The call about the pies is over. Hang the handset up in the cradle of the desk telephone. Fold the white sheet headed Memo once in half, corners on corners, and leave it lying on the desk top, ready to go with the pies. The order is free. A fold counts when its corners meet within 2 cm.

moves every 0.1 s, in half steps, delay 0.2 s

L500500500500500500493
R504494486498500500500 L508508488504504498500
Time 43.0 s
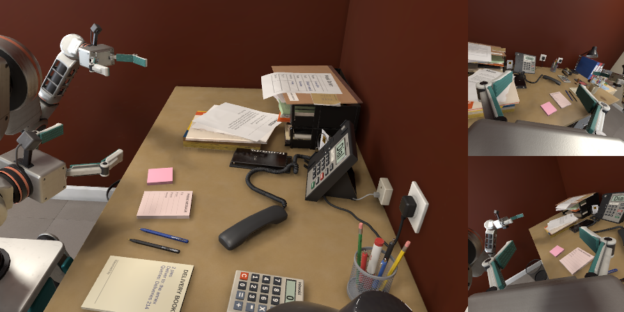C531 R425597423538507592590519462144e368654315 L418593535583507444445492417144e311653560

R512488464496502498500 L524520472512510496483
R520478440492504498500 L542534452522518492500
R526474424490504498500 L556548434532524490489
R528468414490504498500 L566556422538526488500
R530468410490504498500 L570560416540528488490
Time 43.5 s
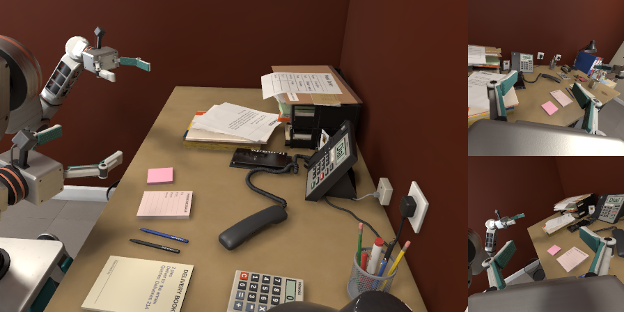C531 R427594415539510592590517460144e368650309 L423597528578510438438502422116e314652563

R530466408490504496500 L572562414540530488500
R530466408488504496500 L572564416540530488494
R530466408488504496500 L572564416542530488500
R530466408488504498500e490452454 L572562416542530488500
R530468408490506498500e488456460 L572558416542528488500
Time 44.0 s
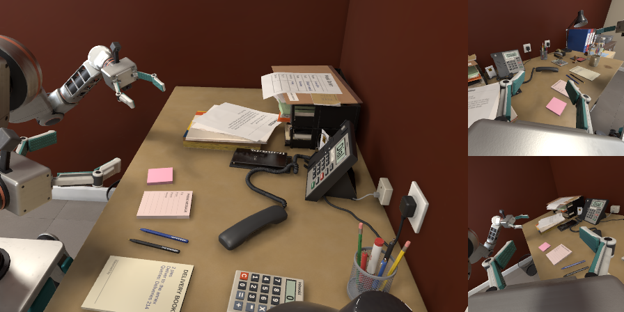C531 R433587397542516589589512456144e366639297 L437610511565521427425528440099e328645574

R530468408490506498500e488456462 L570554418542528488500e614426555
R526470416490504498500e490458464 L566548422540526490500e620422547
R522474430492504498500e492462472 L560540430540524492500e620422535
R516480446492502498500 L556534436538522494500e620434519
R510486466 L554526442538520496500e622456497
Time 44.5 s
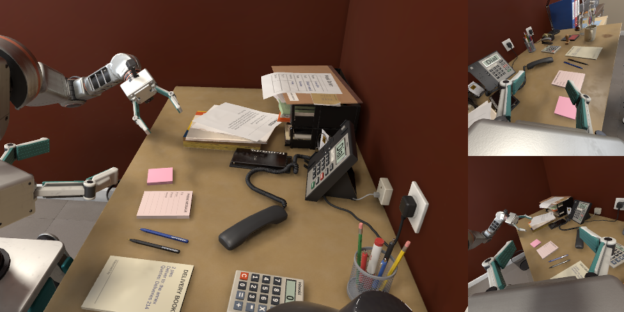C531 R438581379545522587588507453144e364630289 L450620494553537424418547467100e351631584

R506494482 L552522442536520496500
L554518440538520496500
L554514436540522496500
L558510432544522498500
L558506430546522498500
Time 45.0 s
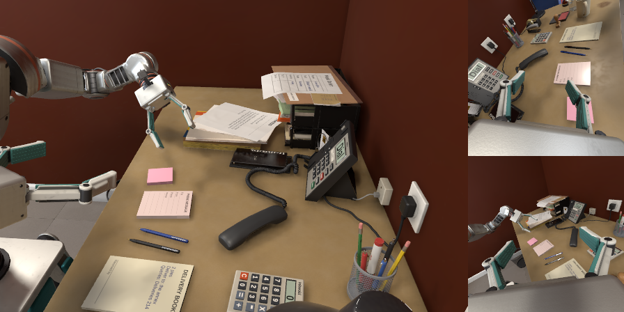C531 R439579375545524586588506452144e363628287 L461625481543555429417556493100e376624579

L558502430546522500500
L556498432548522500500
L556494432548520500500
L556492432548520500500
L554488434548520500500
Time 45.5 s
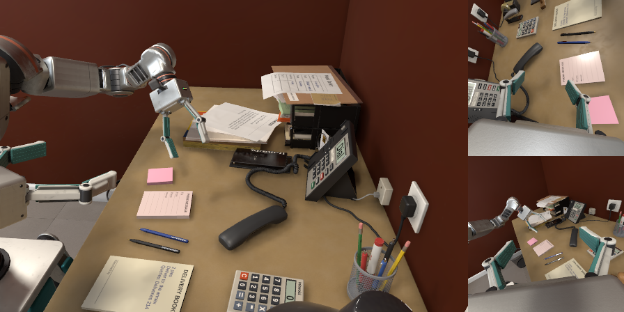C531 R439579375546524586587506452144e363628287 L472626467533576444419553524100e404614563

L554486434548520500500
L552484436548518500495
L552482436550518500500
L552480436550518502491
L552480436550518502500
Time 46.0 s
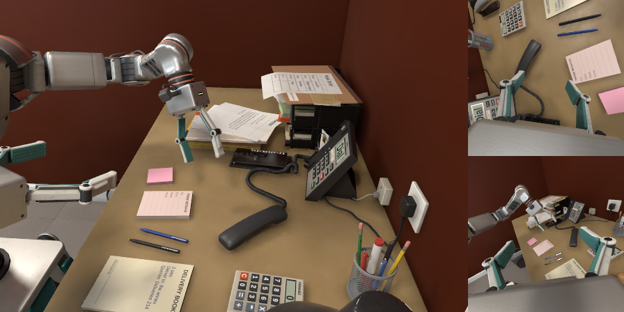C531 R439579375546524586587506452144e363628287 L483624453526591468424540551095e423594540

L552480438548518500496
L552480438548518500500
L552480438548516500496
L552480438546516500500
L546482444542516500500
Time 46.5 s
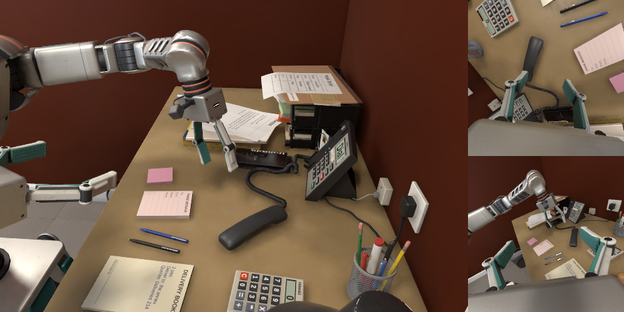C531 R439579375546524586587506452144e363628287 L493620440523597497432518571082e429574508

L538484454534514500500
L526488468524510498500
L516494480514506498500
L508498490508502498497
hold
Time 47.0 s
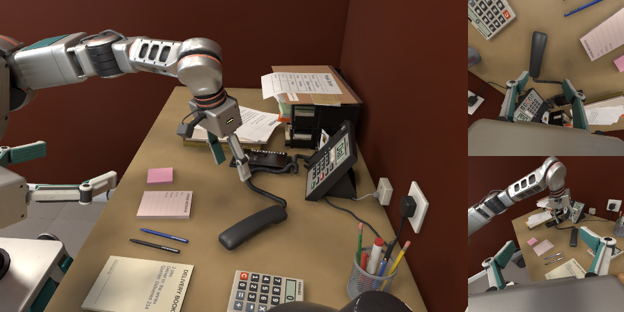C531 R439579375546524586588506452144e363628287 L500617431523596517438501579082e424567476

hold
hold
hold
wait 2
R502506500 L500508500
R504522500500500502500e490502484 L502528500500500502500e514514516
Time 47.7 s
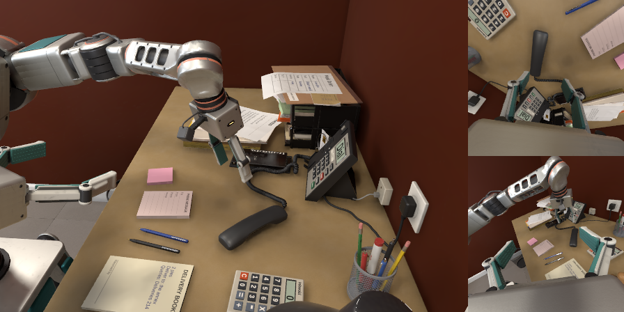C531 R439579375546524586588506452144e363628287 L501617431524595519438500579079e423567474

R508546500500500504500e486510470 L502554500500500504500e528524528
R510568500e484522462 L504576500e540534538
R508580500502500504500e482532464 L504586500500500504500e544536544
R502572500e486536468 L502576500e544532544
R498562500e492538472 L498564500e540530540
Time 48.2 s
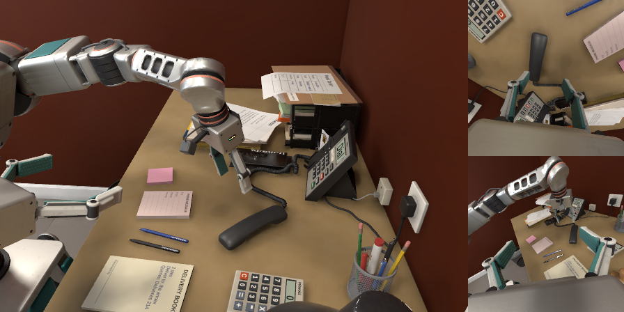C531 R441589375545525586587508452144e361631282 L501628431522596519439498579079e428573478

R500556500e498536476 L498556500e538526536
R500548500e502536478 L500548502e534524534
R496544500500500498500e500532476 L498538502e530518530
R492532502500500496500e504526476 L496524502500500498500e524510528
R490518502500500494500e502512476 L498508500500500496500e514498520
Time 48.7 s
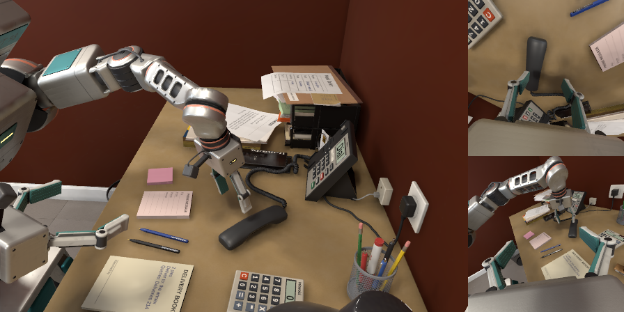C531 R441601374545524586587508452144e359638277 L501640431522596519439498579079e436578486

R492500502e498500484 L498492500e504488512
Re496494492 L498484500e498486504
R496494500500498498500
hold
hold
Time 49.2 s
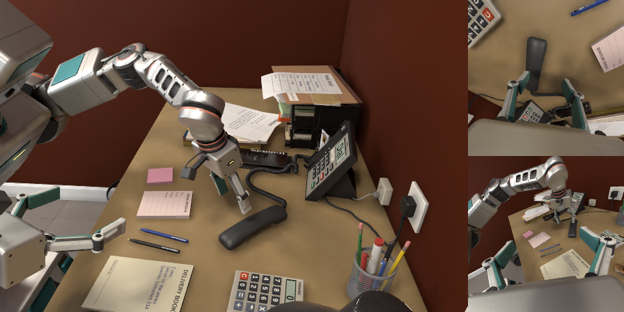C531 R439602375546523586587505451144e359638274 L500639431525595519439500579079e437576488

L502506500500500500500
hold
hold
Le508518506
R500502500
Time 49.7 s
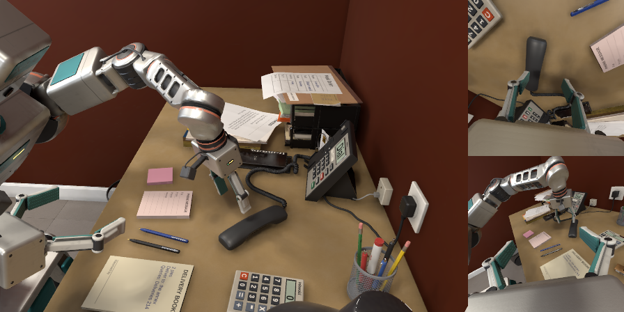C531 R439602375546523586588506452144e359638274 L501640431524595519439500579079e437577488

L512506494e512536494
L534512486498500502500
L552532480
L564552482496500502500
L556566490
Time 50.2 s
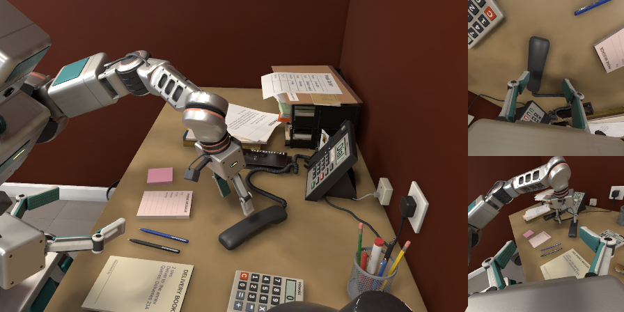C531 R439603375546523586588506452144e359638274 L505642429523596518439500579079e439583485

L542574500498502500500e512564474
L528572508e512554496
L518562508
L512544508
hold
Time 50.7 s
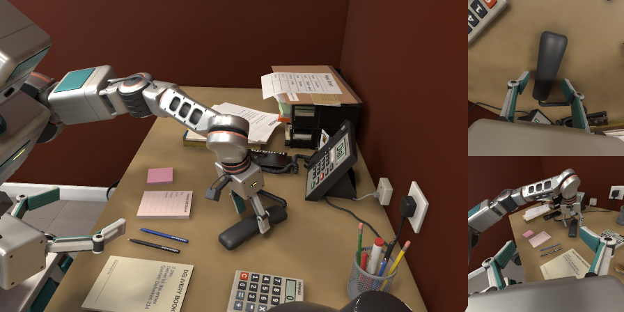C531 R439603375546523586588506452144e359638274 L513655429522596517439500579079e441595479

hold
L500504500500500500460
L500502500500500500460
L500502500500500500460
L500500500500500500460
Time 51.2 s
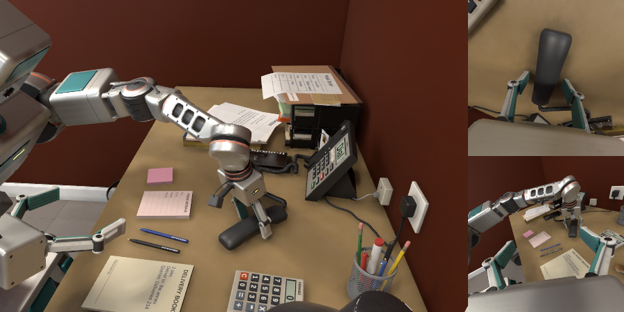C531 R439603375546523586588506452144e359638274 L514658429523596517439501579070e441596479

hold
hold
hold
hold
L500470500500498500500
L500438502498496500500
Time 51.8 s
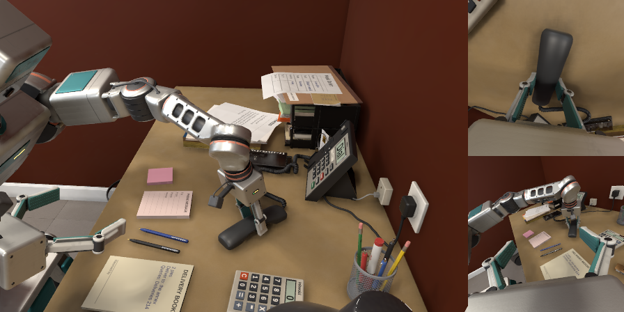C531 R439603375546523586588506452144e359639274 L514658429523596517439501579045e441596479

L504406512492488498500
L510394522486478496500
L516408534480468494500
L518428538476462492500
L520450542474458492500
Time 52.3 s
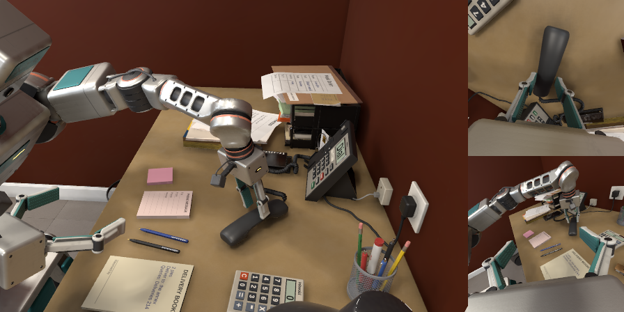C531 R439603375546523586588506452144e359639274 L515642432523596513432507573047e440588481

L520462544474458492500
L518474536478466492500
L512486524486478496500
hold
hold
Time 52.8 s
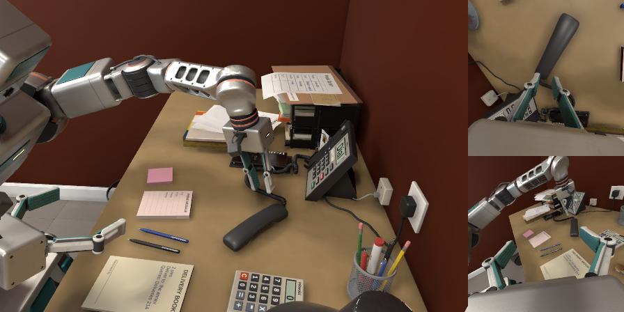C531 R439603375546523586588506452144e359639274 L519634439526597503416521551030e441585493

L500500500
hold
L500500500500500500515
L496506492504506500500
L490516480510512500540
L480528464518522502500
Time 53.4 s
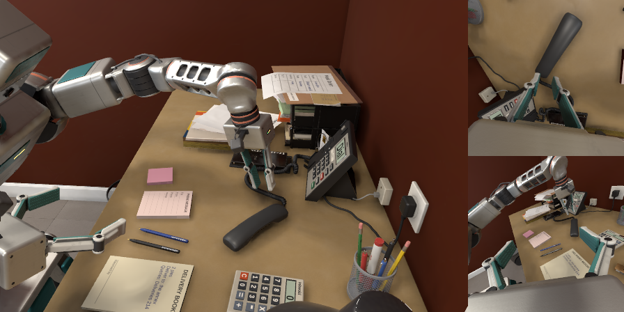C531 R439603375546523586588506452144e359639274 L519634440526597503415521549030e441585494

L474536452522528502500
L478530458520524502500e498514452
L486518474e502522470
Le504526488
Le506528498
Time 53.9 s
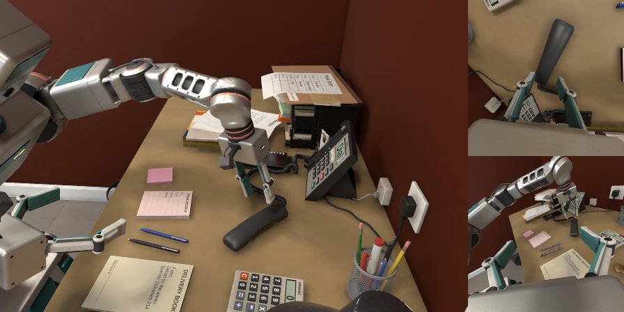C531 R439603375546523586588506452144e359639274 L515639433526596511424514563070e441587486

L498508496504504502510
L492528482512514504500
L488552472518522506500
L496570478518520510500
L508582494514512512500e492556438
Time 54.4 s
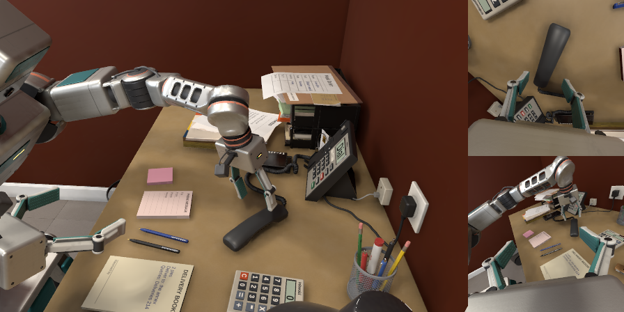C531 R439603375546523586588506452144e359639274 L514642431525596513427510567080e441592482

L514580506e496556456
L512566510e502546482
Le504524498
L504516504
hold
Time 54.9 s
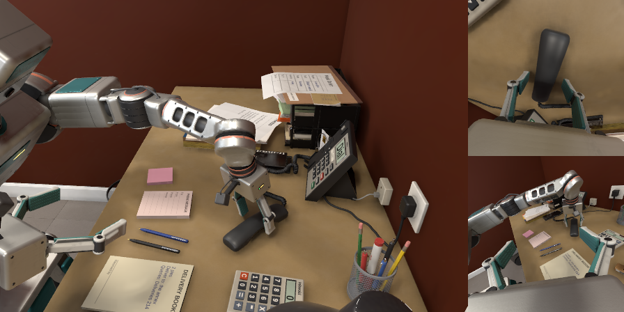C531 R439603375546523586588506452144e359638274 L515657430521596519432500573080e440601474

L500504500500500500460
L500500500500500500460
L500498500500500500460
L500500500500500500460
L500500500500500500478
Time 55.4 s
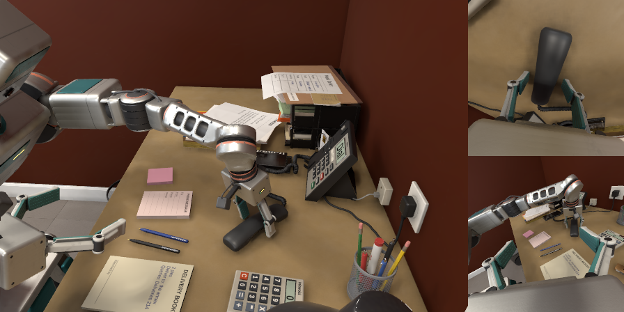C531 R439603375546523586588506452144e359638274 L516658430521596519432500573065e440602474

hold
hold
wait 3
L494472510
L488442522498496500500
L486410540492486496500
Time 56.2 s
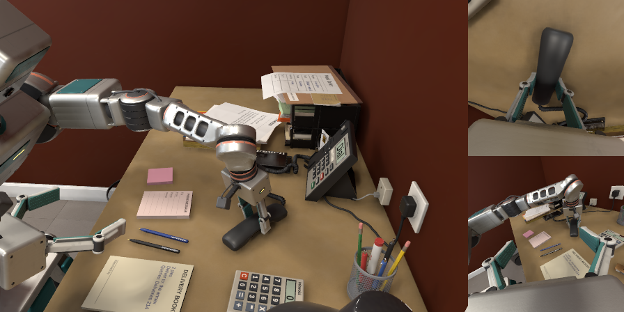C531 R439603375546523586588506452144e359639274 L516658430521596519432500573045e440601475

L488398552484476494500
L496410558478468494500
L506430558476462494500
L512448552474458492500
L518460548474458490500
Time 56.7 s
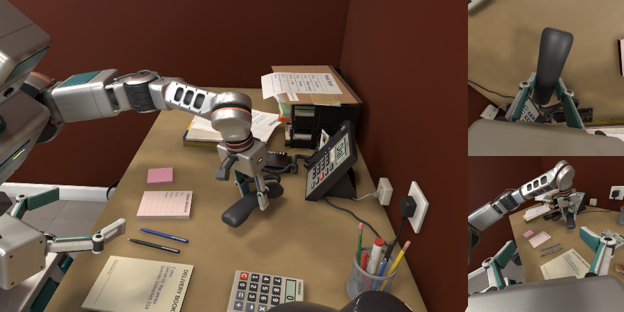C531 R439603375546523586588506452144e359639274 L514641438522597514423509563045e443592491

L520470546474458490500
L522476546474458490500
L522482544472456490500e504524566
L524484544472456488500e502530566
L524484544472458488500
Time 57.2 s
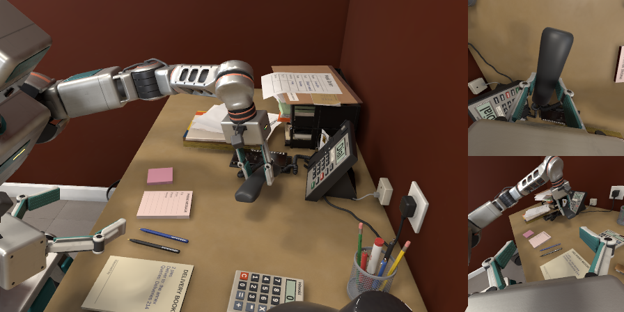C531 R439603375545523586588506452144e359639274 L518634448526597502409523535045e444593505

L526484544474458490500
L526484544474458490500e494516556
L526486544474458490500e492514556
L526486546474458490500
L528482548472458490500
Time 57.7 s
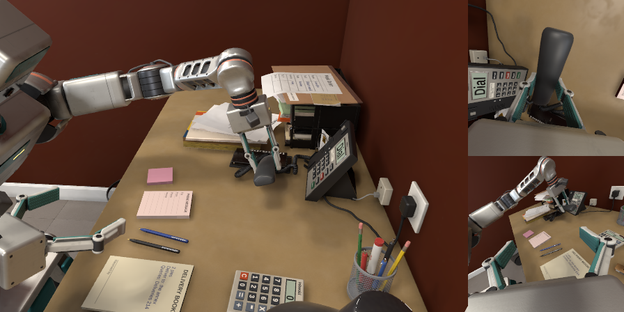C531 R439603375546523586588506452144e359639274 L523631457533594493406533501045e443598517

L528480550472458488500
L530484554474456488500
L532484556474456490500
L534480558474456490500e486510544
L534480560474458490500e486506542
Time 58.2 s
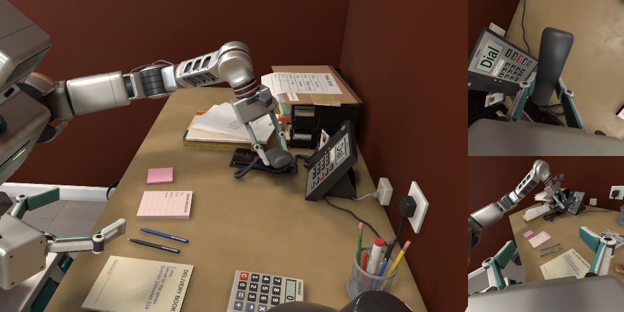C531 R439603375545523586588506452144e359639274 L530628466543589486413537467045e442602527

L538478564474456488500
L540478568474458488500
L542476574474456488500
L546476580476456490500e486502530
L548474586476456490500e488496526
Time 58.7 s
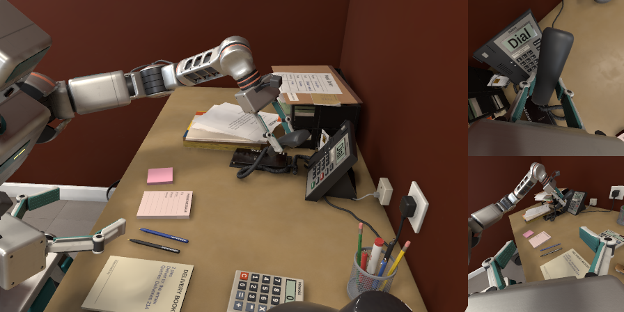C531 R439603375546523586588506452144e359639274 L537624479554583485431533436045e440604535

L552470588476456488500
L552472590476456488500
L556482582476456488500e496496508
L560494568476456488500e502498496
L568516544476456488500e510504478
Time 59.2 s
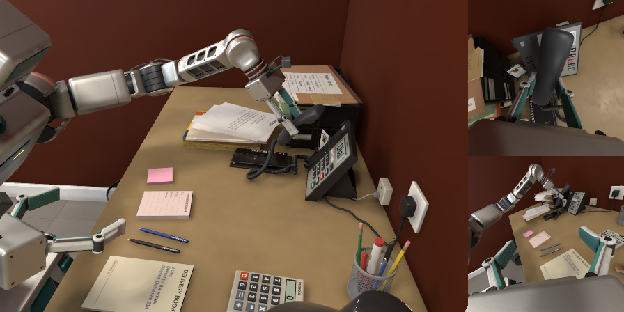C531 R439603375546523586588506452144e359639274 L548619496563577489456524413045e438604538

L572534522476458488500e516510464
L566542506478464490500e518514458
L552538498484472492500
L532524496490482494500
L518512496
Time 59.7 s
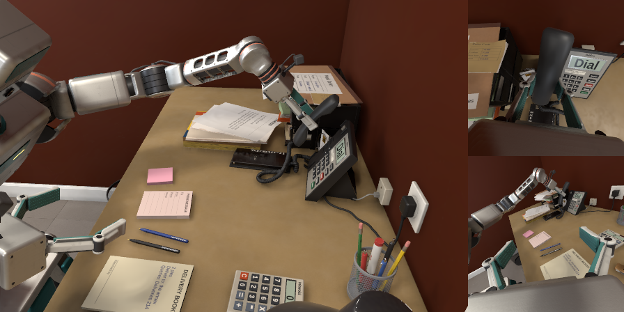C531 R439603375546523586588506452144e359638274 L561623503570571496484510402045e441605532

hold
hold
hold
hold
L502518498
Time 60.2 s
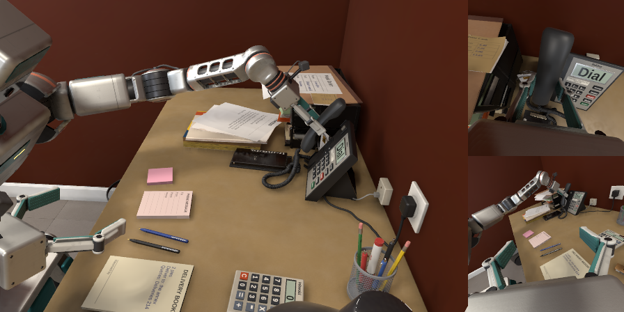C531 R439603375546523586588506452144e359638274 L565626503572570498490507401045e441606530

L504538498500498502500
L506556498500498504500
L508560500500498506500
L512550498502498508500
L516540498502500510500
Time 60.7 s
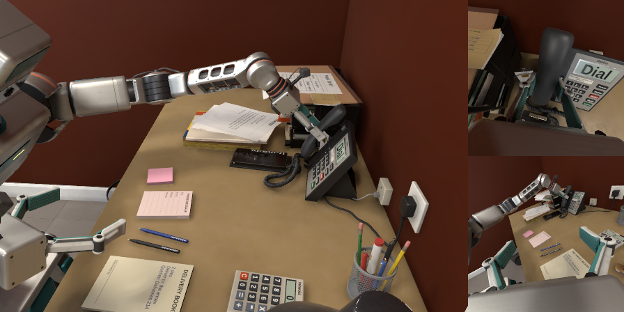C531 R439603375546523586588506452144e359639274 L566633502570571498491507401045e442609528

L514528494500502508500
L510518494496506504500
L506510498494510502500
L506506500490514500500
L506508500490516500500
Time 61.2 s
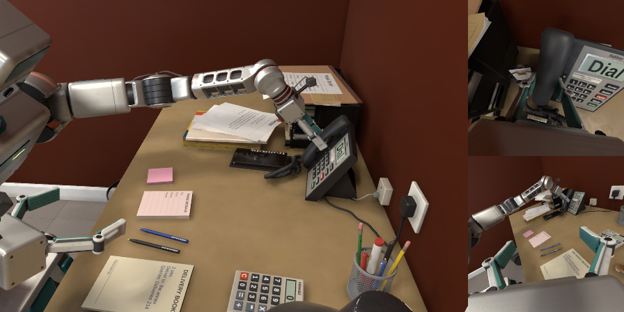C531 R439603375546523586588506452144e359638274 L568638502566575496488505401045e444607521

L506508500492514500500
L506506500494510500500
L504506498
hold
hold
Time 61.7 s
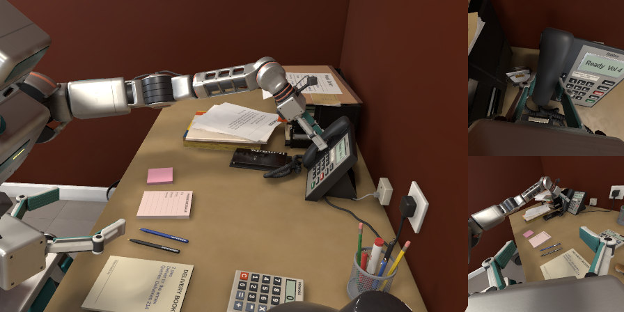C531 R439603375546523586588506452144e359639274 L568639502565575486479500402045e444607520

hold
hold
L502506498500500502513
hold
hold
hold
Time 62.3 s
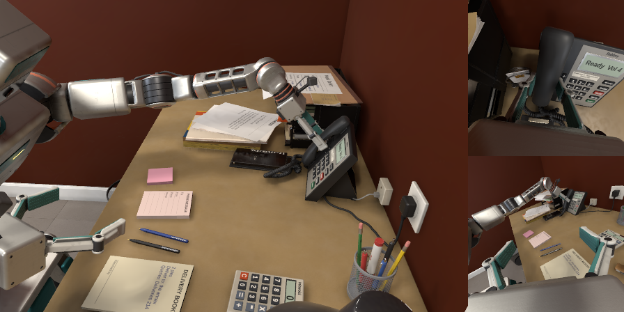C531 R439603375546523586588506452144e359639274 L569640502565575486479500402058e444607520

L496490502500500500507
L482476504
L464452510
L440430518500496500500
L424420520498490502500
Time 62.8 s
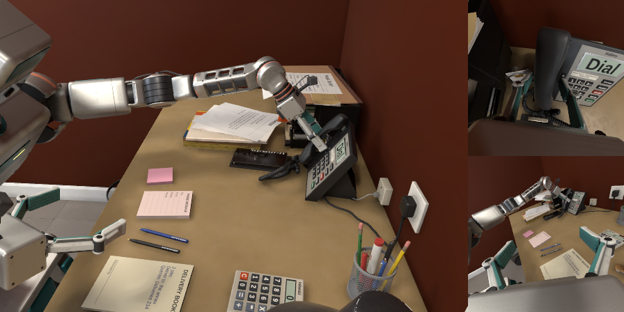C531 R439603375545523586588506452144e359639274 L567636503565575486479500402065e443607524

L412428526496478506500
L408440532494466510500
L410454534494458512500
L414466534494454514500
L420478534494452514500e474458538
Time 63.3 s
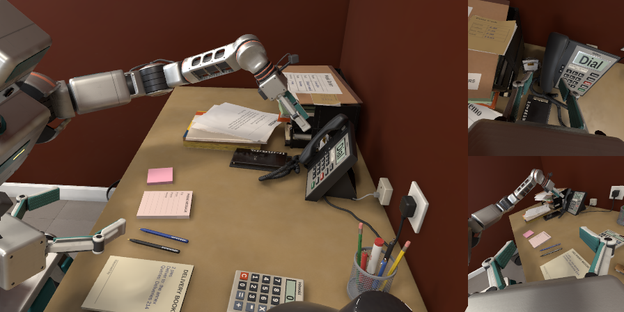C531 R439603375545523586588506452144e359639274 L550622508564577495495497400065e436603542

L424482536494450514500e472448532
L424486538492450514500e474444528
L424486544492450514500
L424490548492452516500
L424494556494452516500
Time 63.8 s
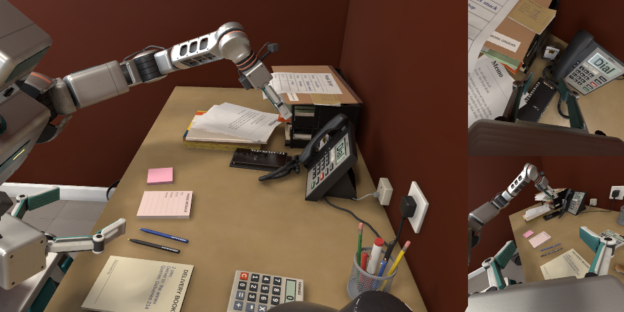C531 R439602375545523586588506452144e359639274 L535618516556582512529493405065e431595550

L422496566494452516500
L420500576494450516500
L418508590494452516500
L418514604494452516500
L415518614496452516500
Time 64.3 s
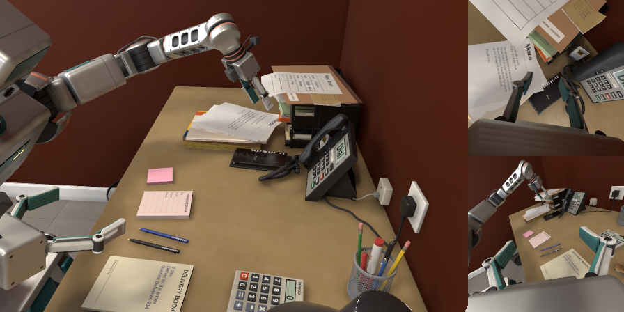C531 R439603375545523586588506452144e359639274 L519617530542588524560494420065e425589556

L419518614496454516500
L430516598496460514500
L446514576496470512500
L466508548498480508500
L482504526
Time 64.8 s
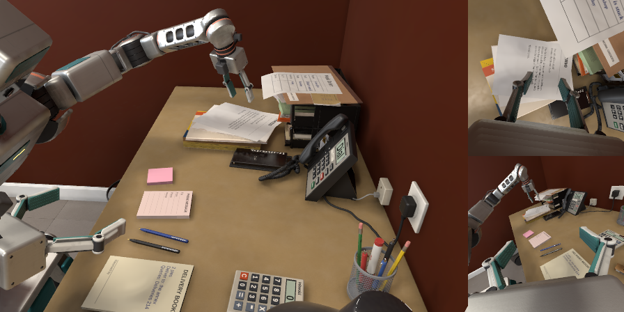C531 R439603375545523586588506452144e359639274 L505620551525592531581498441065e417588566

hold
hold
hold
L500500500
hold
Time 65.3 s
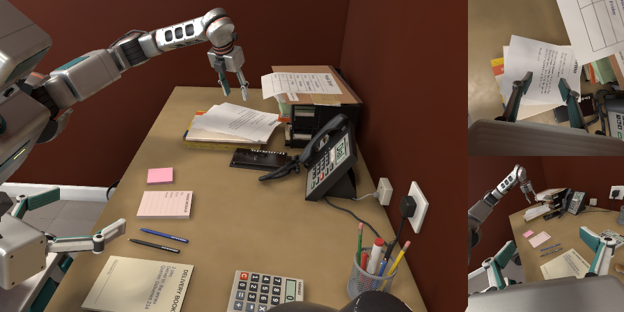C531 R439603375546523586588506452144e359639274 L502621555521592532584500445065e416588567

L500500500500500500503
L512498484500506498500
L528492460500514496506
L548486428500524492500
L566482404500534488500
L577480390500540486500
L583480384500544484500
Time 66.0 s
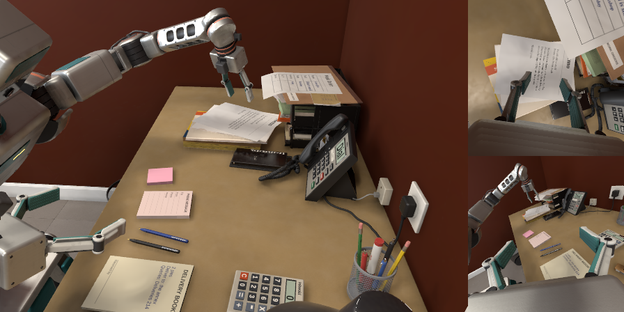C531 R439603375546523586588506452144e359638274 L509619545528591530577497436071e420588563

L585484390500546484500
L584488404498546484500
L582496422498548482500
L582502436498548482500
L580506450498550482500
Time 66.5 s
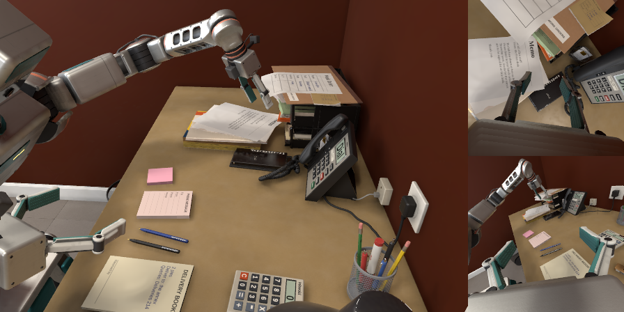C531 R439603375546523586588506452144e359638274 L525616524544588518553490416071e428590553

L578510458498550482500
L574512468500548482500
L574514474500548482503
L572516478500548482500
L572516480498548482504
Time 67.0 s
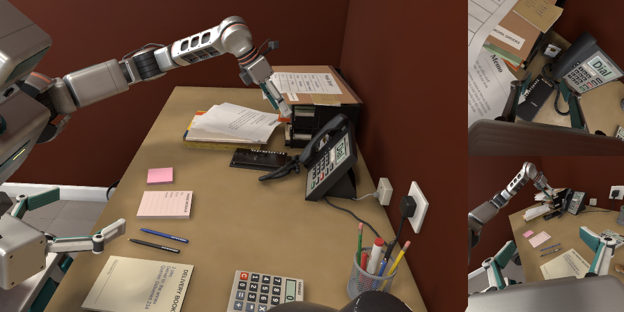C531 R439603375546523586588506452144e359638274 L540618515557582500520485403072e432596548

L572518482498548480500
L570518482498548482500
L562516484500542484500
L548512488500534486500
L532506492500522490500
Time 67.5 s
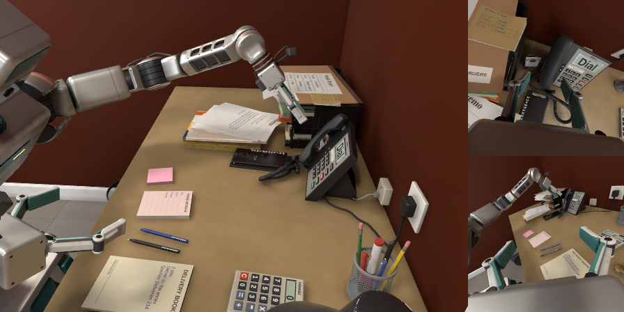C531 R439603375546523586588506452144e359638274 L554621510562576478486484402075e436601542

L518504496
hold
hold
hold
L502504500
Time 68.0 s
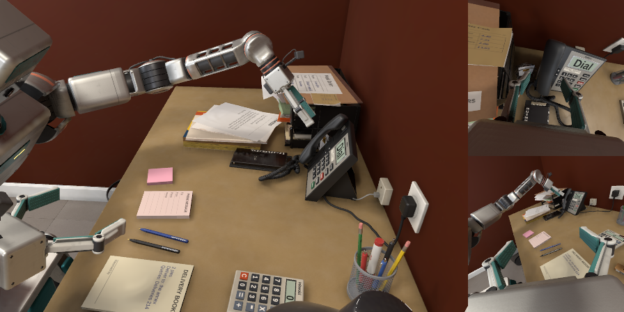C531 R439603375546523586588506452144e359638274 L558622509562573472475485404075e438602538

L512520494500502498500
L524538488500504498500
L536552482500504496500
L540556482500504496500
L538550484
L532540488
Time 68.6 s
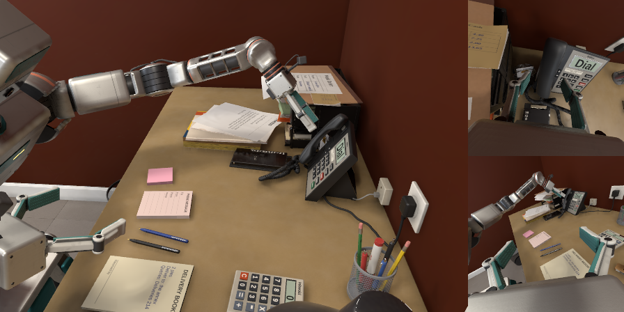C531 R439603375546523586588506452144e359639274 L562628507563572471473485405075e440604533

L522524490
hold
hold
L502502500500500500460
L500502500500500500460
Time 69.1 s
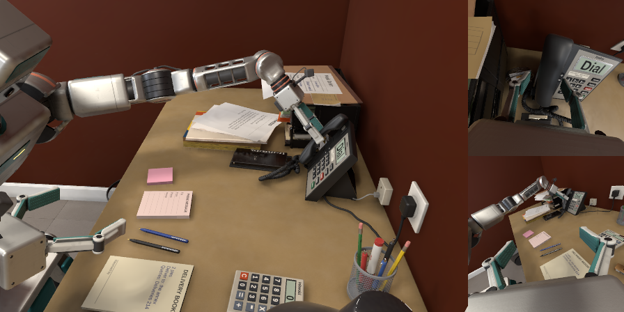C531 R439603375546523586588506452144e359638274 L567634505563572470472485405075e443604525

L500502500500500500460
L500500500500500500460
hold
hold
hold
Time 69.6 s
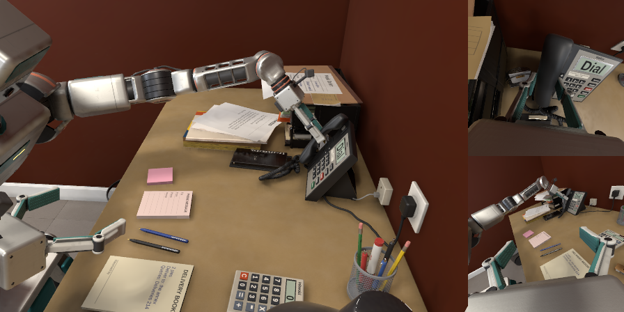C531 R439603375546523586588506452144e359638274 L567635505563572470472485405045e443604524

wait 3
L500488500504494494500
L498476500508488488500
L494468500512480482500
L488468498512472478500
L486476494512466478500
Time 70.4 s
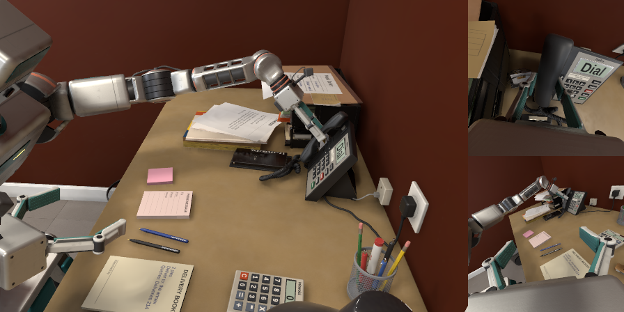C531 R439603375545523586588506452144e359639274 L567632505568569477477490403045e441607531

L484484494510464478500
L484486494510462480500
L484488494510462480500
L484488494510460480500e500488500
L484488494510460478500e506474490
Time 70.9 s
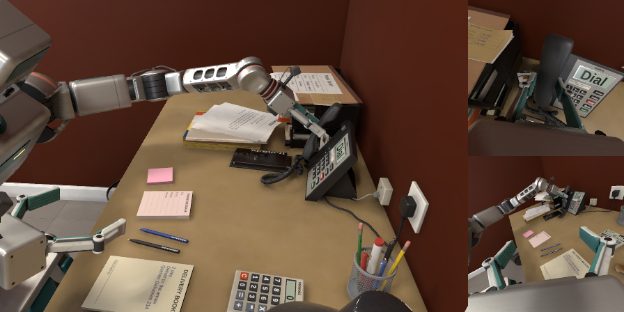C531 R439603375545523586588506452144e359638274 L564628504581559501501500400045e438610540

L484486494510460478500e508452480
L484486494510460480500e506426468
L484488496510462480500e508414456
L484488502510464482500e510414444
L488490504508470486500e508436448
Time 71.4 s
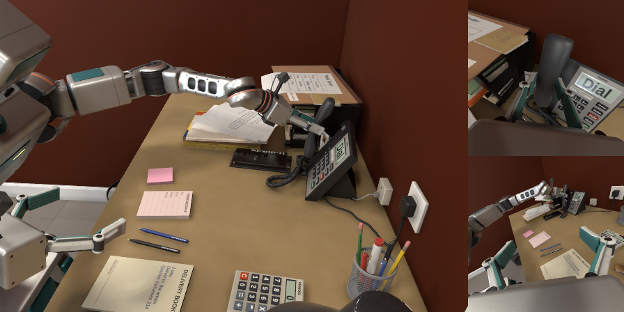C531 R439603375546523586588506452144e359638274 L561626503585546528529504404045e439600536

L490492504506478490500e506458458
L494494502502486494500e504474472
hold
hold
hold
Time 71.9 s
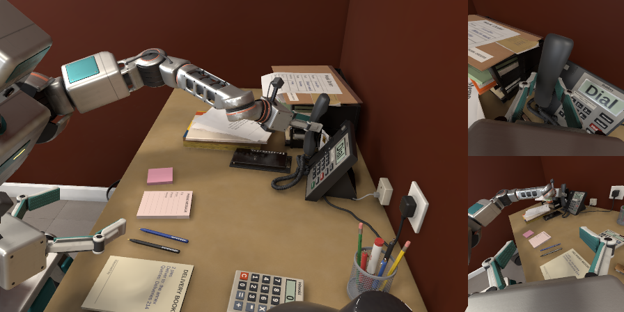C531 R439603375546523586588506452144e359639274 L559625503583538542543505410045e440591529

hold
L504506504500506500500e496498510
L506516506500514502500e492496522
L508526508500522504500e486496536
L506532506500526504500
L496534502500520502500
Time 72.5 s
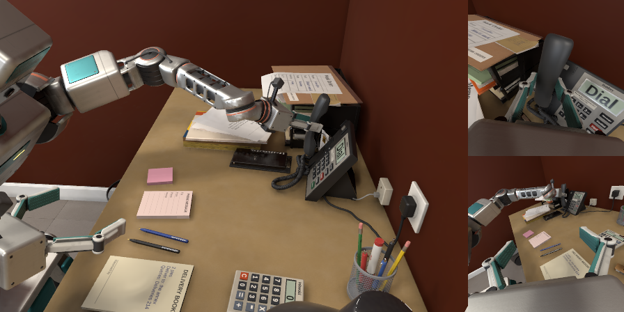C531 R439603375546523586588506452144e359639274 L560626504584539539540505408045e439590531

L488534498500514498500
L480530494500508496500
L480526492500506496500
L490520494502506506500
L504518494504506518500
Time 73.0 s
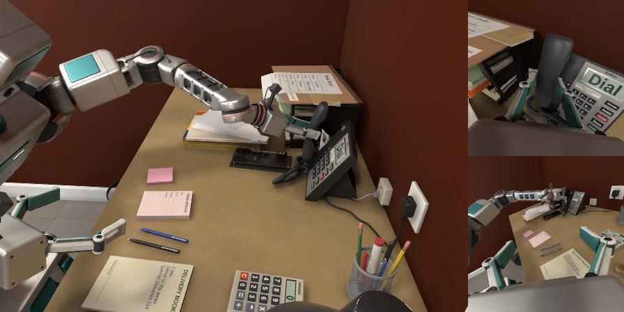C531 R439603375545523586588506452144e359638274 L558632504588538528528505404045e436592538

L520514496508504532500
L530510494510504542500
L538510494510504546500
L538508494510504544500
L536512494508504536500
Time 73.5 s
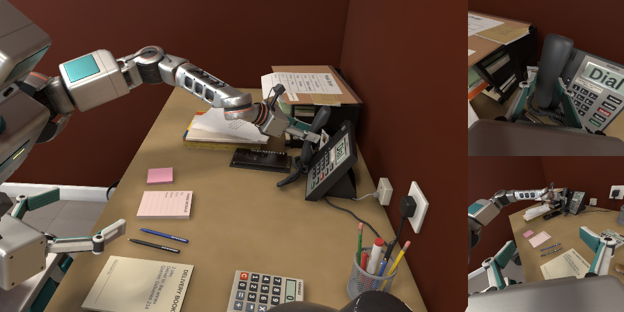C531 R439603375546523586588506452144e359639274 L561633503582549528524514404045e439591531

L530516492506504526500
L520516490502506516500
L510512492498508508500
L506510496494512504500
L504508500492514502500
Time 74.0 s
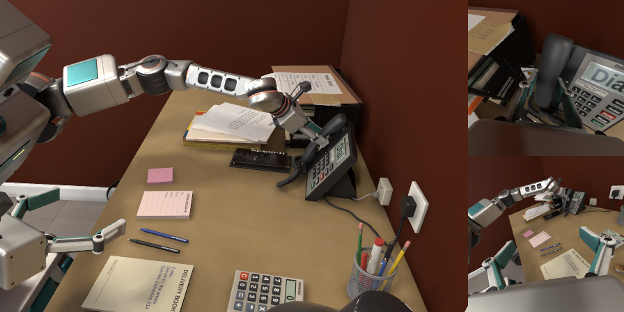C531 R439603375546523586588506452144e359638274 L567635502571565528517523404045e443594516

L506510502490516502500
L506510504490514502500
hold
hold
hold
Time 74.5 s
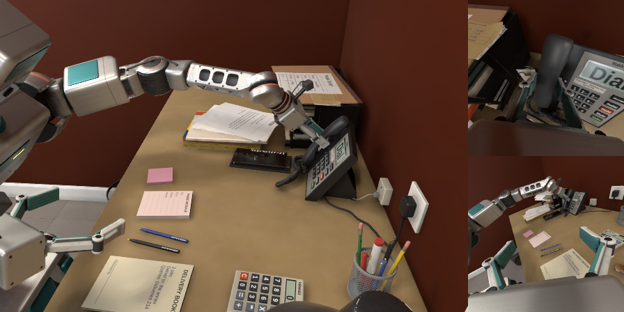C531 R439603375546523586588506452144e359639274 L568636502571568517507518402045e442595521

hold
L502506500500502500510
L502504500
hold
hold
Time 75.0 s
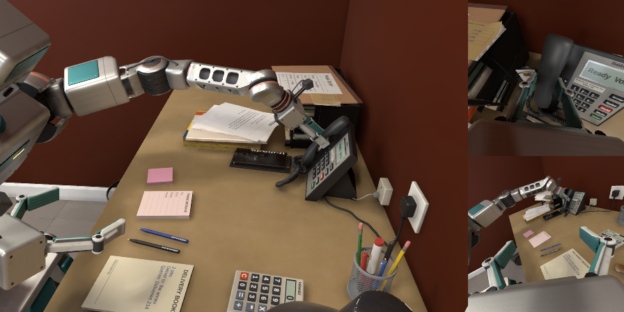C531 R439603375546523586588506452144e359639274 L568636502571568516506517402053e442595521

hold
hold
hold
hold
hold
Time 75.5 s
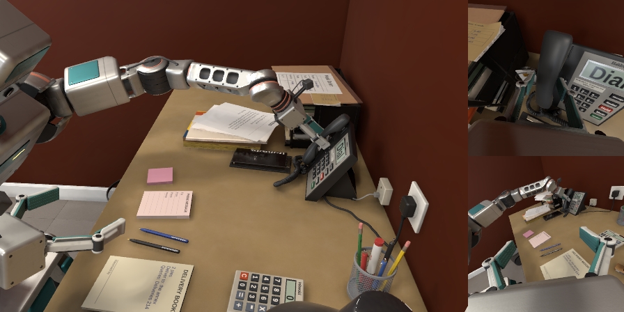C531 R439603375546523586588506452144e359638274 L568636502572568516506517402056e442595521

hold
L498502500494506502500
L498498502490512504503
L496496504482522506500
L496494506476528506500
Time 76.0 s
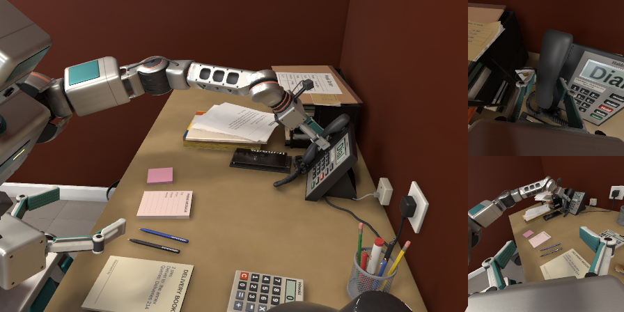C531 R439603375546523586588506452144e359638274 L568636502572568514504516401056e442595523

L496494506474532506500
L496490506472532506500
L496490504478528504500
L498494504482522502500
L498498502
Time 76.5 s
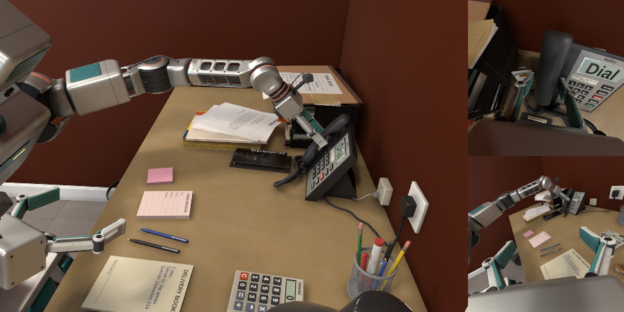C531 R439603375546523586588506452144e359638274 L567635503568572489485500401059e441598529

hold
hold
L500500500500500500471
hold
L500502500500500500500
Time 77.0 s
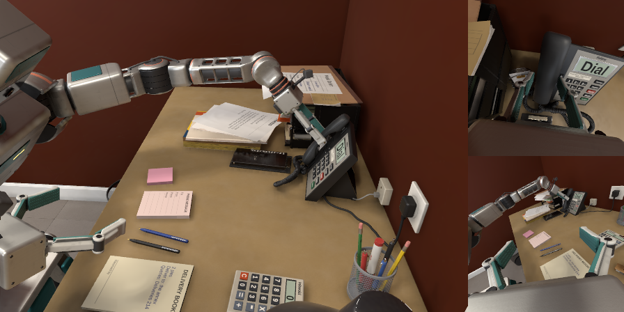C531 R439602375546523586588506452144e359638274 L567634503567572480477494403059e441599530

hold
L500498500
L496492502504496496500
L488482502508490490500
L480470504512482482500
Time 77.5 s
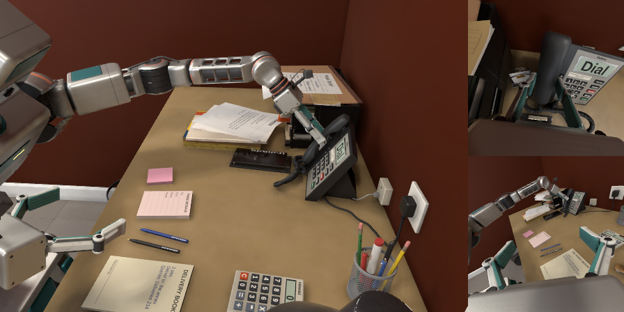C531 R439603375546523586588506452144e359638274 L567634503567572480478494403047e440599531

L474458502512478476500
L474454502510474474500
L478452504508470472500
L484454506502470472500
L488456508500470474500
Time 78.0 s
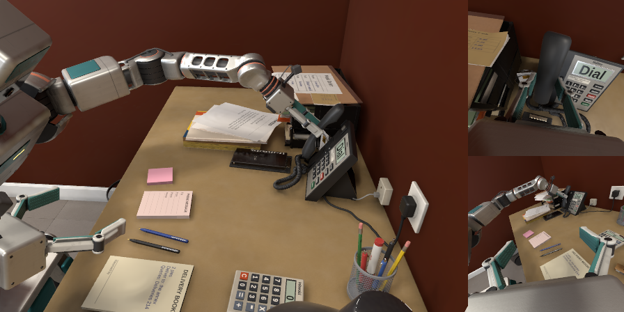C531 R439603375545523586588506452144e359639274 L562626504579561497493504400047e435593542

L494464506498476478500
L496472504498482484500
L498484504
L500490502500494496500
hold
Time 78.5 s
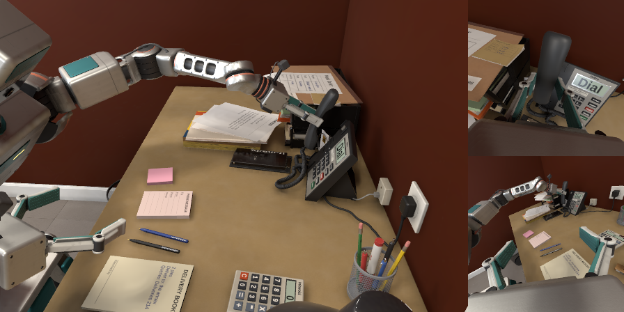C531 R439603375545523586588506452144e359638274 L561620505586549510510503401047e433591544

L500498500
hold
L500500500500500498500
hold
hold
hold
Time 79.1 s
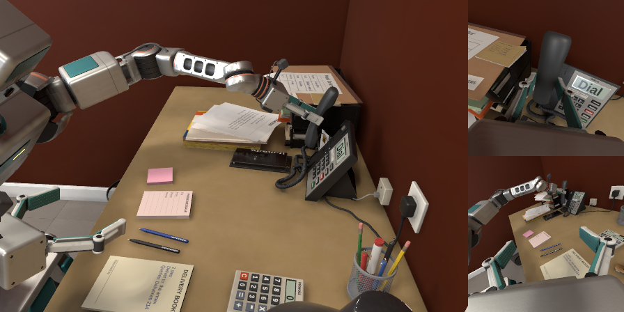C531 R439603375546523586588506452144e359638274 L561619506587549511511503401047e433591544

L510512494498498494500
L520524488498498488500
L514540488498498488500
L500546494
L490544498498506500500
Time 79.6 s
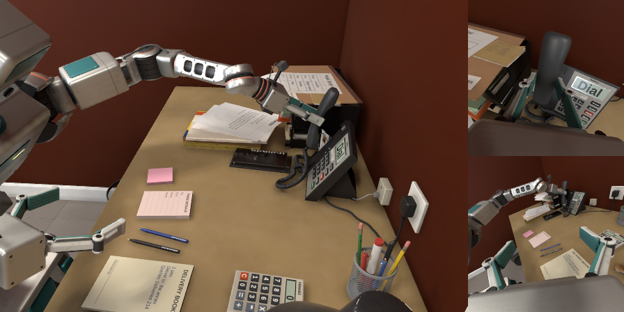C531 R439603375546523586588506452144e359638274 L563621505588546511512502401047e435594543

L488544500500514512500e492508518
L498542500502518524500e500496498
L506538494506518534500
L514526490510514538500
L518522488512510538500
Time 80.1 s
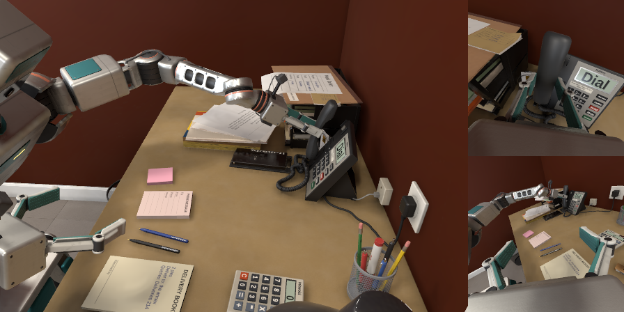C531 R439603375546523586588506452144e359638274 L562631504586551506505503400047e434595544

L522520488512506532500
L522518490508504524500
L516514490502506516500
L510508492498508508500
L506508496494512504500
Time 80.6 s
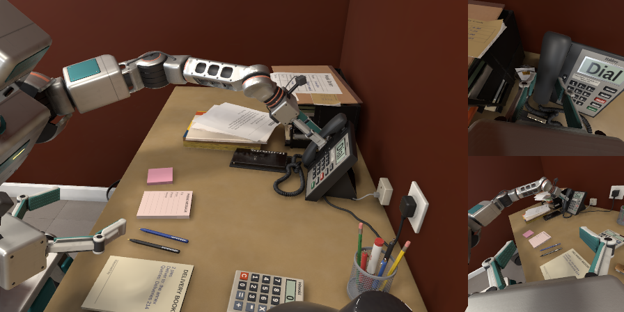C531 R439603375546523586588506452144e359638274 L566635502572569505498510401047e440594528

L506508500492514502500
L508510502490516502500
L508510502492514502500
L508510500494510502500
hold
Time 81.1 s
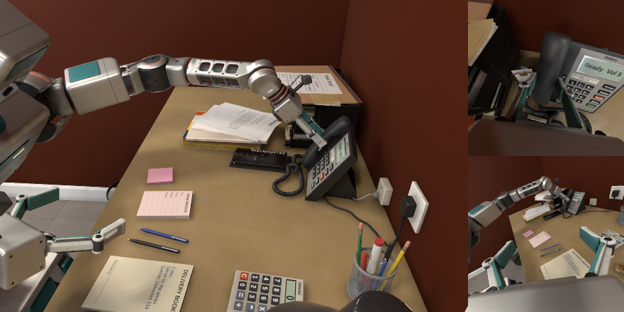C531 R439603375546523586588506452144e359638274 L567636502570571497489506401047e441596529

hold
hold
hold
L504506500498502500510
L500502500498502500514
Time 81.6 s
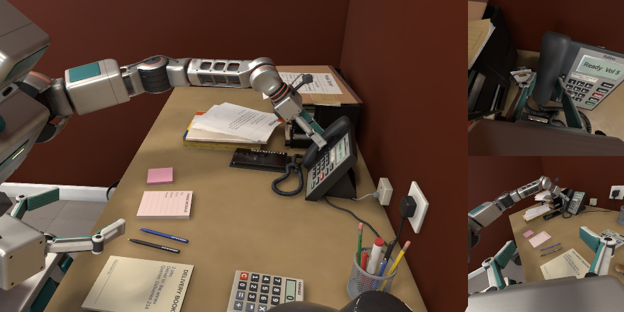C531 R439603375546523586588506452144e359639274 L567636502569572494486504401046e441597528

hold
hold
hold
hold
hold
hold
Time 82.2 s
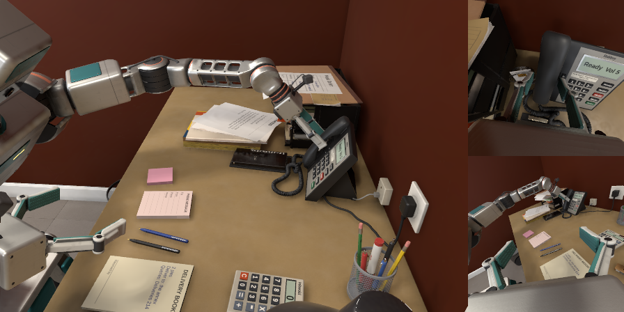C531 R439602375546523586588506452144e359638274 L567636502569572492485504401060e441597529

hold
L480476502500500500505
L460454504500498500500
L434434512498496500500
L414426518498492500500
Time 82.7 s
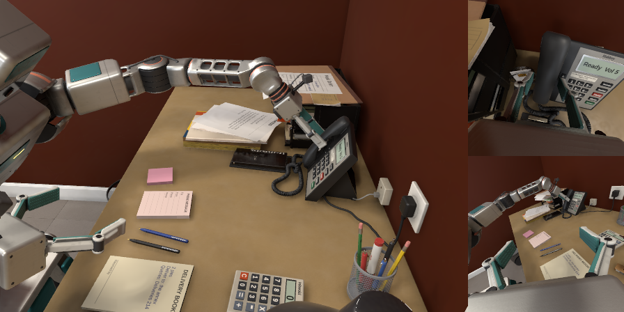C531 R439603375545523586588506452144e359638274 L566635502569572492485504401061e439595533

L396440530496482504500
L382458541494474506500
L372476553492464510500
L366492561492456512500
L364500565492452514500e434486574
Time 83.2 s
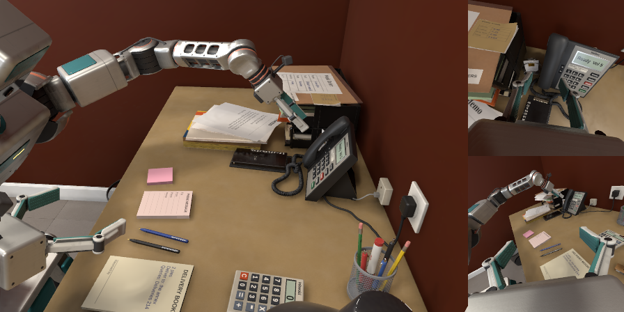C531 R439603375545523586588506452144e359639274 L547622508569572498496501400065e427585552

L362504565492450514500e442500566
L362504567490450514500
L364504567490450514500e444506556
L376502569490450514500e450508548
L392502572490450516500
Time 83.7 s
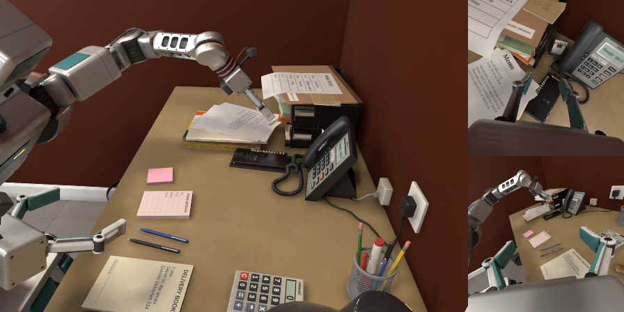C531 R439603375545523586588506452144e359639274 L520622522562577515528496404065e414584567

L420502576488450520500
L444498580488452522500
L466496582488452524500
L484496584486454524500
L496494582486454524500
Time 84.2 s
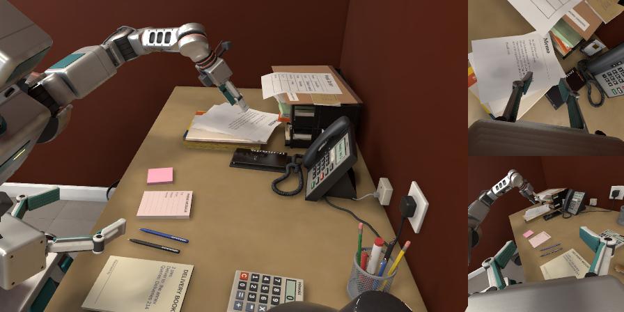C531 R439602375546523586588506452144e359639274 L502622537545585526558494419065e408584572

L502492578486456522500
L504494566490464518500
L502496552492472514500
L502498532
L500498516498492504500
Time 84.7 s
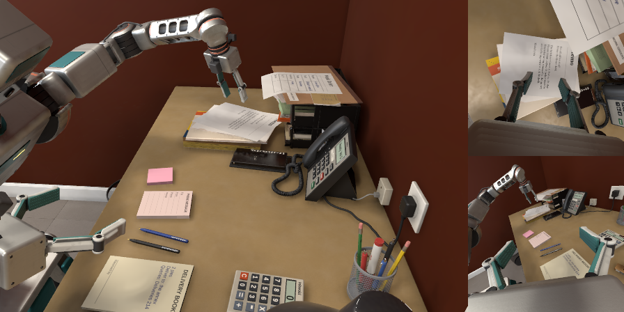C531 R439603375546523586588506452144e359639274 L502621553523593528580498440065e412580567

hold
L500500502
hold
hold
L504524506
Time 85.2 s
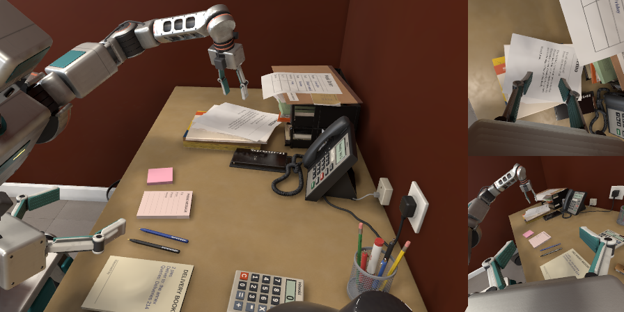C531 R439603375546523586588506452144e359639274 L502620556519594528583500445065e413580566

L508550512
L510582518
L512600522
L512602520502498500500
L510594518
L508576512
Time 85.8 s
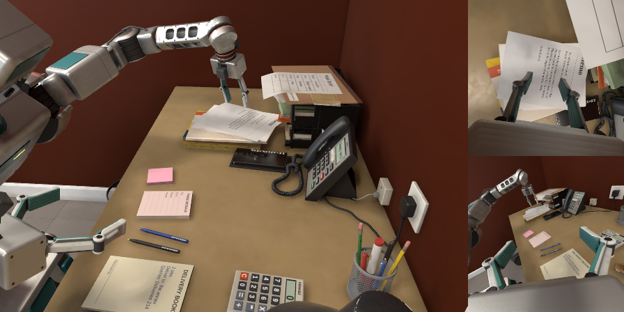C531 R439603375546523586588506452144e359639274 L504633558519594528583500445065e413587569

L504556506
L502532502
L500516500
hold
hold
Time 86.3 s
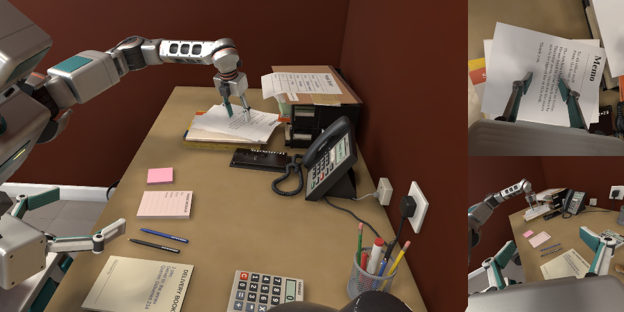C531 R439602375546523586588506452144e359638274 L505645560519594529584500445065e414592570

hold
hold
L498510500500500502490
L498508500500500502490
L498508498500500502490
L498508498500500502490
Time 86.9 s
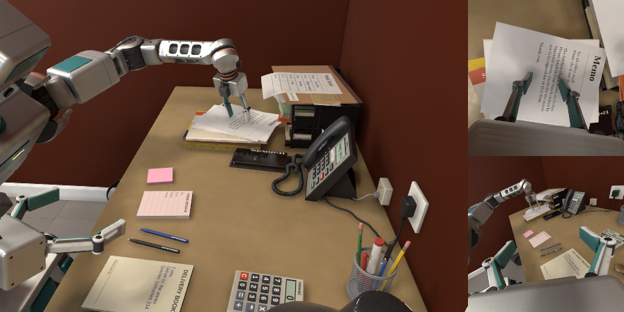C531 R439603375546523586588506452144e359639274 L505645560519594529584500445063e414592570

L496506498500500502490
L496506496500500502490
L496506498500500502490
L496506498498500502490
L498506498500500502490
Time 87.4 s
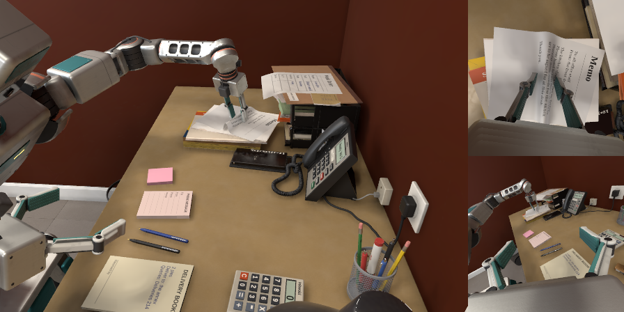C531 R439603375546523586588506452144e359639274 L505645559519594529584500445040e414592570

L498506498500500500490
L498506496500500500490
L496502498500500500490
L492478500500500502492
L486452502500500502493
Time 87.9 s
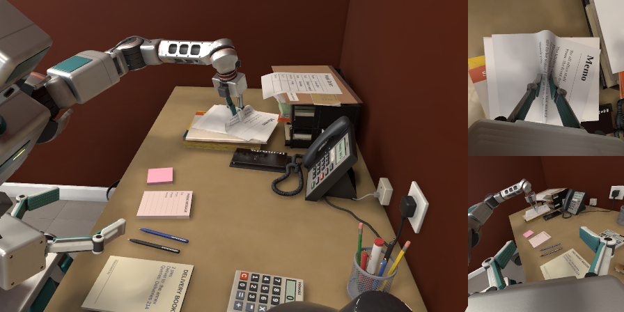C531 R439603375546523586588506452144e359639274 L504645559519594529584500445015e413593571

L480416504
L474396504500500500495
L472388506
L470388506
L474400506
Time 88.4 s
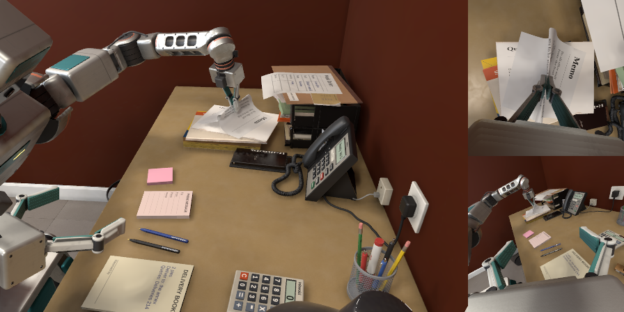C531 R439602375546523586588506452144e359638274 L501632560519594529584500445001e411586571

L478418504
L486450504
L494474502
hold
hold
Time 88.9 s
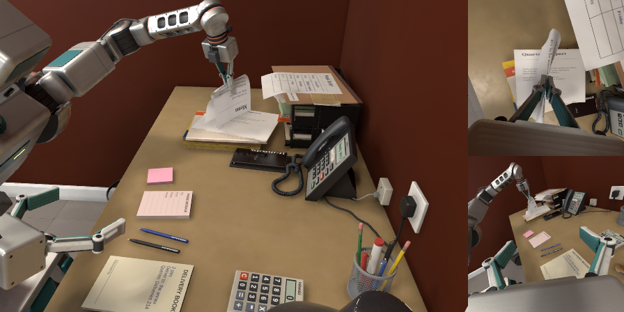C531 R439603375546523586588506452144e359639274 L496615561519594529584500445001e408578569

hold
L500502500
hold
hold
L500504500
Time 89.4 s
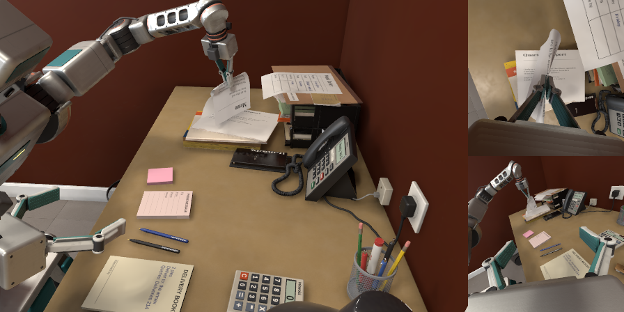C531 R439603375546523586588506452144e359638274 L496614561519594529584500445001e408578569

hold
hold
hold
hold
hold
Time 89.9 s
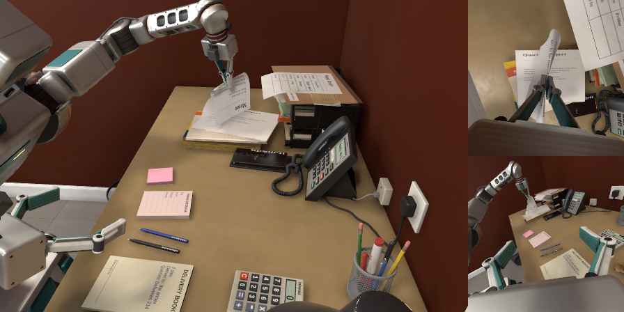C531 R439603375546523586588506452144e359638274 L496614561519594529584500445001e408578569

L504502476502510500500
L508504450506522498500
L514504418510534496500
L518506396514542496500
L521506384514546496500
L521508380514548496500
L519508380514550496500
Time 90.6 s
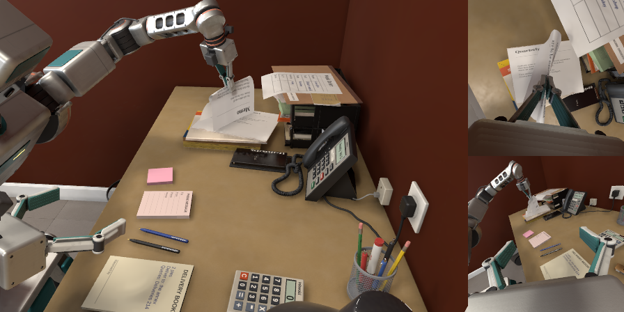C531 R439603375546523586588506452144e359638274 L498615548526592531572503431001e411578567

L519508384514550494500
L519508388514550494500
L518508394514550494500
L516508402514550496500
L516504408514550494500
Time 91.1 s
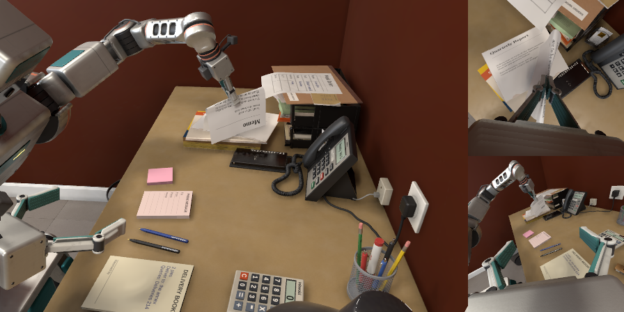C531 R439603375546523586588506452144e359638274 L501617524540587529545509411001e416577561

L514504414516550494500
L514504418516550494500
L514504422516548494500
L514504424516548494500
L512504428514548494500
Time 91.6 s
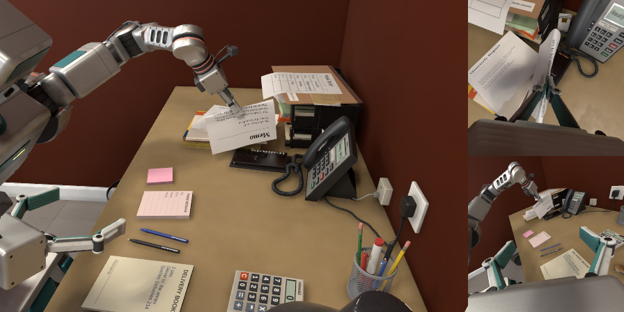C531 R439603375546523586588506452144e359638274 L504618506552582523513519403001e420577557

L512506432516550494500
L512504434514550494500
L512502434516550492500
L512502436516550492500
L512504438516550492500
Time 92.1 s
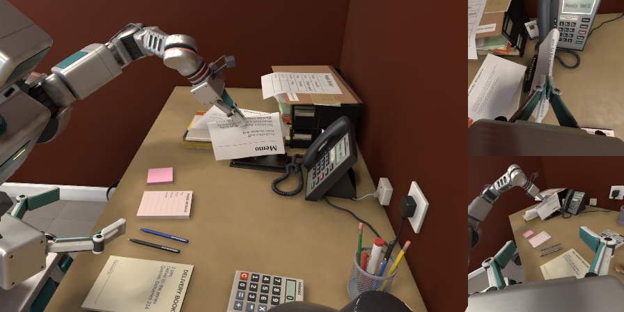C531 R439603375546523586588506452144e359638274 L506618491561578512481530406001e422578555

L510504440516550494500e506506496
L510502442514550494500e504508500
L510502444514548492500e504506498
L510504444516548492500
L510504444516548492500
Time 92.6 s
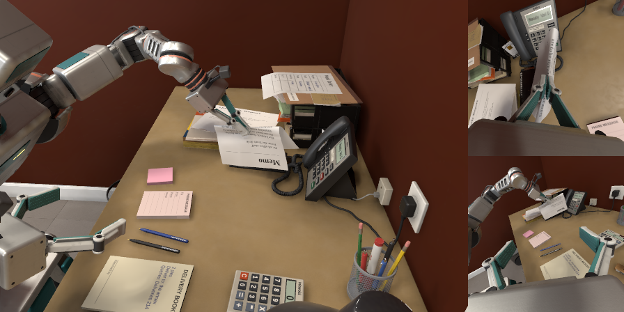C531 R439603375546523586588506452144e359639274 L508619479567574498453541422001e424580554

L508502444516550492500
L510502446516550494500
L510502446516550494500
L510504446516550494500
L508504446516548492500
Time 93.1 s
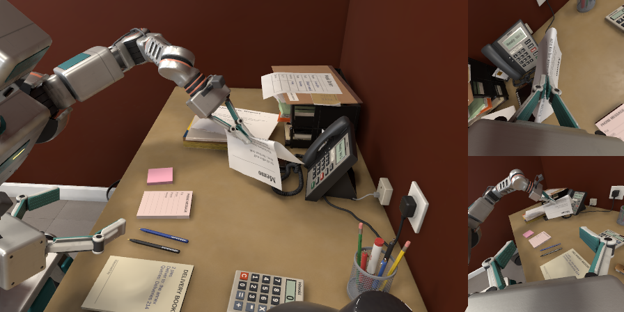C531 R439603375546523586588506452144e359638274 L510620468568572484432552447001e426582552

L508506446514548492500
L506508446514548492500
L502514446516550490500
L498522448516548490500
L488540450516548486500
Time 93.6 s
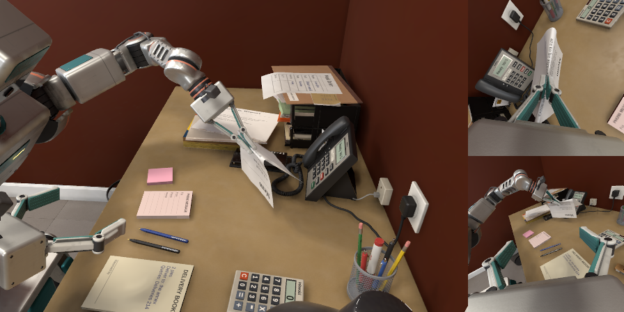C531 R439603375546523586588506452144e359638274 L511621457563571469423560479001e428585549

L478558454514544484500
L460586468510534482500
L446606486506522482500
L436616498502512484500e486558542
L430612504500506486500
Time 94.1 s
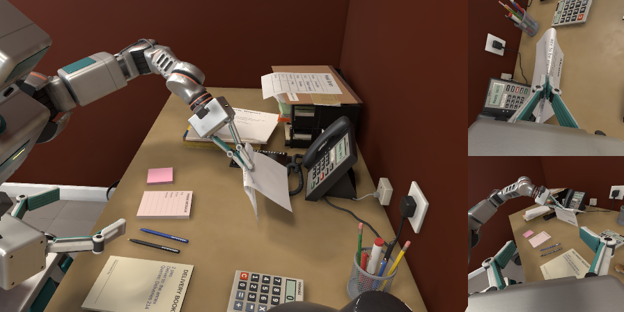C531 R439603375546523586588506452144e359638274 L507632448560568458427568508001e429592552

L432598504498502490500
L436582506
L442568506
L448556506
L464538504
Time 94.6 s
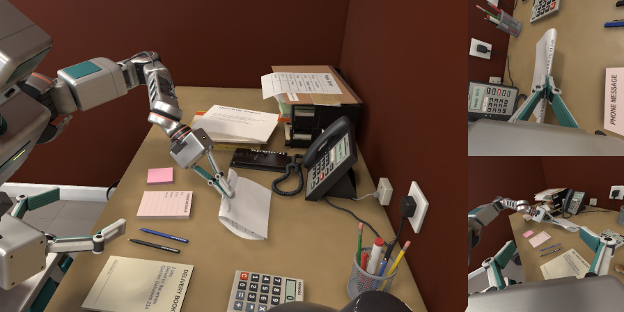C531 R439603375545523586588506452144e359639274 L494652449564563456434574510001e427603559

hold
hold
hold
L500502500
hold
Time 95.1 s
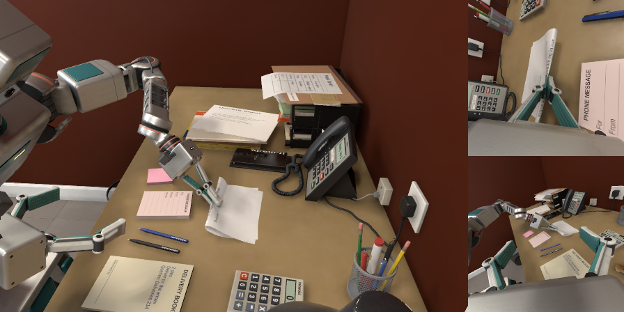C531 R439603375546523586588506452144e359639274 L488658450564563455434574510001e426606560

hold
L482488504502500498522
L462474508
L442456510502500500500e480466518
L432444510502500504520e478454516
L438424506502500510500e478438512
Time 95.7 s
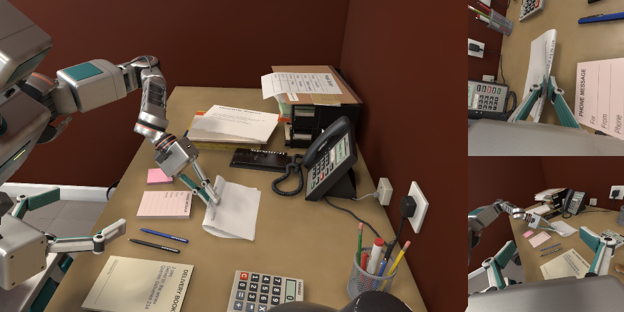C531 R439603375545523586588506452144e359639274 L484655451564563456434574510024e424604562

L448406506502500518519
L462388504504498526500
L470380502504500530516
L478392500504500528500
L484412498502502522500
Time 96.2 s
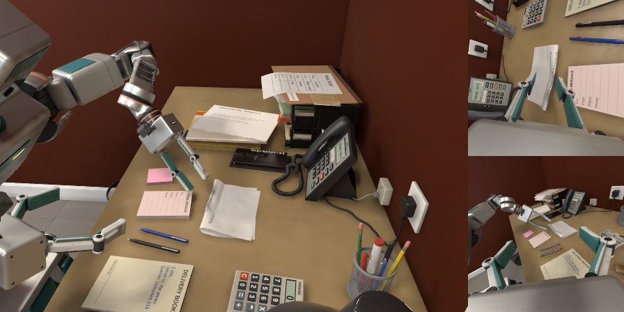C531 R439603375546523586588506452144e359639274 L474636452557571458426566511060e420590563

L488444498502502514500
hold
hold
hold
hold
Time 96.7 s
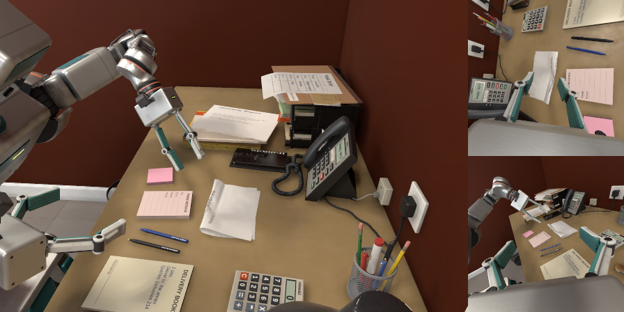C531 R439603375546523586588506452144e359638274 L471625452549577459419558513060e420583561

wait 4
L502498500
hold
hold
L500500500
hold
L502502498500498500492
L518512480502496502500
L536526458504494504479
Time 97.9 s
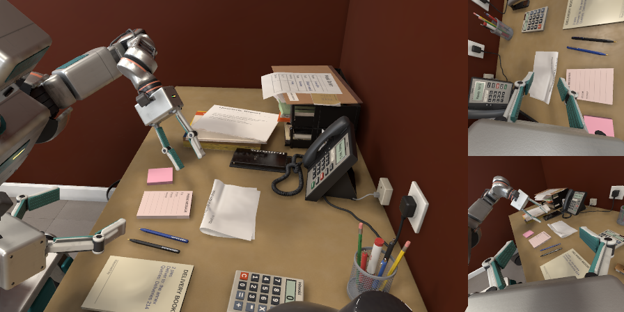C531 R439603375546523586588506452144e359638274 L472624452549577459419558513060e420583561

L558542432508492504500
L574554414510490504488
L584558404512488504500
L588562400512486504486
L590560398512486504500
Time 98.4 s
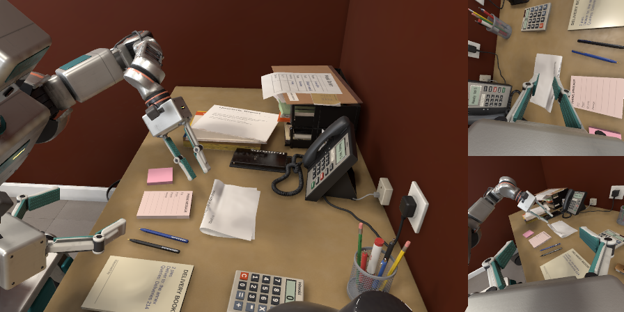C531 R439603375546524586588506452144e359638274 L481631441549580465417555511027e431583544

L590562396512486504486
L590560396512486504500
L586564400512486504500
L570566422510488502500
L552568446
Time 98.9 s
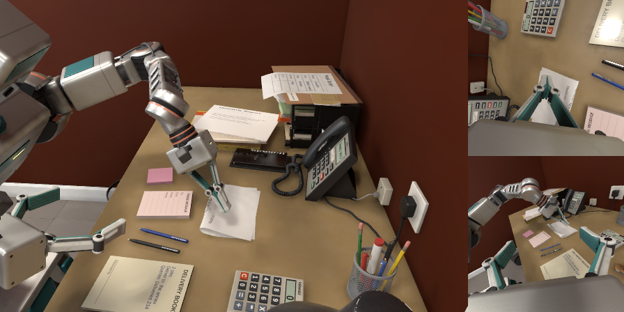C531 R439603375546524586587506452144e359638274 L499644420548585477414551508000e441586512

L530566474
L516560494500498498500
L506542512
L502522522
L500508528
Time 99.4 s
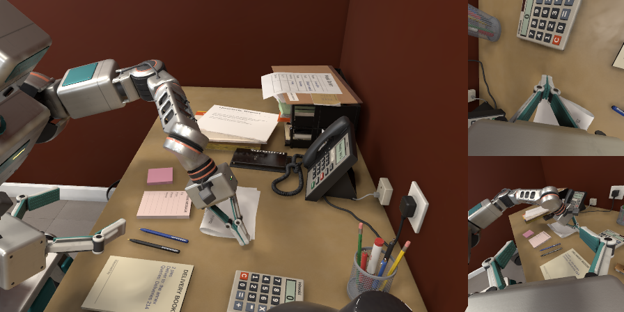C531 R439603375546523586588506452144e359638274 L507657412548586482413550506000e444593501

L500502530
L502502530
L502500528
L502500522
hold
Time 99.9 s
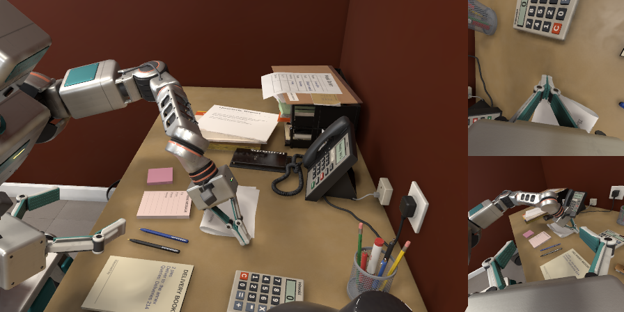C531 R439603375546523586588506452144e359638274 L507659417548586482414550506000e444593507

hold
hold
hold
L500486492502500500500
L498470484
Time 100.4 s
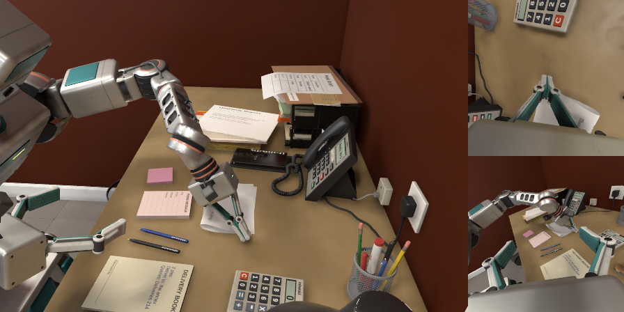C531 R439603375546523586588506452144e359638274 L507659419548586482414550506000e444593508

L492444488
L482426506498502500517
L472424544496504498500
L462432582492506498540
L455446610490506498537
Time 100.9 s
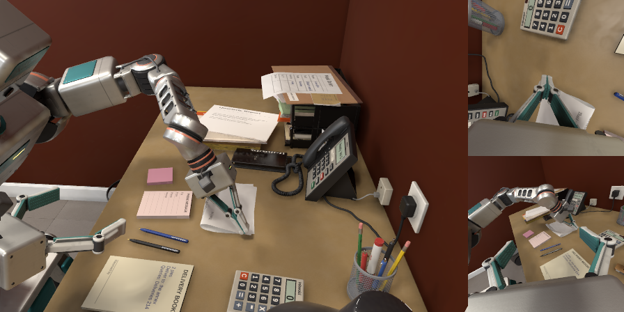C531 R439603375545523586588506452144e359638274 L505648419549585482414550506005e442587510

L453450624488506498538
L451454628488506496500
L453456626488508496525
L458464608
L468472586492506498500
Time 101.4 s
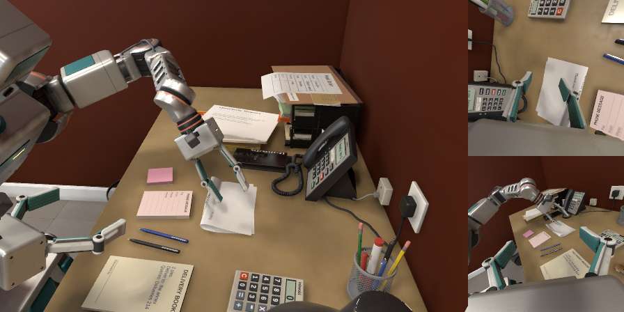C531 R439603375545523586588506452144e359639274 L497638443550582473416554506079e434585540

L480484554
L490492528
hold
hold
hold
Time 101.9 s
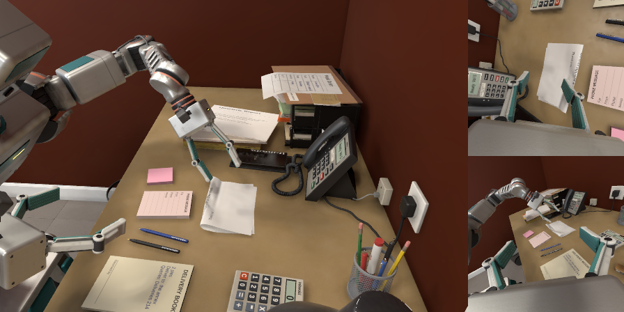C531 R439603375545523586588506452144e359638274 L493634455550581468416555506080e427587553

R514510510490500498490 L508506514504496502489
R530522520480500496475 L518514528508494504478
R550534530468502494500e578472512 L524520540512492504500
R562542538462502494479e606482528 L526522542512492506467
R570546542456502492500e622482541 L526522542514492504500
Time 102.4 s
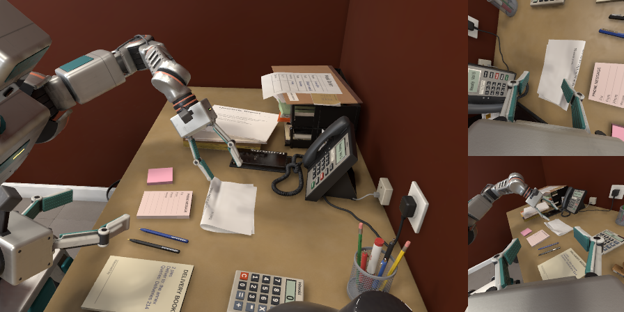C531 R443605377546530584588500452119e364635274 L495635458550582473415553506065e427586553

R574550546452502492482 L528522544514490506489
R574552548450502492500 L528522546514490504500
R576552548448502492482 L530522546514490506488
R578554548448504492500 L528524546514492504500
R578552548448504490482 L528522546512492504489
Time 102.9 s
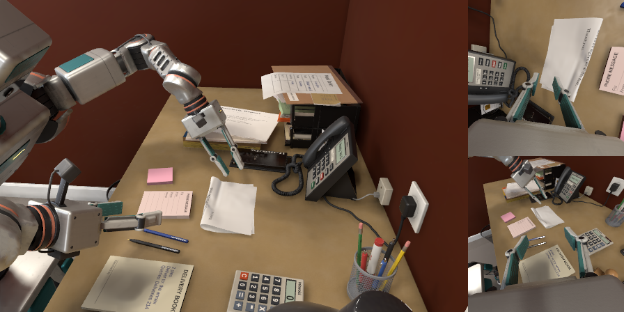C531 R458616386548553570587481454074e389630282 L501640467548586484413550506024e428585551

R576552548448504490500 L526522546512490504500
R576552548448502490482 L528522546514490506487
R578552546450502490500 L528522546514490506500
R578552546450502490482 L528522546514492504500
R578552548450502490500 L526524544512492504500
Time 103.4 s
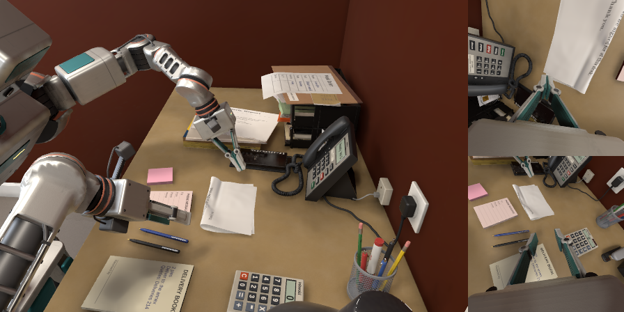C531 R474626395552571547585462464041e409619297 L507645476546589495411546504000e429585549

R576552548448502492482 L526526538512492504500
R578552548448502492500 L520530528
R576552548450502490488 L516532518506496502500
R576552550450502490500e551440618 L510534508
R576554550452502490500e541430624 L508534502
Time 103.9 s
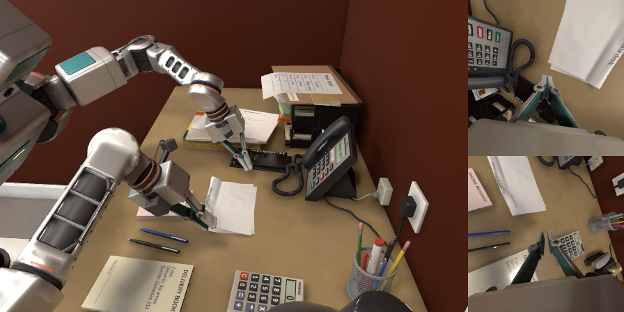C531 R490637404556581519582447479000e424606316 L511650483544590503410543503000e430586547

R568558544458502492500e531438614 L506534498
R558562538470500494500e524468596 L506532500
R540566532482500496500e516494568 L504534498
R530568526e512508546 L506536498
R522564524e510516532 L504526498
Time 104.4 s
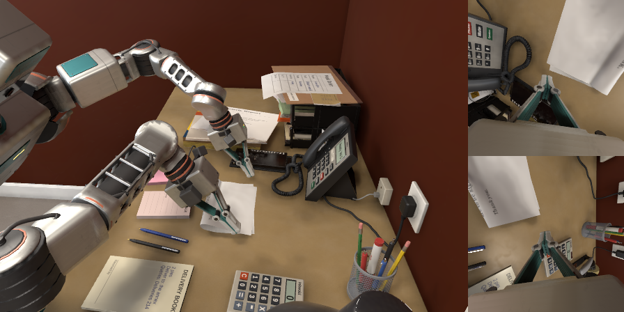C531 R503648412560580496580440493000e431597337 L513657483543590504410543503000e432589546

R518556520e508522524
R512542520
R508526524
R504510526
R502504528
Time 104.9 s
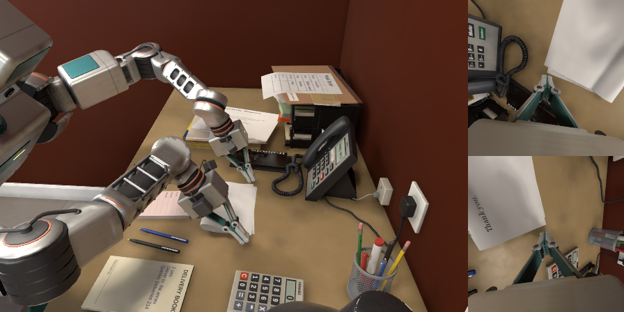C531 R507658417560580495580440494000e433600343 L513660483544590504410543503000e433591546

R500502528
R500500526
R500500520
hold
hold
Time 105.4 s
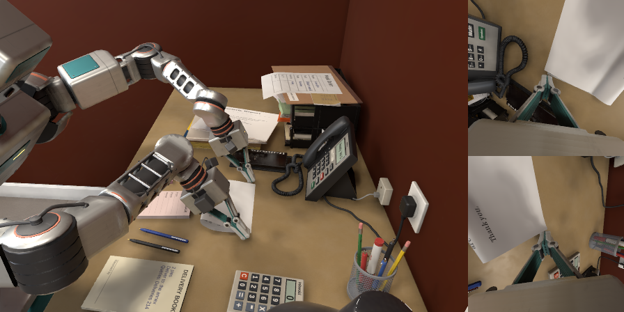C531 R507659422560580495580440494000e434601348 L513660483544590504410543503000e433591546

hold
R500498494
R500498486
R500496480
R500498478
R500498478
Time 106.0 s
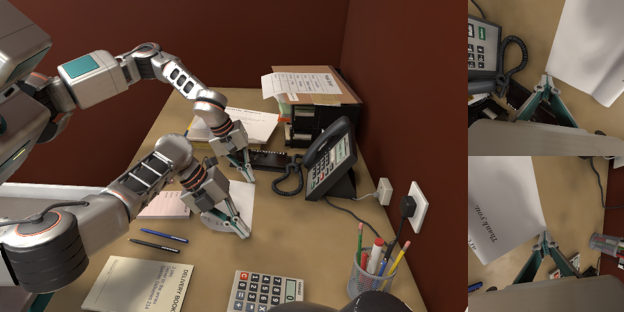C531 R507659421560580495580440494000e433600347 L513660483544590504410543503000e433591546

R500498478
hold
hold
R498500498
hold
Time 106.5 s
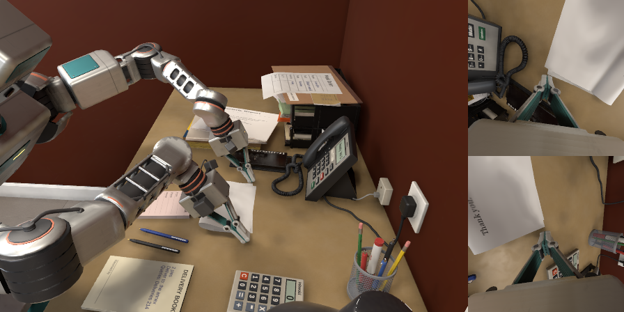C531 R507658417560580496580440494000e433600344 L513660483544590504410543503000e433591546

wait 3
R492480490 L488476498
R484458476500500500510 L472452494500502502500
R472438458 L444434484498504508500
R462434442500500500540 L418432472494506512500e474452516
R456438430 L402452464494508516500
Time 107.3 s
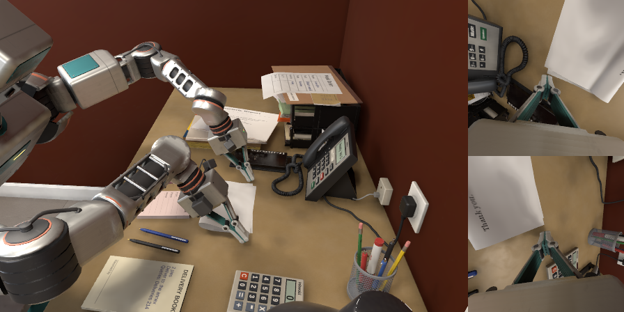C531 R505655415560580496579440494000e432596340 L511656482543590503410543504000e431588547

R454442426500500502531 L396470462494508516500
R458448430 L404498470496506512500
R466458442 L420520480
R478474462 L444540490
R488486480 L462546494
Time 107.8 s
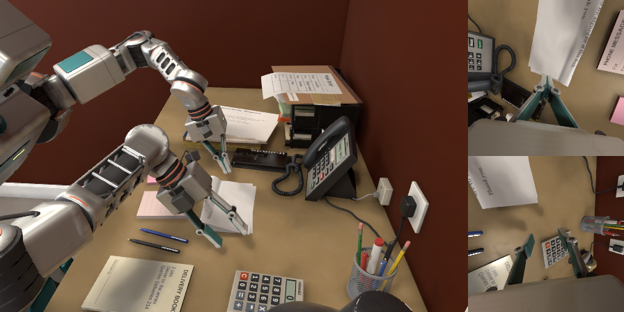C531 R496642402560580496579440494060e425589325 L492648476536593498407536507000e427583551

L476544498
L484538500
L490536500
L494532500
R500500500 L498522500
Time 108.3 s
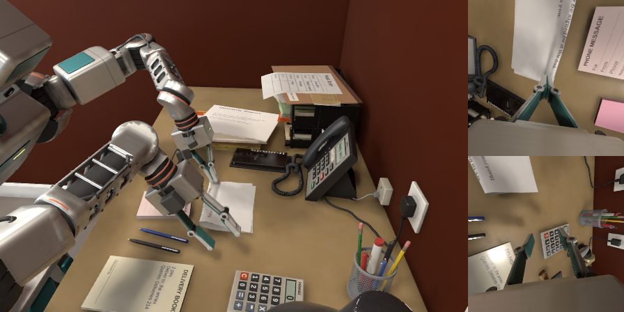C531 R494640398560580496580440494060e424588323 L485657476535594498406535507000e427586553

L500512500
L498506500
hold
hold
hold
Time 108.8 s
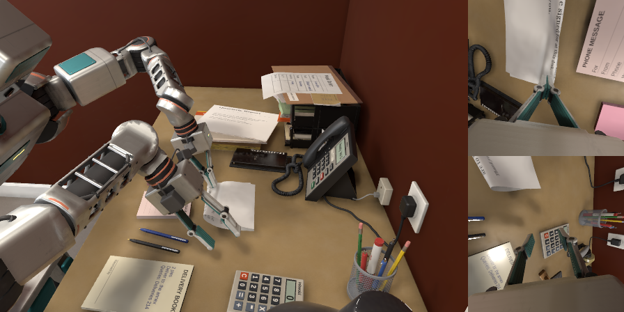C531 R494640398560580496580440494060e424588323 L485660475535594498406535507000e427588553

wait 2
L500500500
L500484500
L502466498498500500510
L508444484492504496509
L516430466486506492537
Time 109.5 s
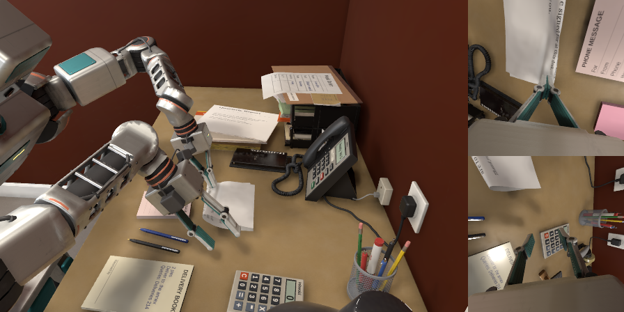C531 R494640398560580496580440494060e424588323 L484659476534594498406534507000e427587553

L524426446480510486500
L530426432476512480540
L532426424472514478540
L532428424472514476540
L528436434474512480530
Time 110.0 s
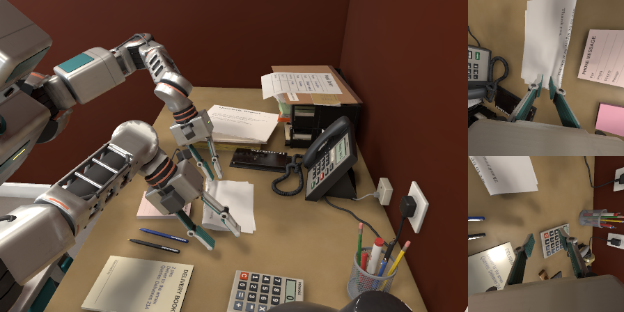C531 R494640398560580496580440494060e424588323 L488646467541590486410542507042e426586553

L522452448480508484500
L514470468486506490500
L508484484
L504492494
hold
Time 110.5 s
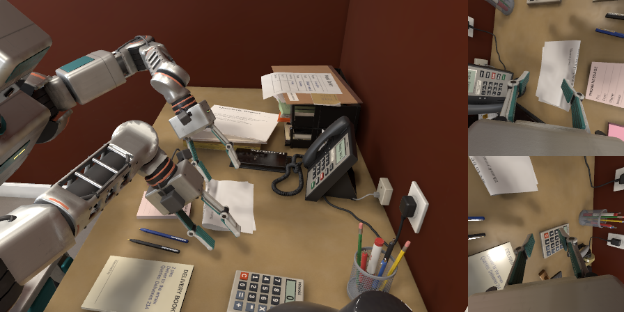C531 R494640398560580496580440494060e424588323 L493635455549582470415553506080e427587553

hold
hold
R498500518506506502495 L508506512496496506489
R496502540514512506485 L518514524492492514470
R494504568524518510500 L530522542486488524500
R492506584532522514488 L538530552482484532460
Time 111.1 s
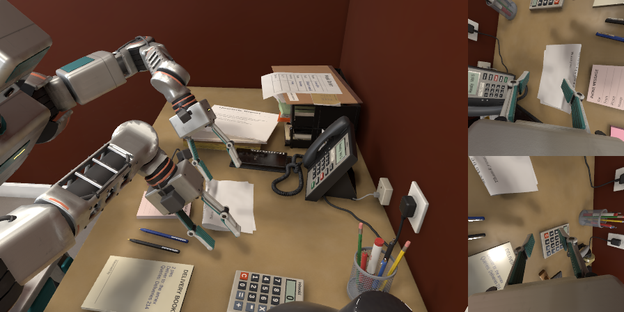C531 R494640399559580496580440492056e425588324 L493635456549581468415553505079e427588554

R490506594536526516500 L542532560478482536479e496530516
R490504600536526516491 L544532562478480538478
R490504604538526516500 L546532564478480538500
R490506604538526516490 L546534564478480538482
R492506602538528516500 L546536562478480536500
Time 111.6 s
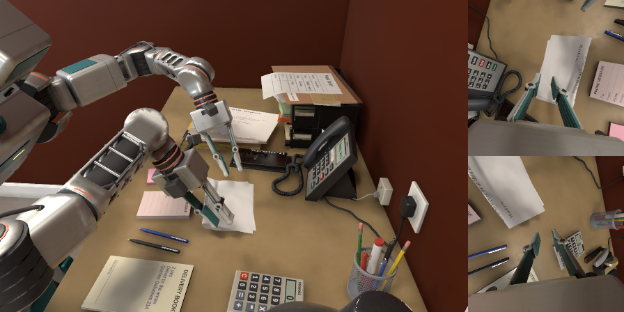C531 R493640417552585505582453467025e430593336 L501641466533587463406531489012e427594556

R492504602538528516493e518546562 L544538560478482536500
R490502602538526516500 L540544554482484528500
R490506602538526516494 L536552544486488520500
R492506602538526514500 L526558532
R492506604536526514500 L520554522496496506500
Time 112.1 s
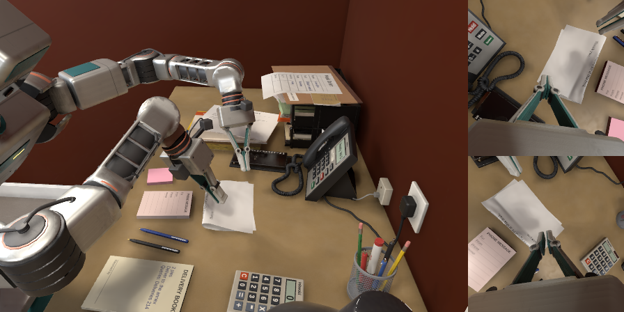C531 R491641438544588519577474442002e434602349 L511648478516587453403504475000e430601554

R494514608534524514500 L512538512
R495526608528520512500 L506524506
R500538600520514508500
R504544590512508504500
R506544576 L500500500
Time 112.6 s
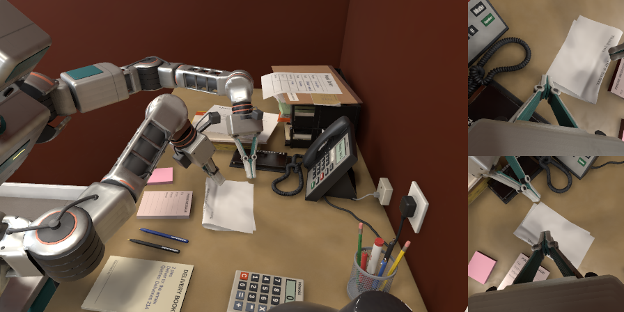C531 R491645459540586532567496426000e435610364 L514657482514586451404500472000e430605553

R506542562
R504530542e494508534
Re498498516
R502506508
hold
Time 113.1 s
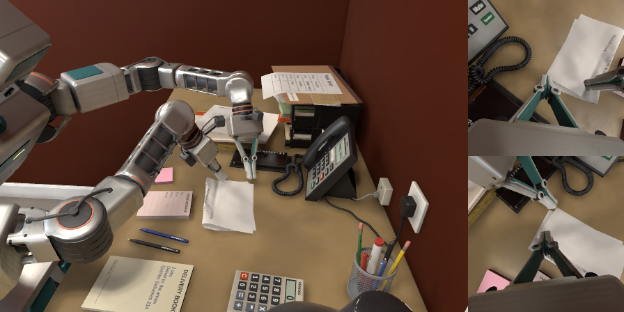C531 R492652473540585534565500424000e434613374 L514657482514586452404500472000e431605553

hold
R500500500
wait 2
R500510500 L496508498502502500500
R498520500 L492516498
R498528500 L492522498
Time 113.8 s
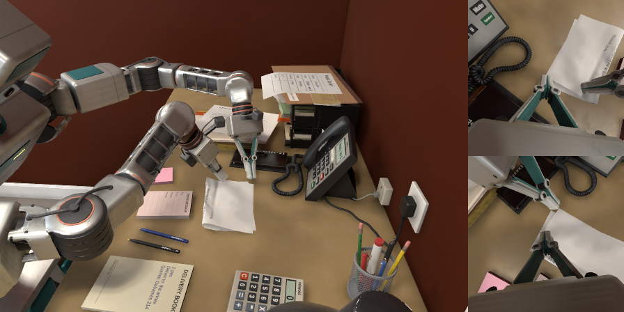C531 R492653473540585535565500424000e434613374 L514657482514586452404500472000e431605553

R498532500 L496522500
R500532500 L498516500
R500528500
R500522500
hold
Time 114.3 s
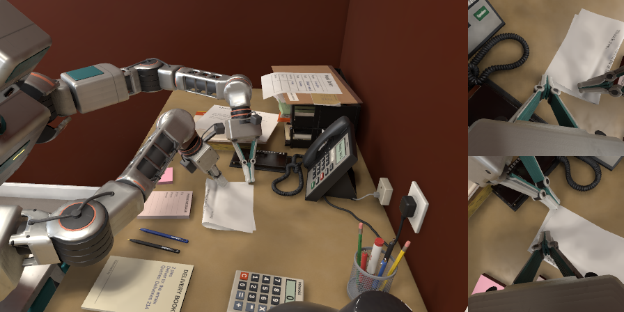C531 R492659473540585534565500424000e434617374 L513660481514587452404501473000e430606554

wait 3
R498504500 L500506500
R494502500
R488502502 L500504500
R482502504
R478502504
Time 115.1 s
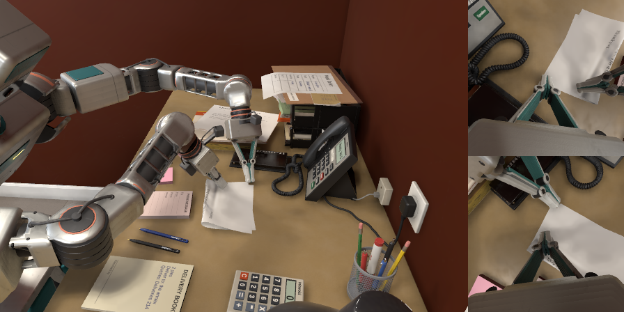C531 R491660473541585535565500424000e434617373 L513660481514587452404500473000e430606554

R478502504
R476502504
R476502506 L502504500
R476502506
R476502506
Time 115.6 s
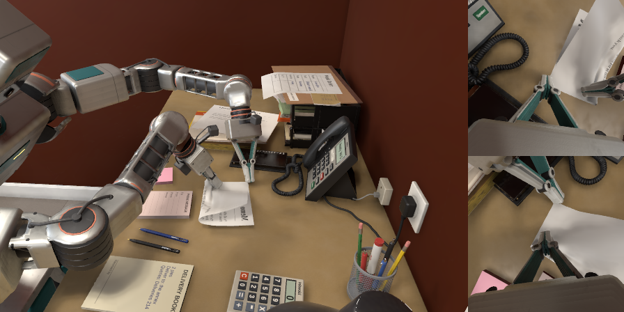C531 R487660474541585535565500424000e434617373 L513660481514587452404500473000e430606554

hold
hold
hold
R498502500
hold
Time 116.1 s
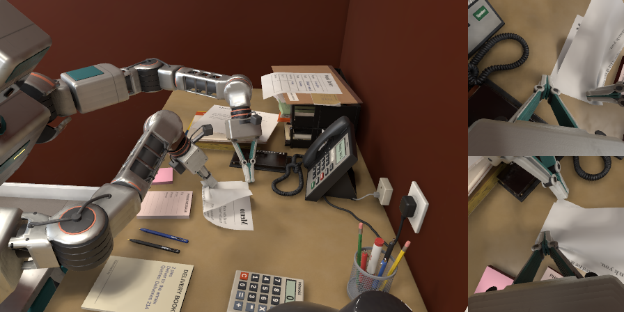C531 R484660475541585535565500424000e434617373 L513660481513587452404500473000e430606554

hold
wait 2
R500490500
R500478500
R502464498
R502458496
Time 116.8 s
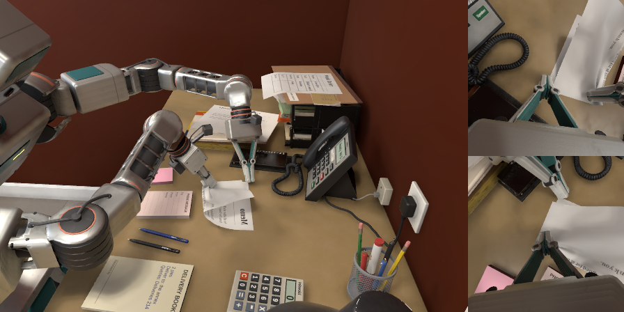C531 R484659475540585534565500424000e434616372 L513660481514587452404500473000e430606554

R504456494 L502496504
R504460494 L504486510
R502472496 L506478514
R500482498 L506474514
L504482510
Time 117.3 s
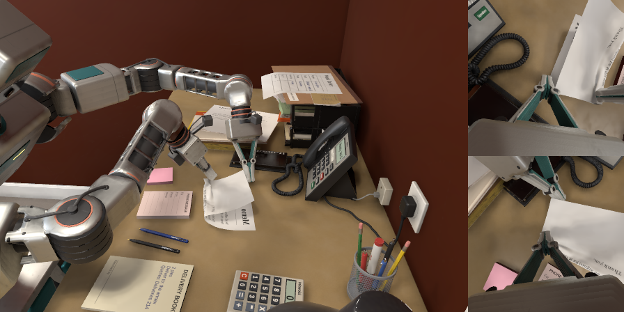C531 R485651474540585534565500424000e434611372 L513659482514587452404500473000e430605554

hold
L502498502
hold
hold
hold
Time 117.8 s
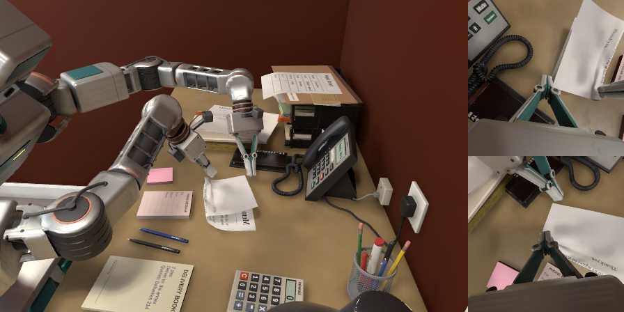C531 R484649474540585535565500424000e434610372 L514656484514587452404500473000e430604554

hold
hold
R506488472500500500510 L484486494500500500512
R510474442500498500512 L466470486
R516460410500492500500 L450458478500502500500
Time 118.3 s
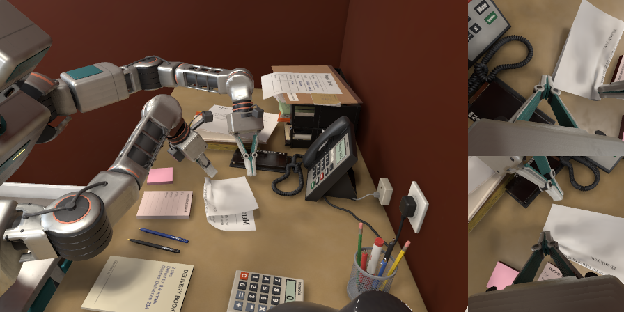C531 R484649474540585535565500424000e434610372 L514656484514587452404500473000e430604554

R516456394500482500500 L440458470500504500500
R514468404498468502500 L438470464498508500500
R512484424496458502500 L436482456498512500500e484488518
R506494446496452502500 L434492450496516500500
R504502460496450502500 L434500446496518502500
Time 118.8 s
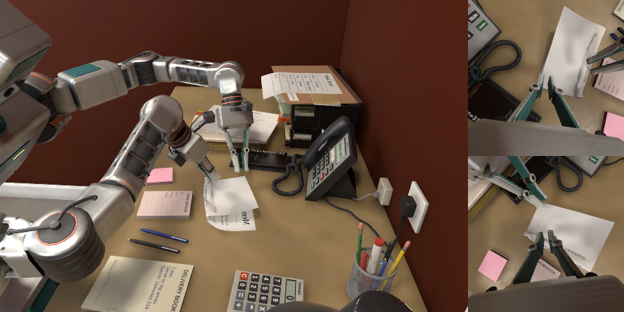C531 R487642456536585539573499432012e435608353 L504649479513587452403501475012e426601559

R502504468496448502500 L436506444496520502500
R504508472496448502500 L438510444496520502500
R502508474496448502500 L442516450496518500500
R502508474496448502500 L450524456496514500500
R500508472496448502500 L462536468
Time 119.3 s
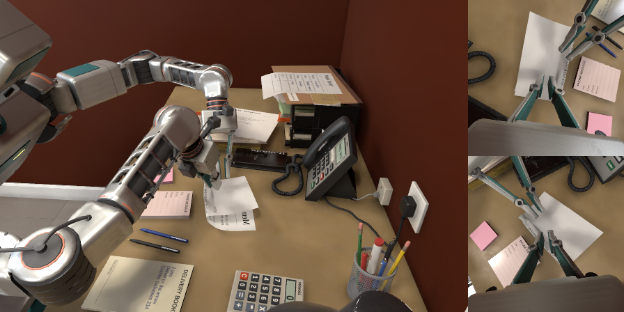C531 R487643449520586546592499462012e434609348 L491649468507585449401500488012e425602560

R500512472496448502500 L474542478
R500522474496450502500 L480542490
R498532476498456502500 L482536496
R494548480498470500500 L486532500
R488560486 L490526500
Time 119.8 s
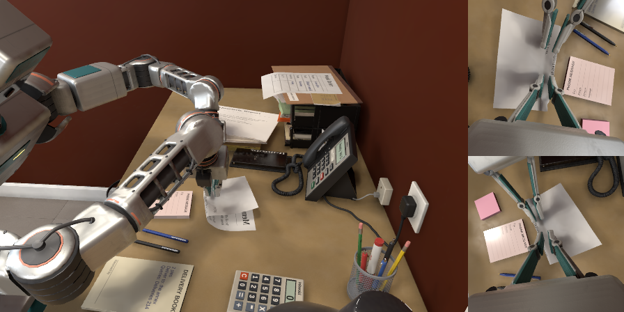C531 R487645443502588548600500497012e434608349 L484656463504585447400500492012e425606561

R484562492 L496518500
R482556498500498500500
R484548500 L500506500
R488540502e498532494
R492526500
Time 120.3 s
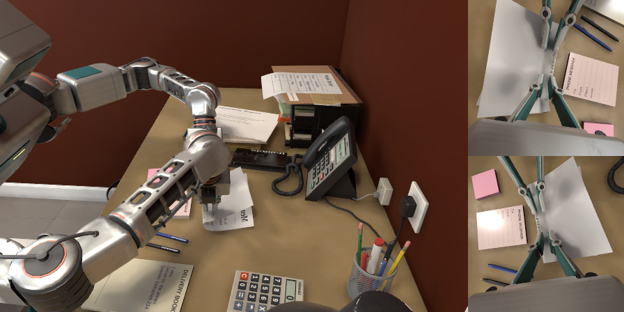C531 R485656441497588547600500507012e434614346 L482659463504585447400500492012e424607562

hold
hold
hold
hold
hold
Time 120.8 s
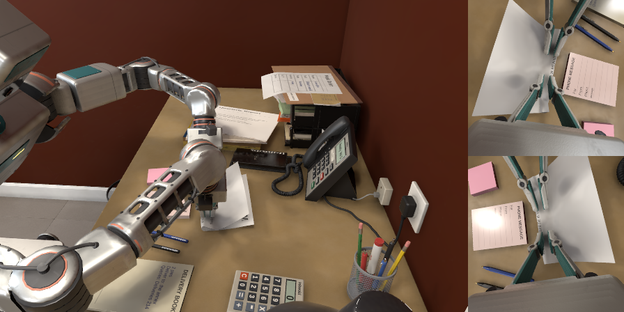C531 R484659441498588548600499507012e434617345 L482659463504585447400501492012e424607562

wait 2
L500506502
L500506506
L500504508
L500504510
L498504518
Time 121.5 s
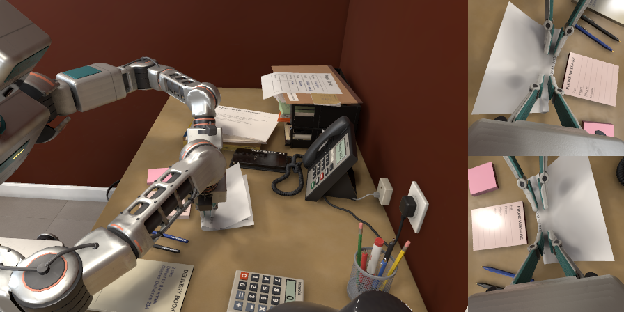C531 R484659441498588548600499507012e434617345 L482659463504584447400501493012e424608562

L498504528
L498504536
L498504538
L498504538
L498504538
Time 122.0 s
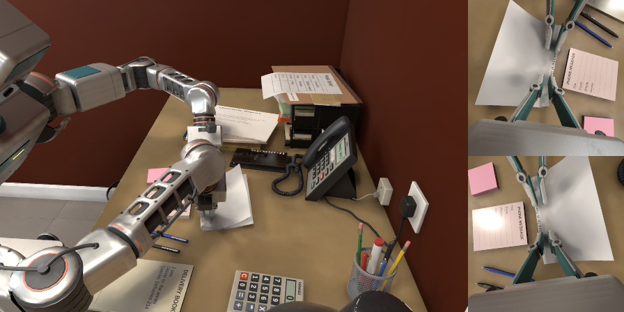C531 R483659441497588548600499507012e434617345 L482659468504584446400500493012e422608565

L498504540
L498504538
L498504538
L498506536
L498506532
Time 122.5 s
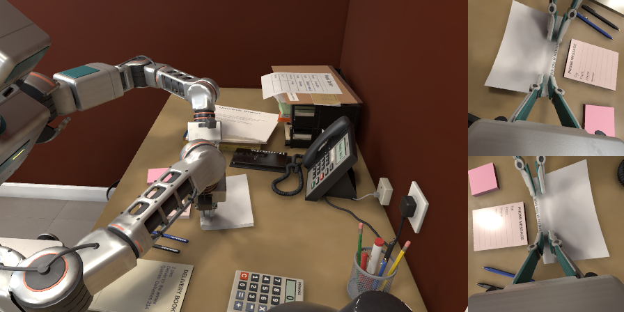C531 R483659442497588548600499507012e434617345 L481659474504584446400500493012e418608568

L500508520
hold
hold
hold
hold
R504508492
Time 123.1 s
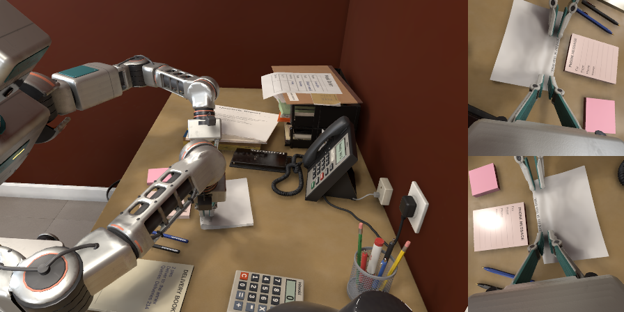C531 R483659442497587548600499507012e434617345 L481659477504584446400501493012e417608570

R504508490
R506506488
R506506484
R508506476
R508506468
R510506460
R512506454
R512506454
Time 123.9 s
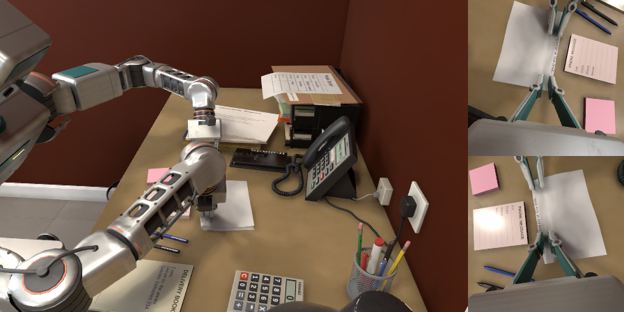C531 R483659440497587549600499507012e433617343 L481659476504584445400500493012e417609570

R510506460
R508506462
R508506464
R510508460
R512508456 L500508508504500502500
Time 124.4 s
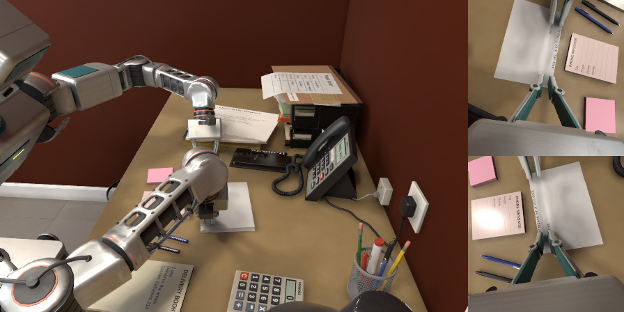C531 R484659434497587549600499507012e432617339 L481659477504584446400501493012e417608570

R512508460
hold
hold
hold
hold
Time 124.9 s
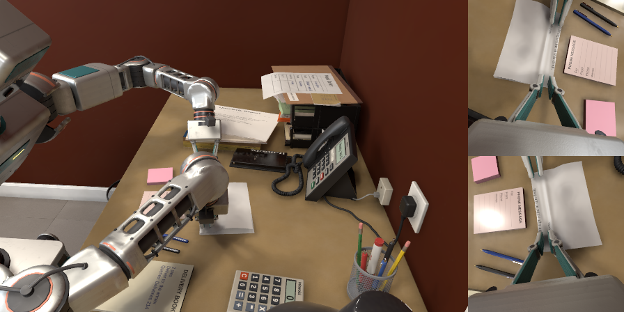C531 R484659431496586550600500509012e432618336 L481659476504583445400501494012e417609570

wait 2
R514494474 L502500520
R514480472 L502492520
R518460462 L502484520
R520442452 L502476520
R510436466 L502460512e500472498
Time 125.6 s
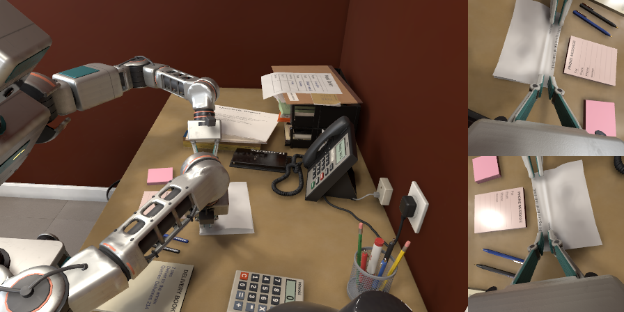C531 R485658429496587549600500508012e432616335 L481659477504584445400500493012e416608570

R510446470 L508452518e496468500
R508464478 L510446526
R506478486 L510446526
R502492494 L508460520
hold
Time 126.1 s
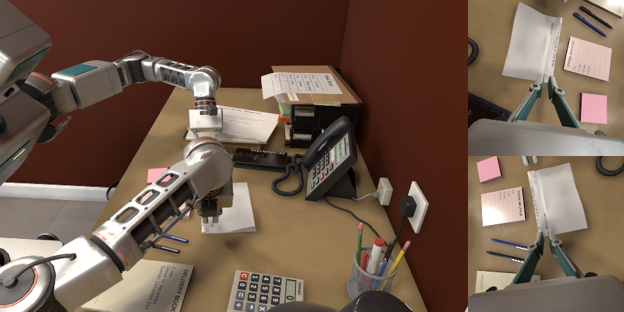C531 R487647422497588547600500507012e431608333 L482650481504585447400500493012e416603570

hold
L500498502
hold
hold
hold
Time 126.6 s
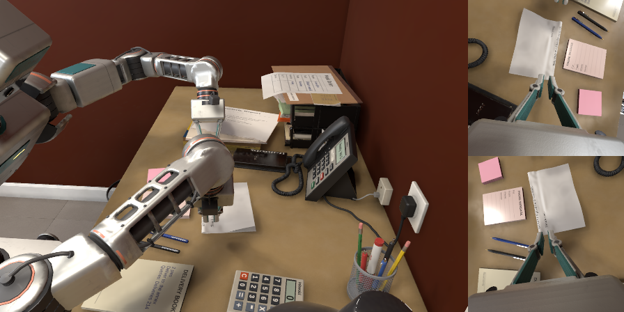C531 R487646422497588547600500507012e431608333 L483646483504585447400500493012e416602570

hold
hold
hold
R500504500 L500504500
hold
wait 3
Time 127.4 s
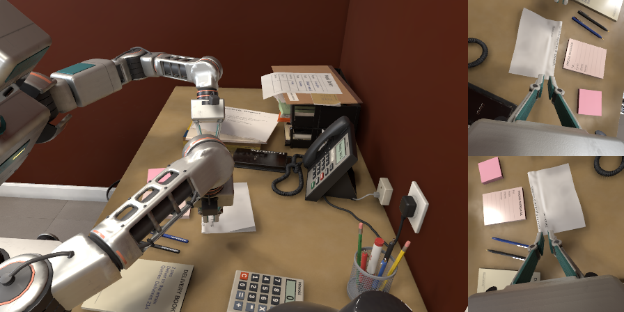C531 R487647422497588547600500507012e431608333 L483646483504585447400500493012e416602570

R516502510500500500538
R532502522500500500540
R546504532498500500540
R550508534498500500540
R542518530500500500540
R532530524500500500523
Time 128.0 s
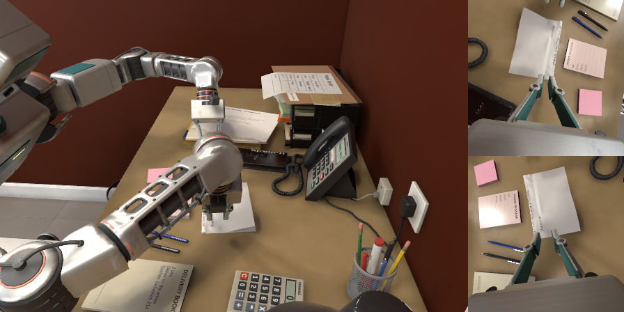C531 R494647426497588547600500507052e433607342 L483646483504585447400500493012e416602570

R520540516
R512544510
R504544506
R502542502
R500536502
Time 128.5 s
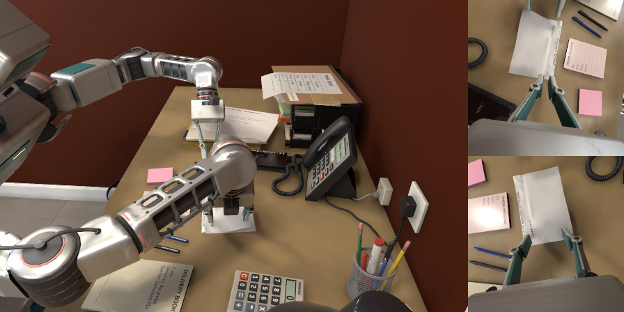C531 R498654429496588547600500507075e434610348 L483646483504585447400500493012e416602570

R500530500
hold
hold
hold
hold
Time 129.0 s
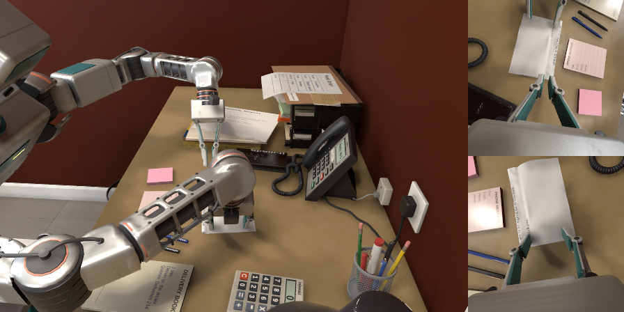C531 R498659429497588547600500507075e434612347 L483646483504585447400500493012e415602571

hold
hold
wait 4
R498506500500500500494
R498506500500500500490
R496506498500500500490
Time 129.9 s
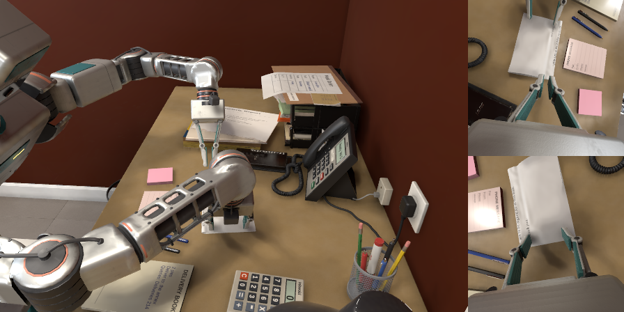C531 R498659429497588547600500507075e434613347 L483647483504585447400500493012e416602570

R496506500
hold
hold
hold
R498506500
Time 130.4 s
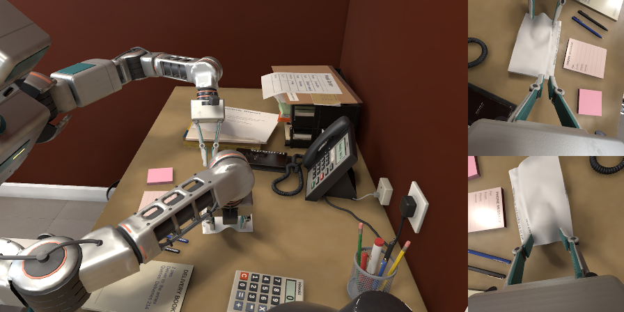C531 R497659429497588547600500507065e434613346 L483647483504585447400500493012e416602570

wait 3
R500494500
R498480498
R498464490
R496448478
R496440468500500500503
R496440462
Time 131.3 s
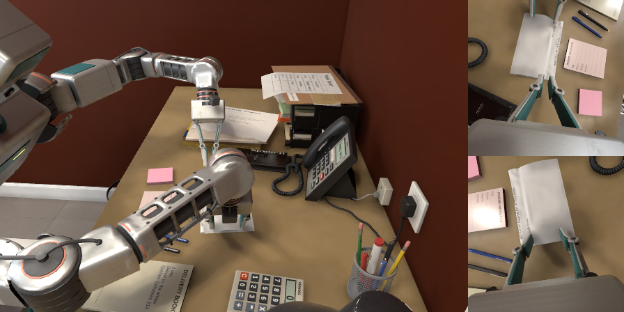C531 R497656428497588547600500507064e434610345 L483646483504585447400500493012e416602571

R496442462
R494450468
R496464476
hold
hold
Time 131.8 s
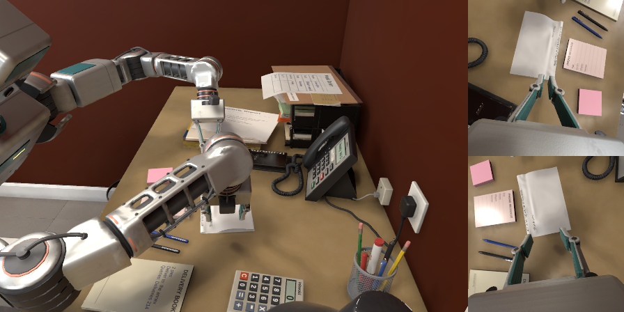C531 R496644421497588547600500507067e432604340 L483646483504585447400500493012e415602571

R500498498
hold
hold
hold
hold
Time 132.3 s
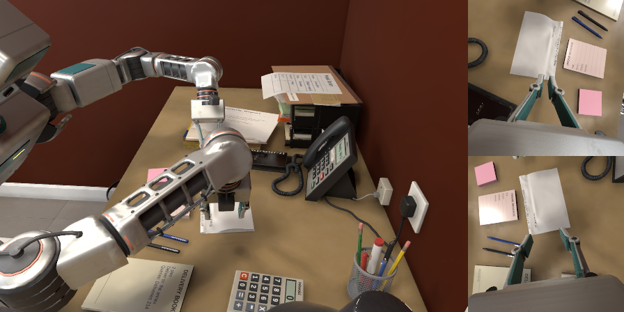C531 R496642420497588547600500507067e432603340 L483646483504585447400500493012e416602570

R492490492500508500503 L494488506500492500513
R482476484500516500506 L488474514502484500536
R468456474500524500500e486498442 L482456524502474500500
R458444466500530500505 L476444530504468500540
R454440464500534502500 L474438536504462502532
R456440462500536502500 L472438536504462502524
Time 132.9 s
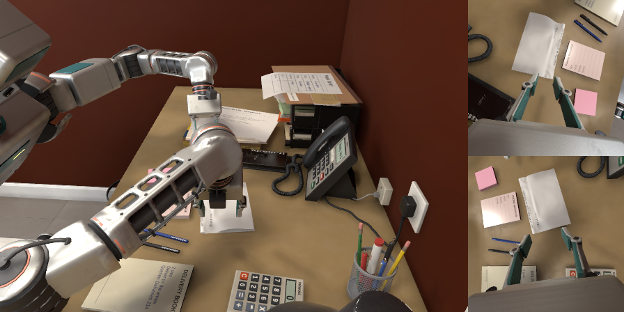C531 R491637417502588547600500496078e430603332 L481641486510585449402500481056e411600574

R462448468500530502500 L476444530502468502500
R470460476500522500500 L482460524502476502500
R482478484500514502500 L490478514502486502500
L496488508
R496494496
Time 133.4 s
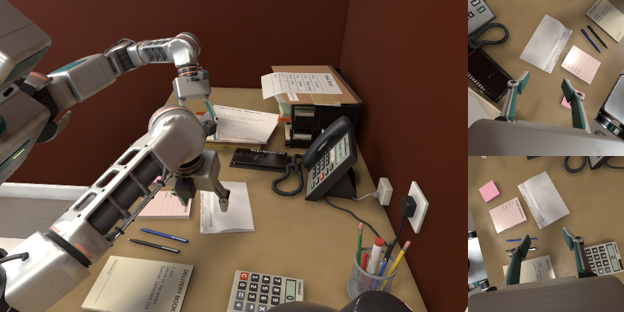C531 R484627411511588546597500476078e426600321 L477631492520586454408500461080e405597578

L500498502500498500500
L500500500
hold
hold
hold
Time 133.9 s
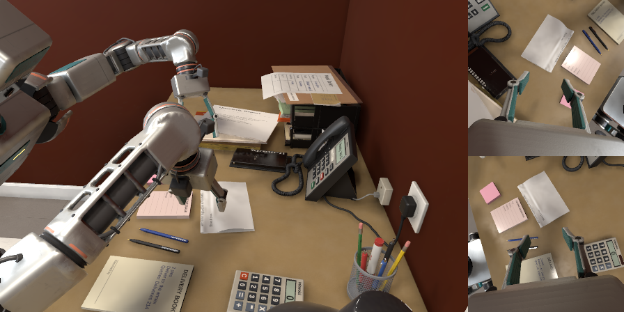C531 R484626410511588546597501475078e426600321 L476630492520587454409500459080e404597578

hold
hold
hold
hold
hold
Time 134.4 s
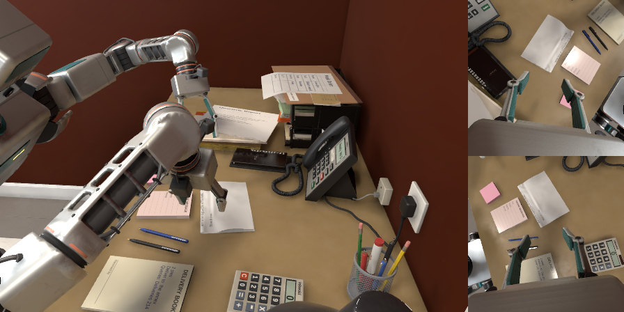C531 R484626410511588546597501475078e426600321 L476630492520587454409500459080e404597578

hold
hold
hold
hold
hold
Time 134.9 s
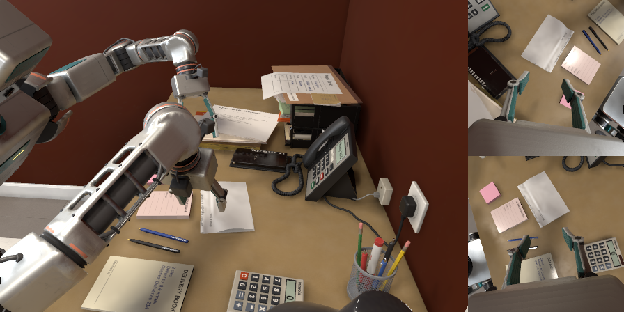C531 R484626410511588546597501475078e426600321 L476630492520587454409500459080e404597578

done
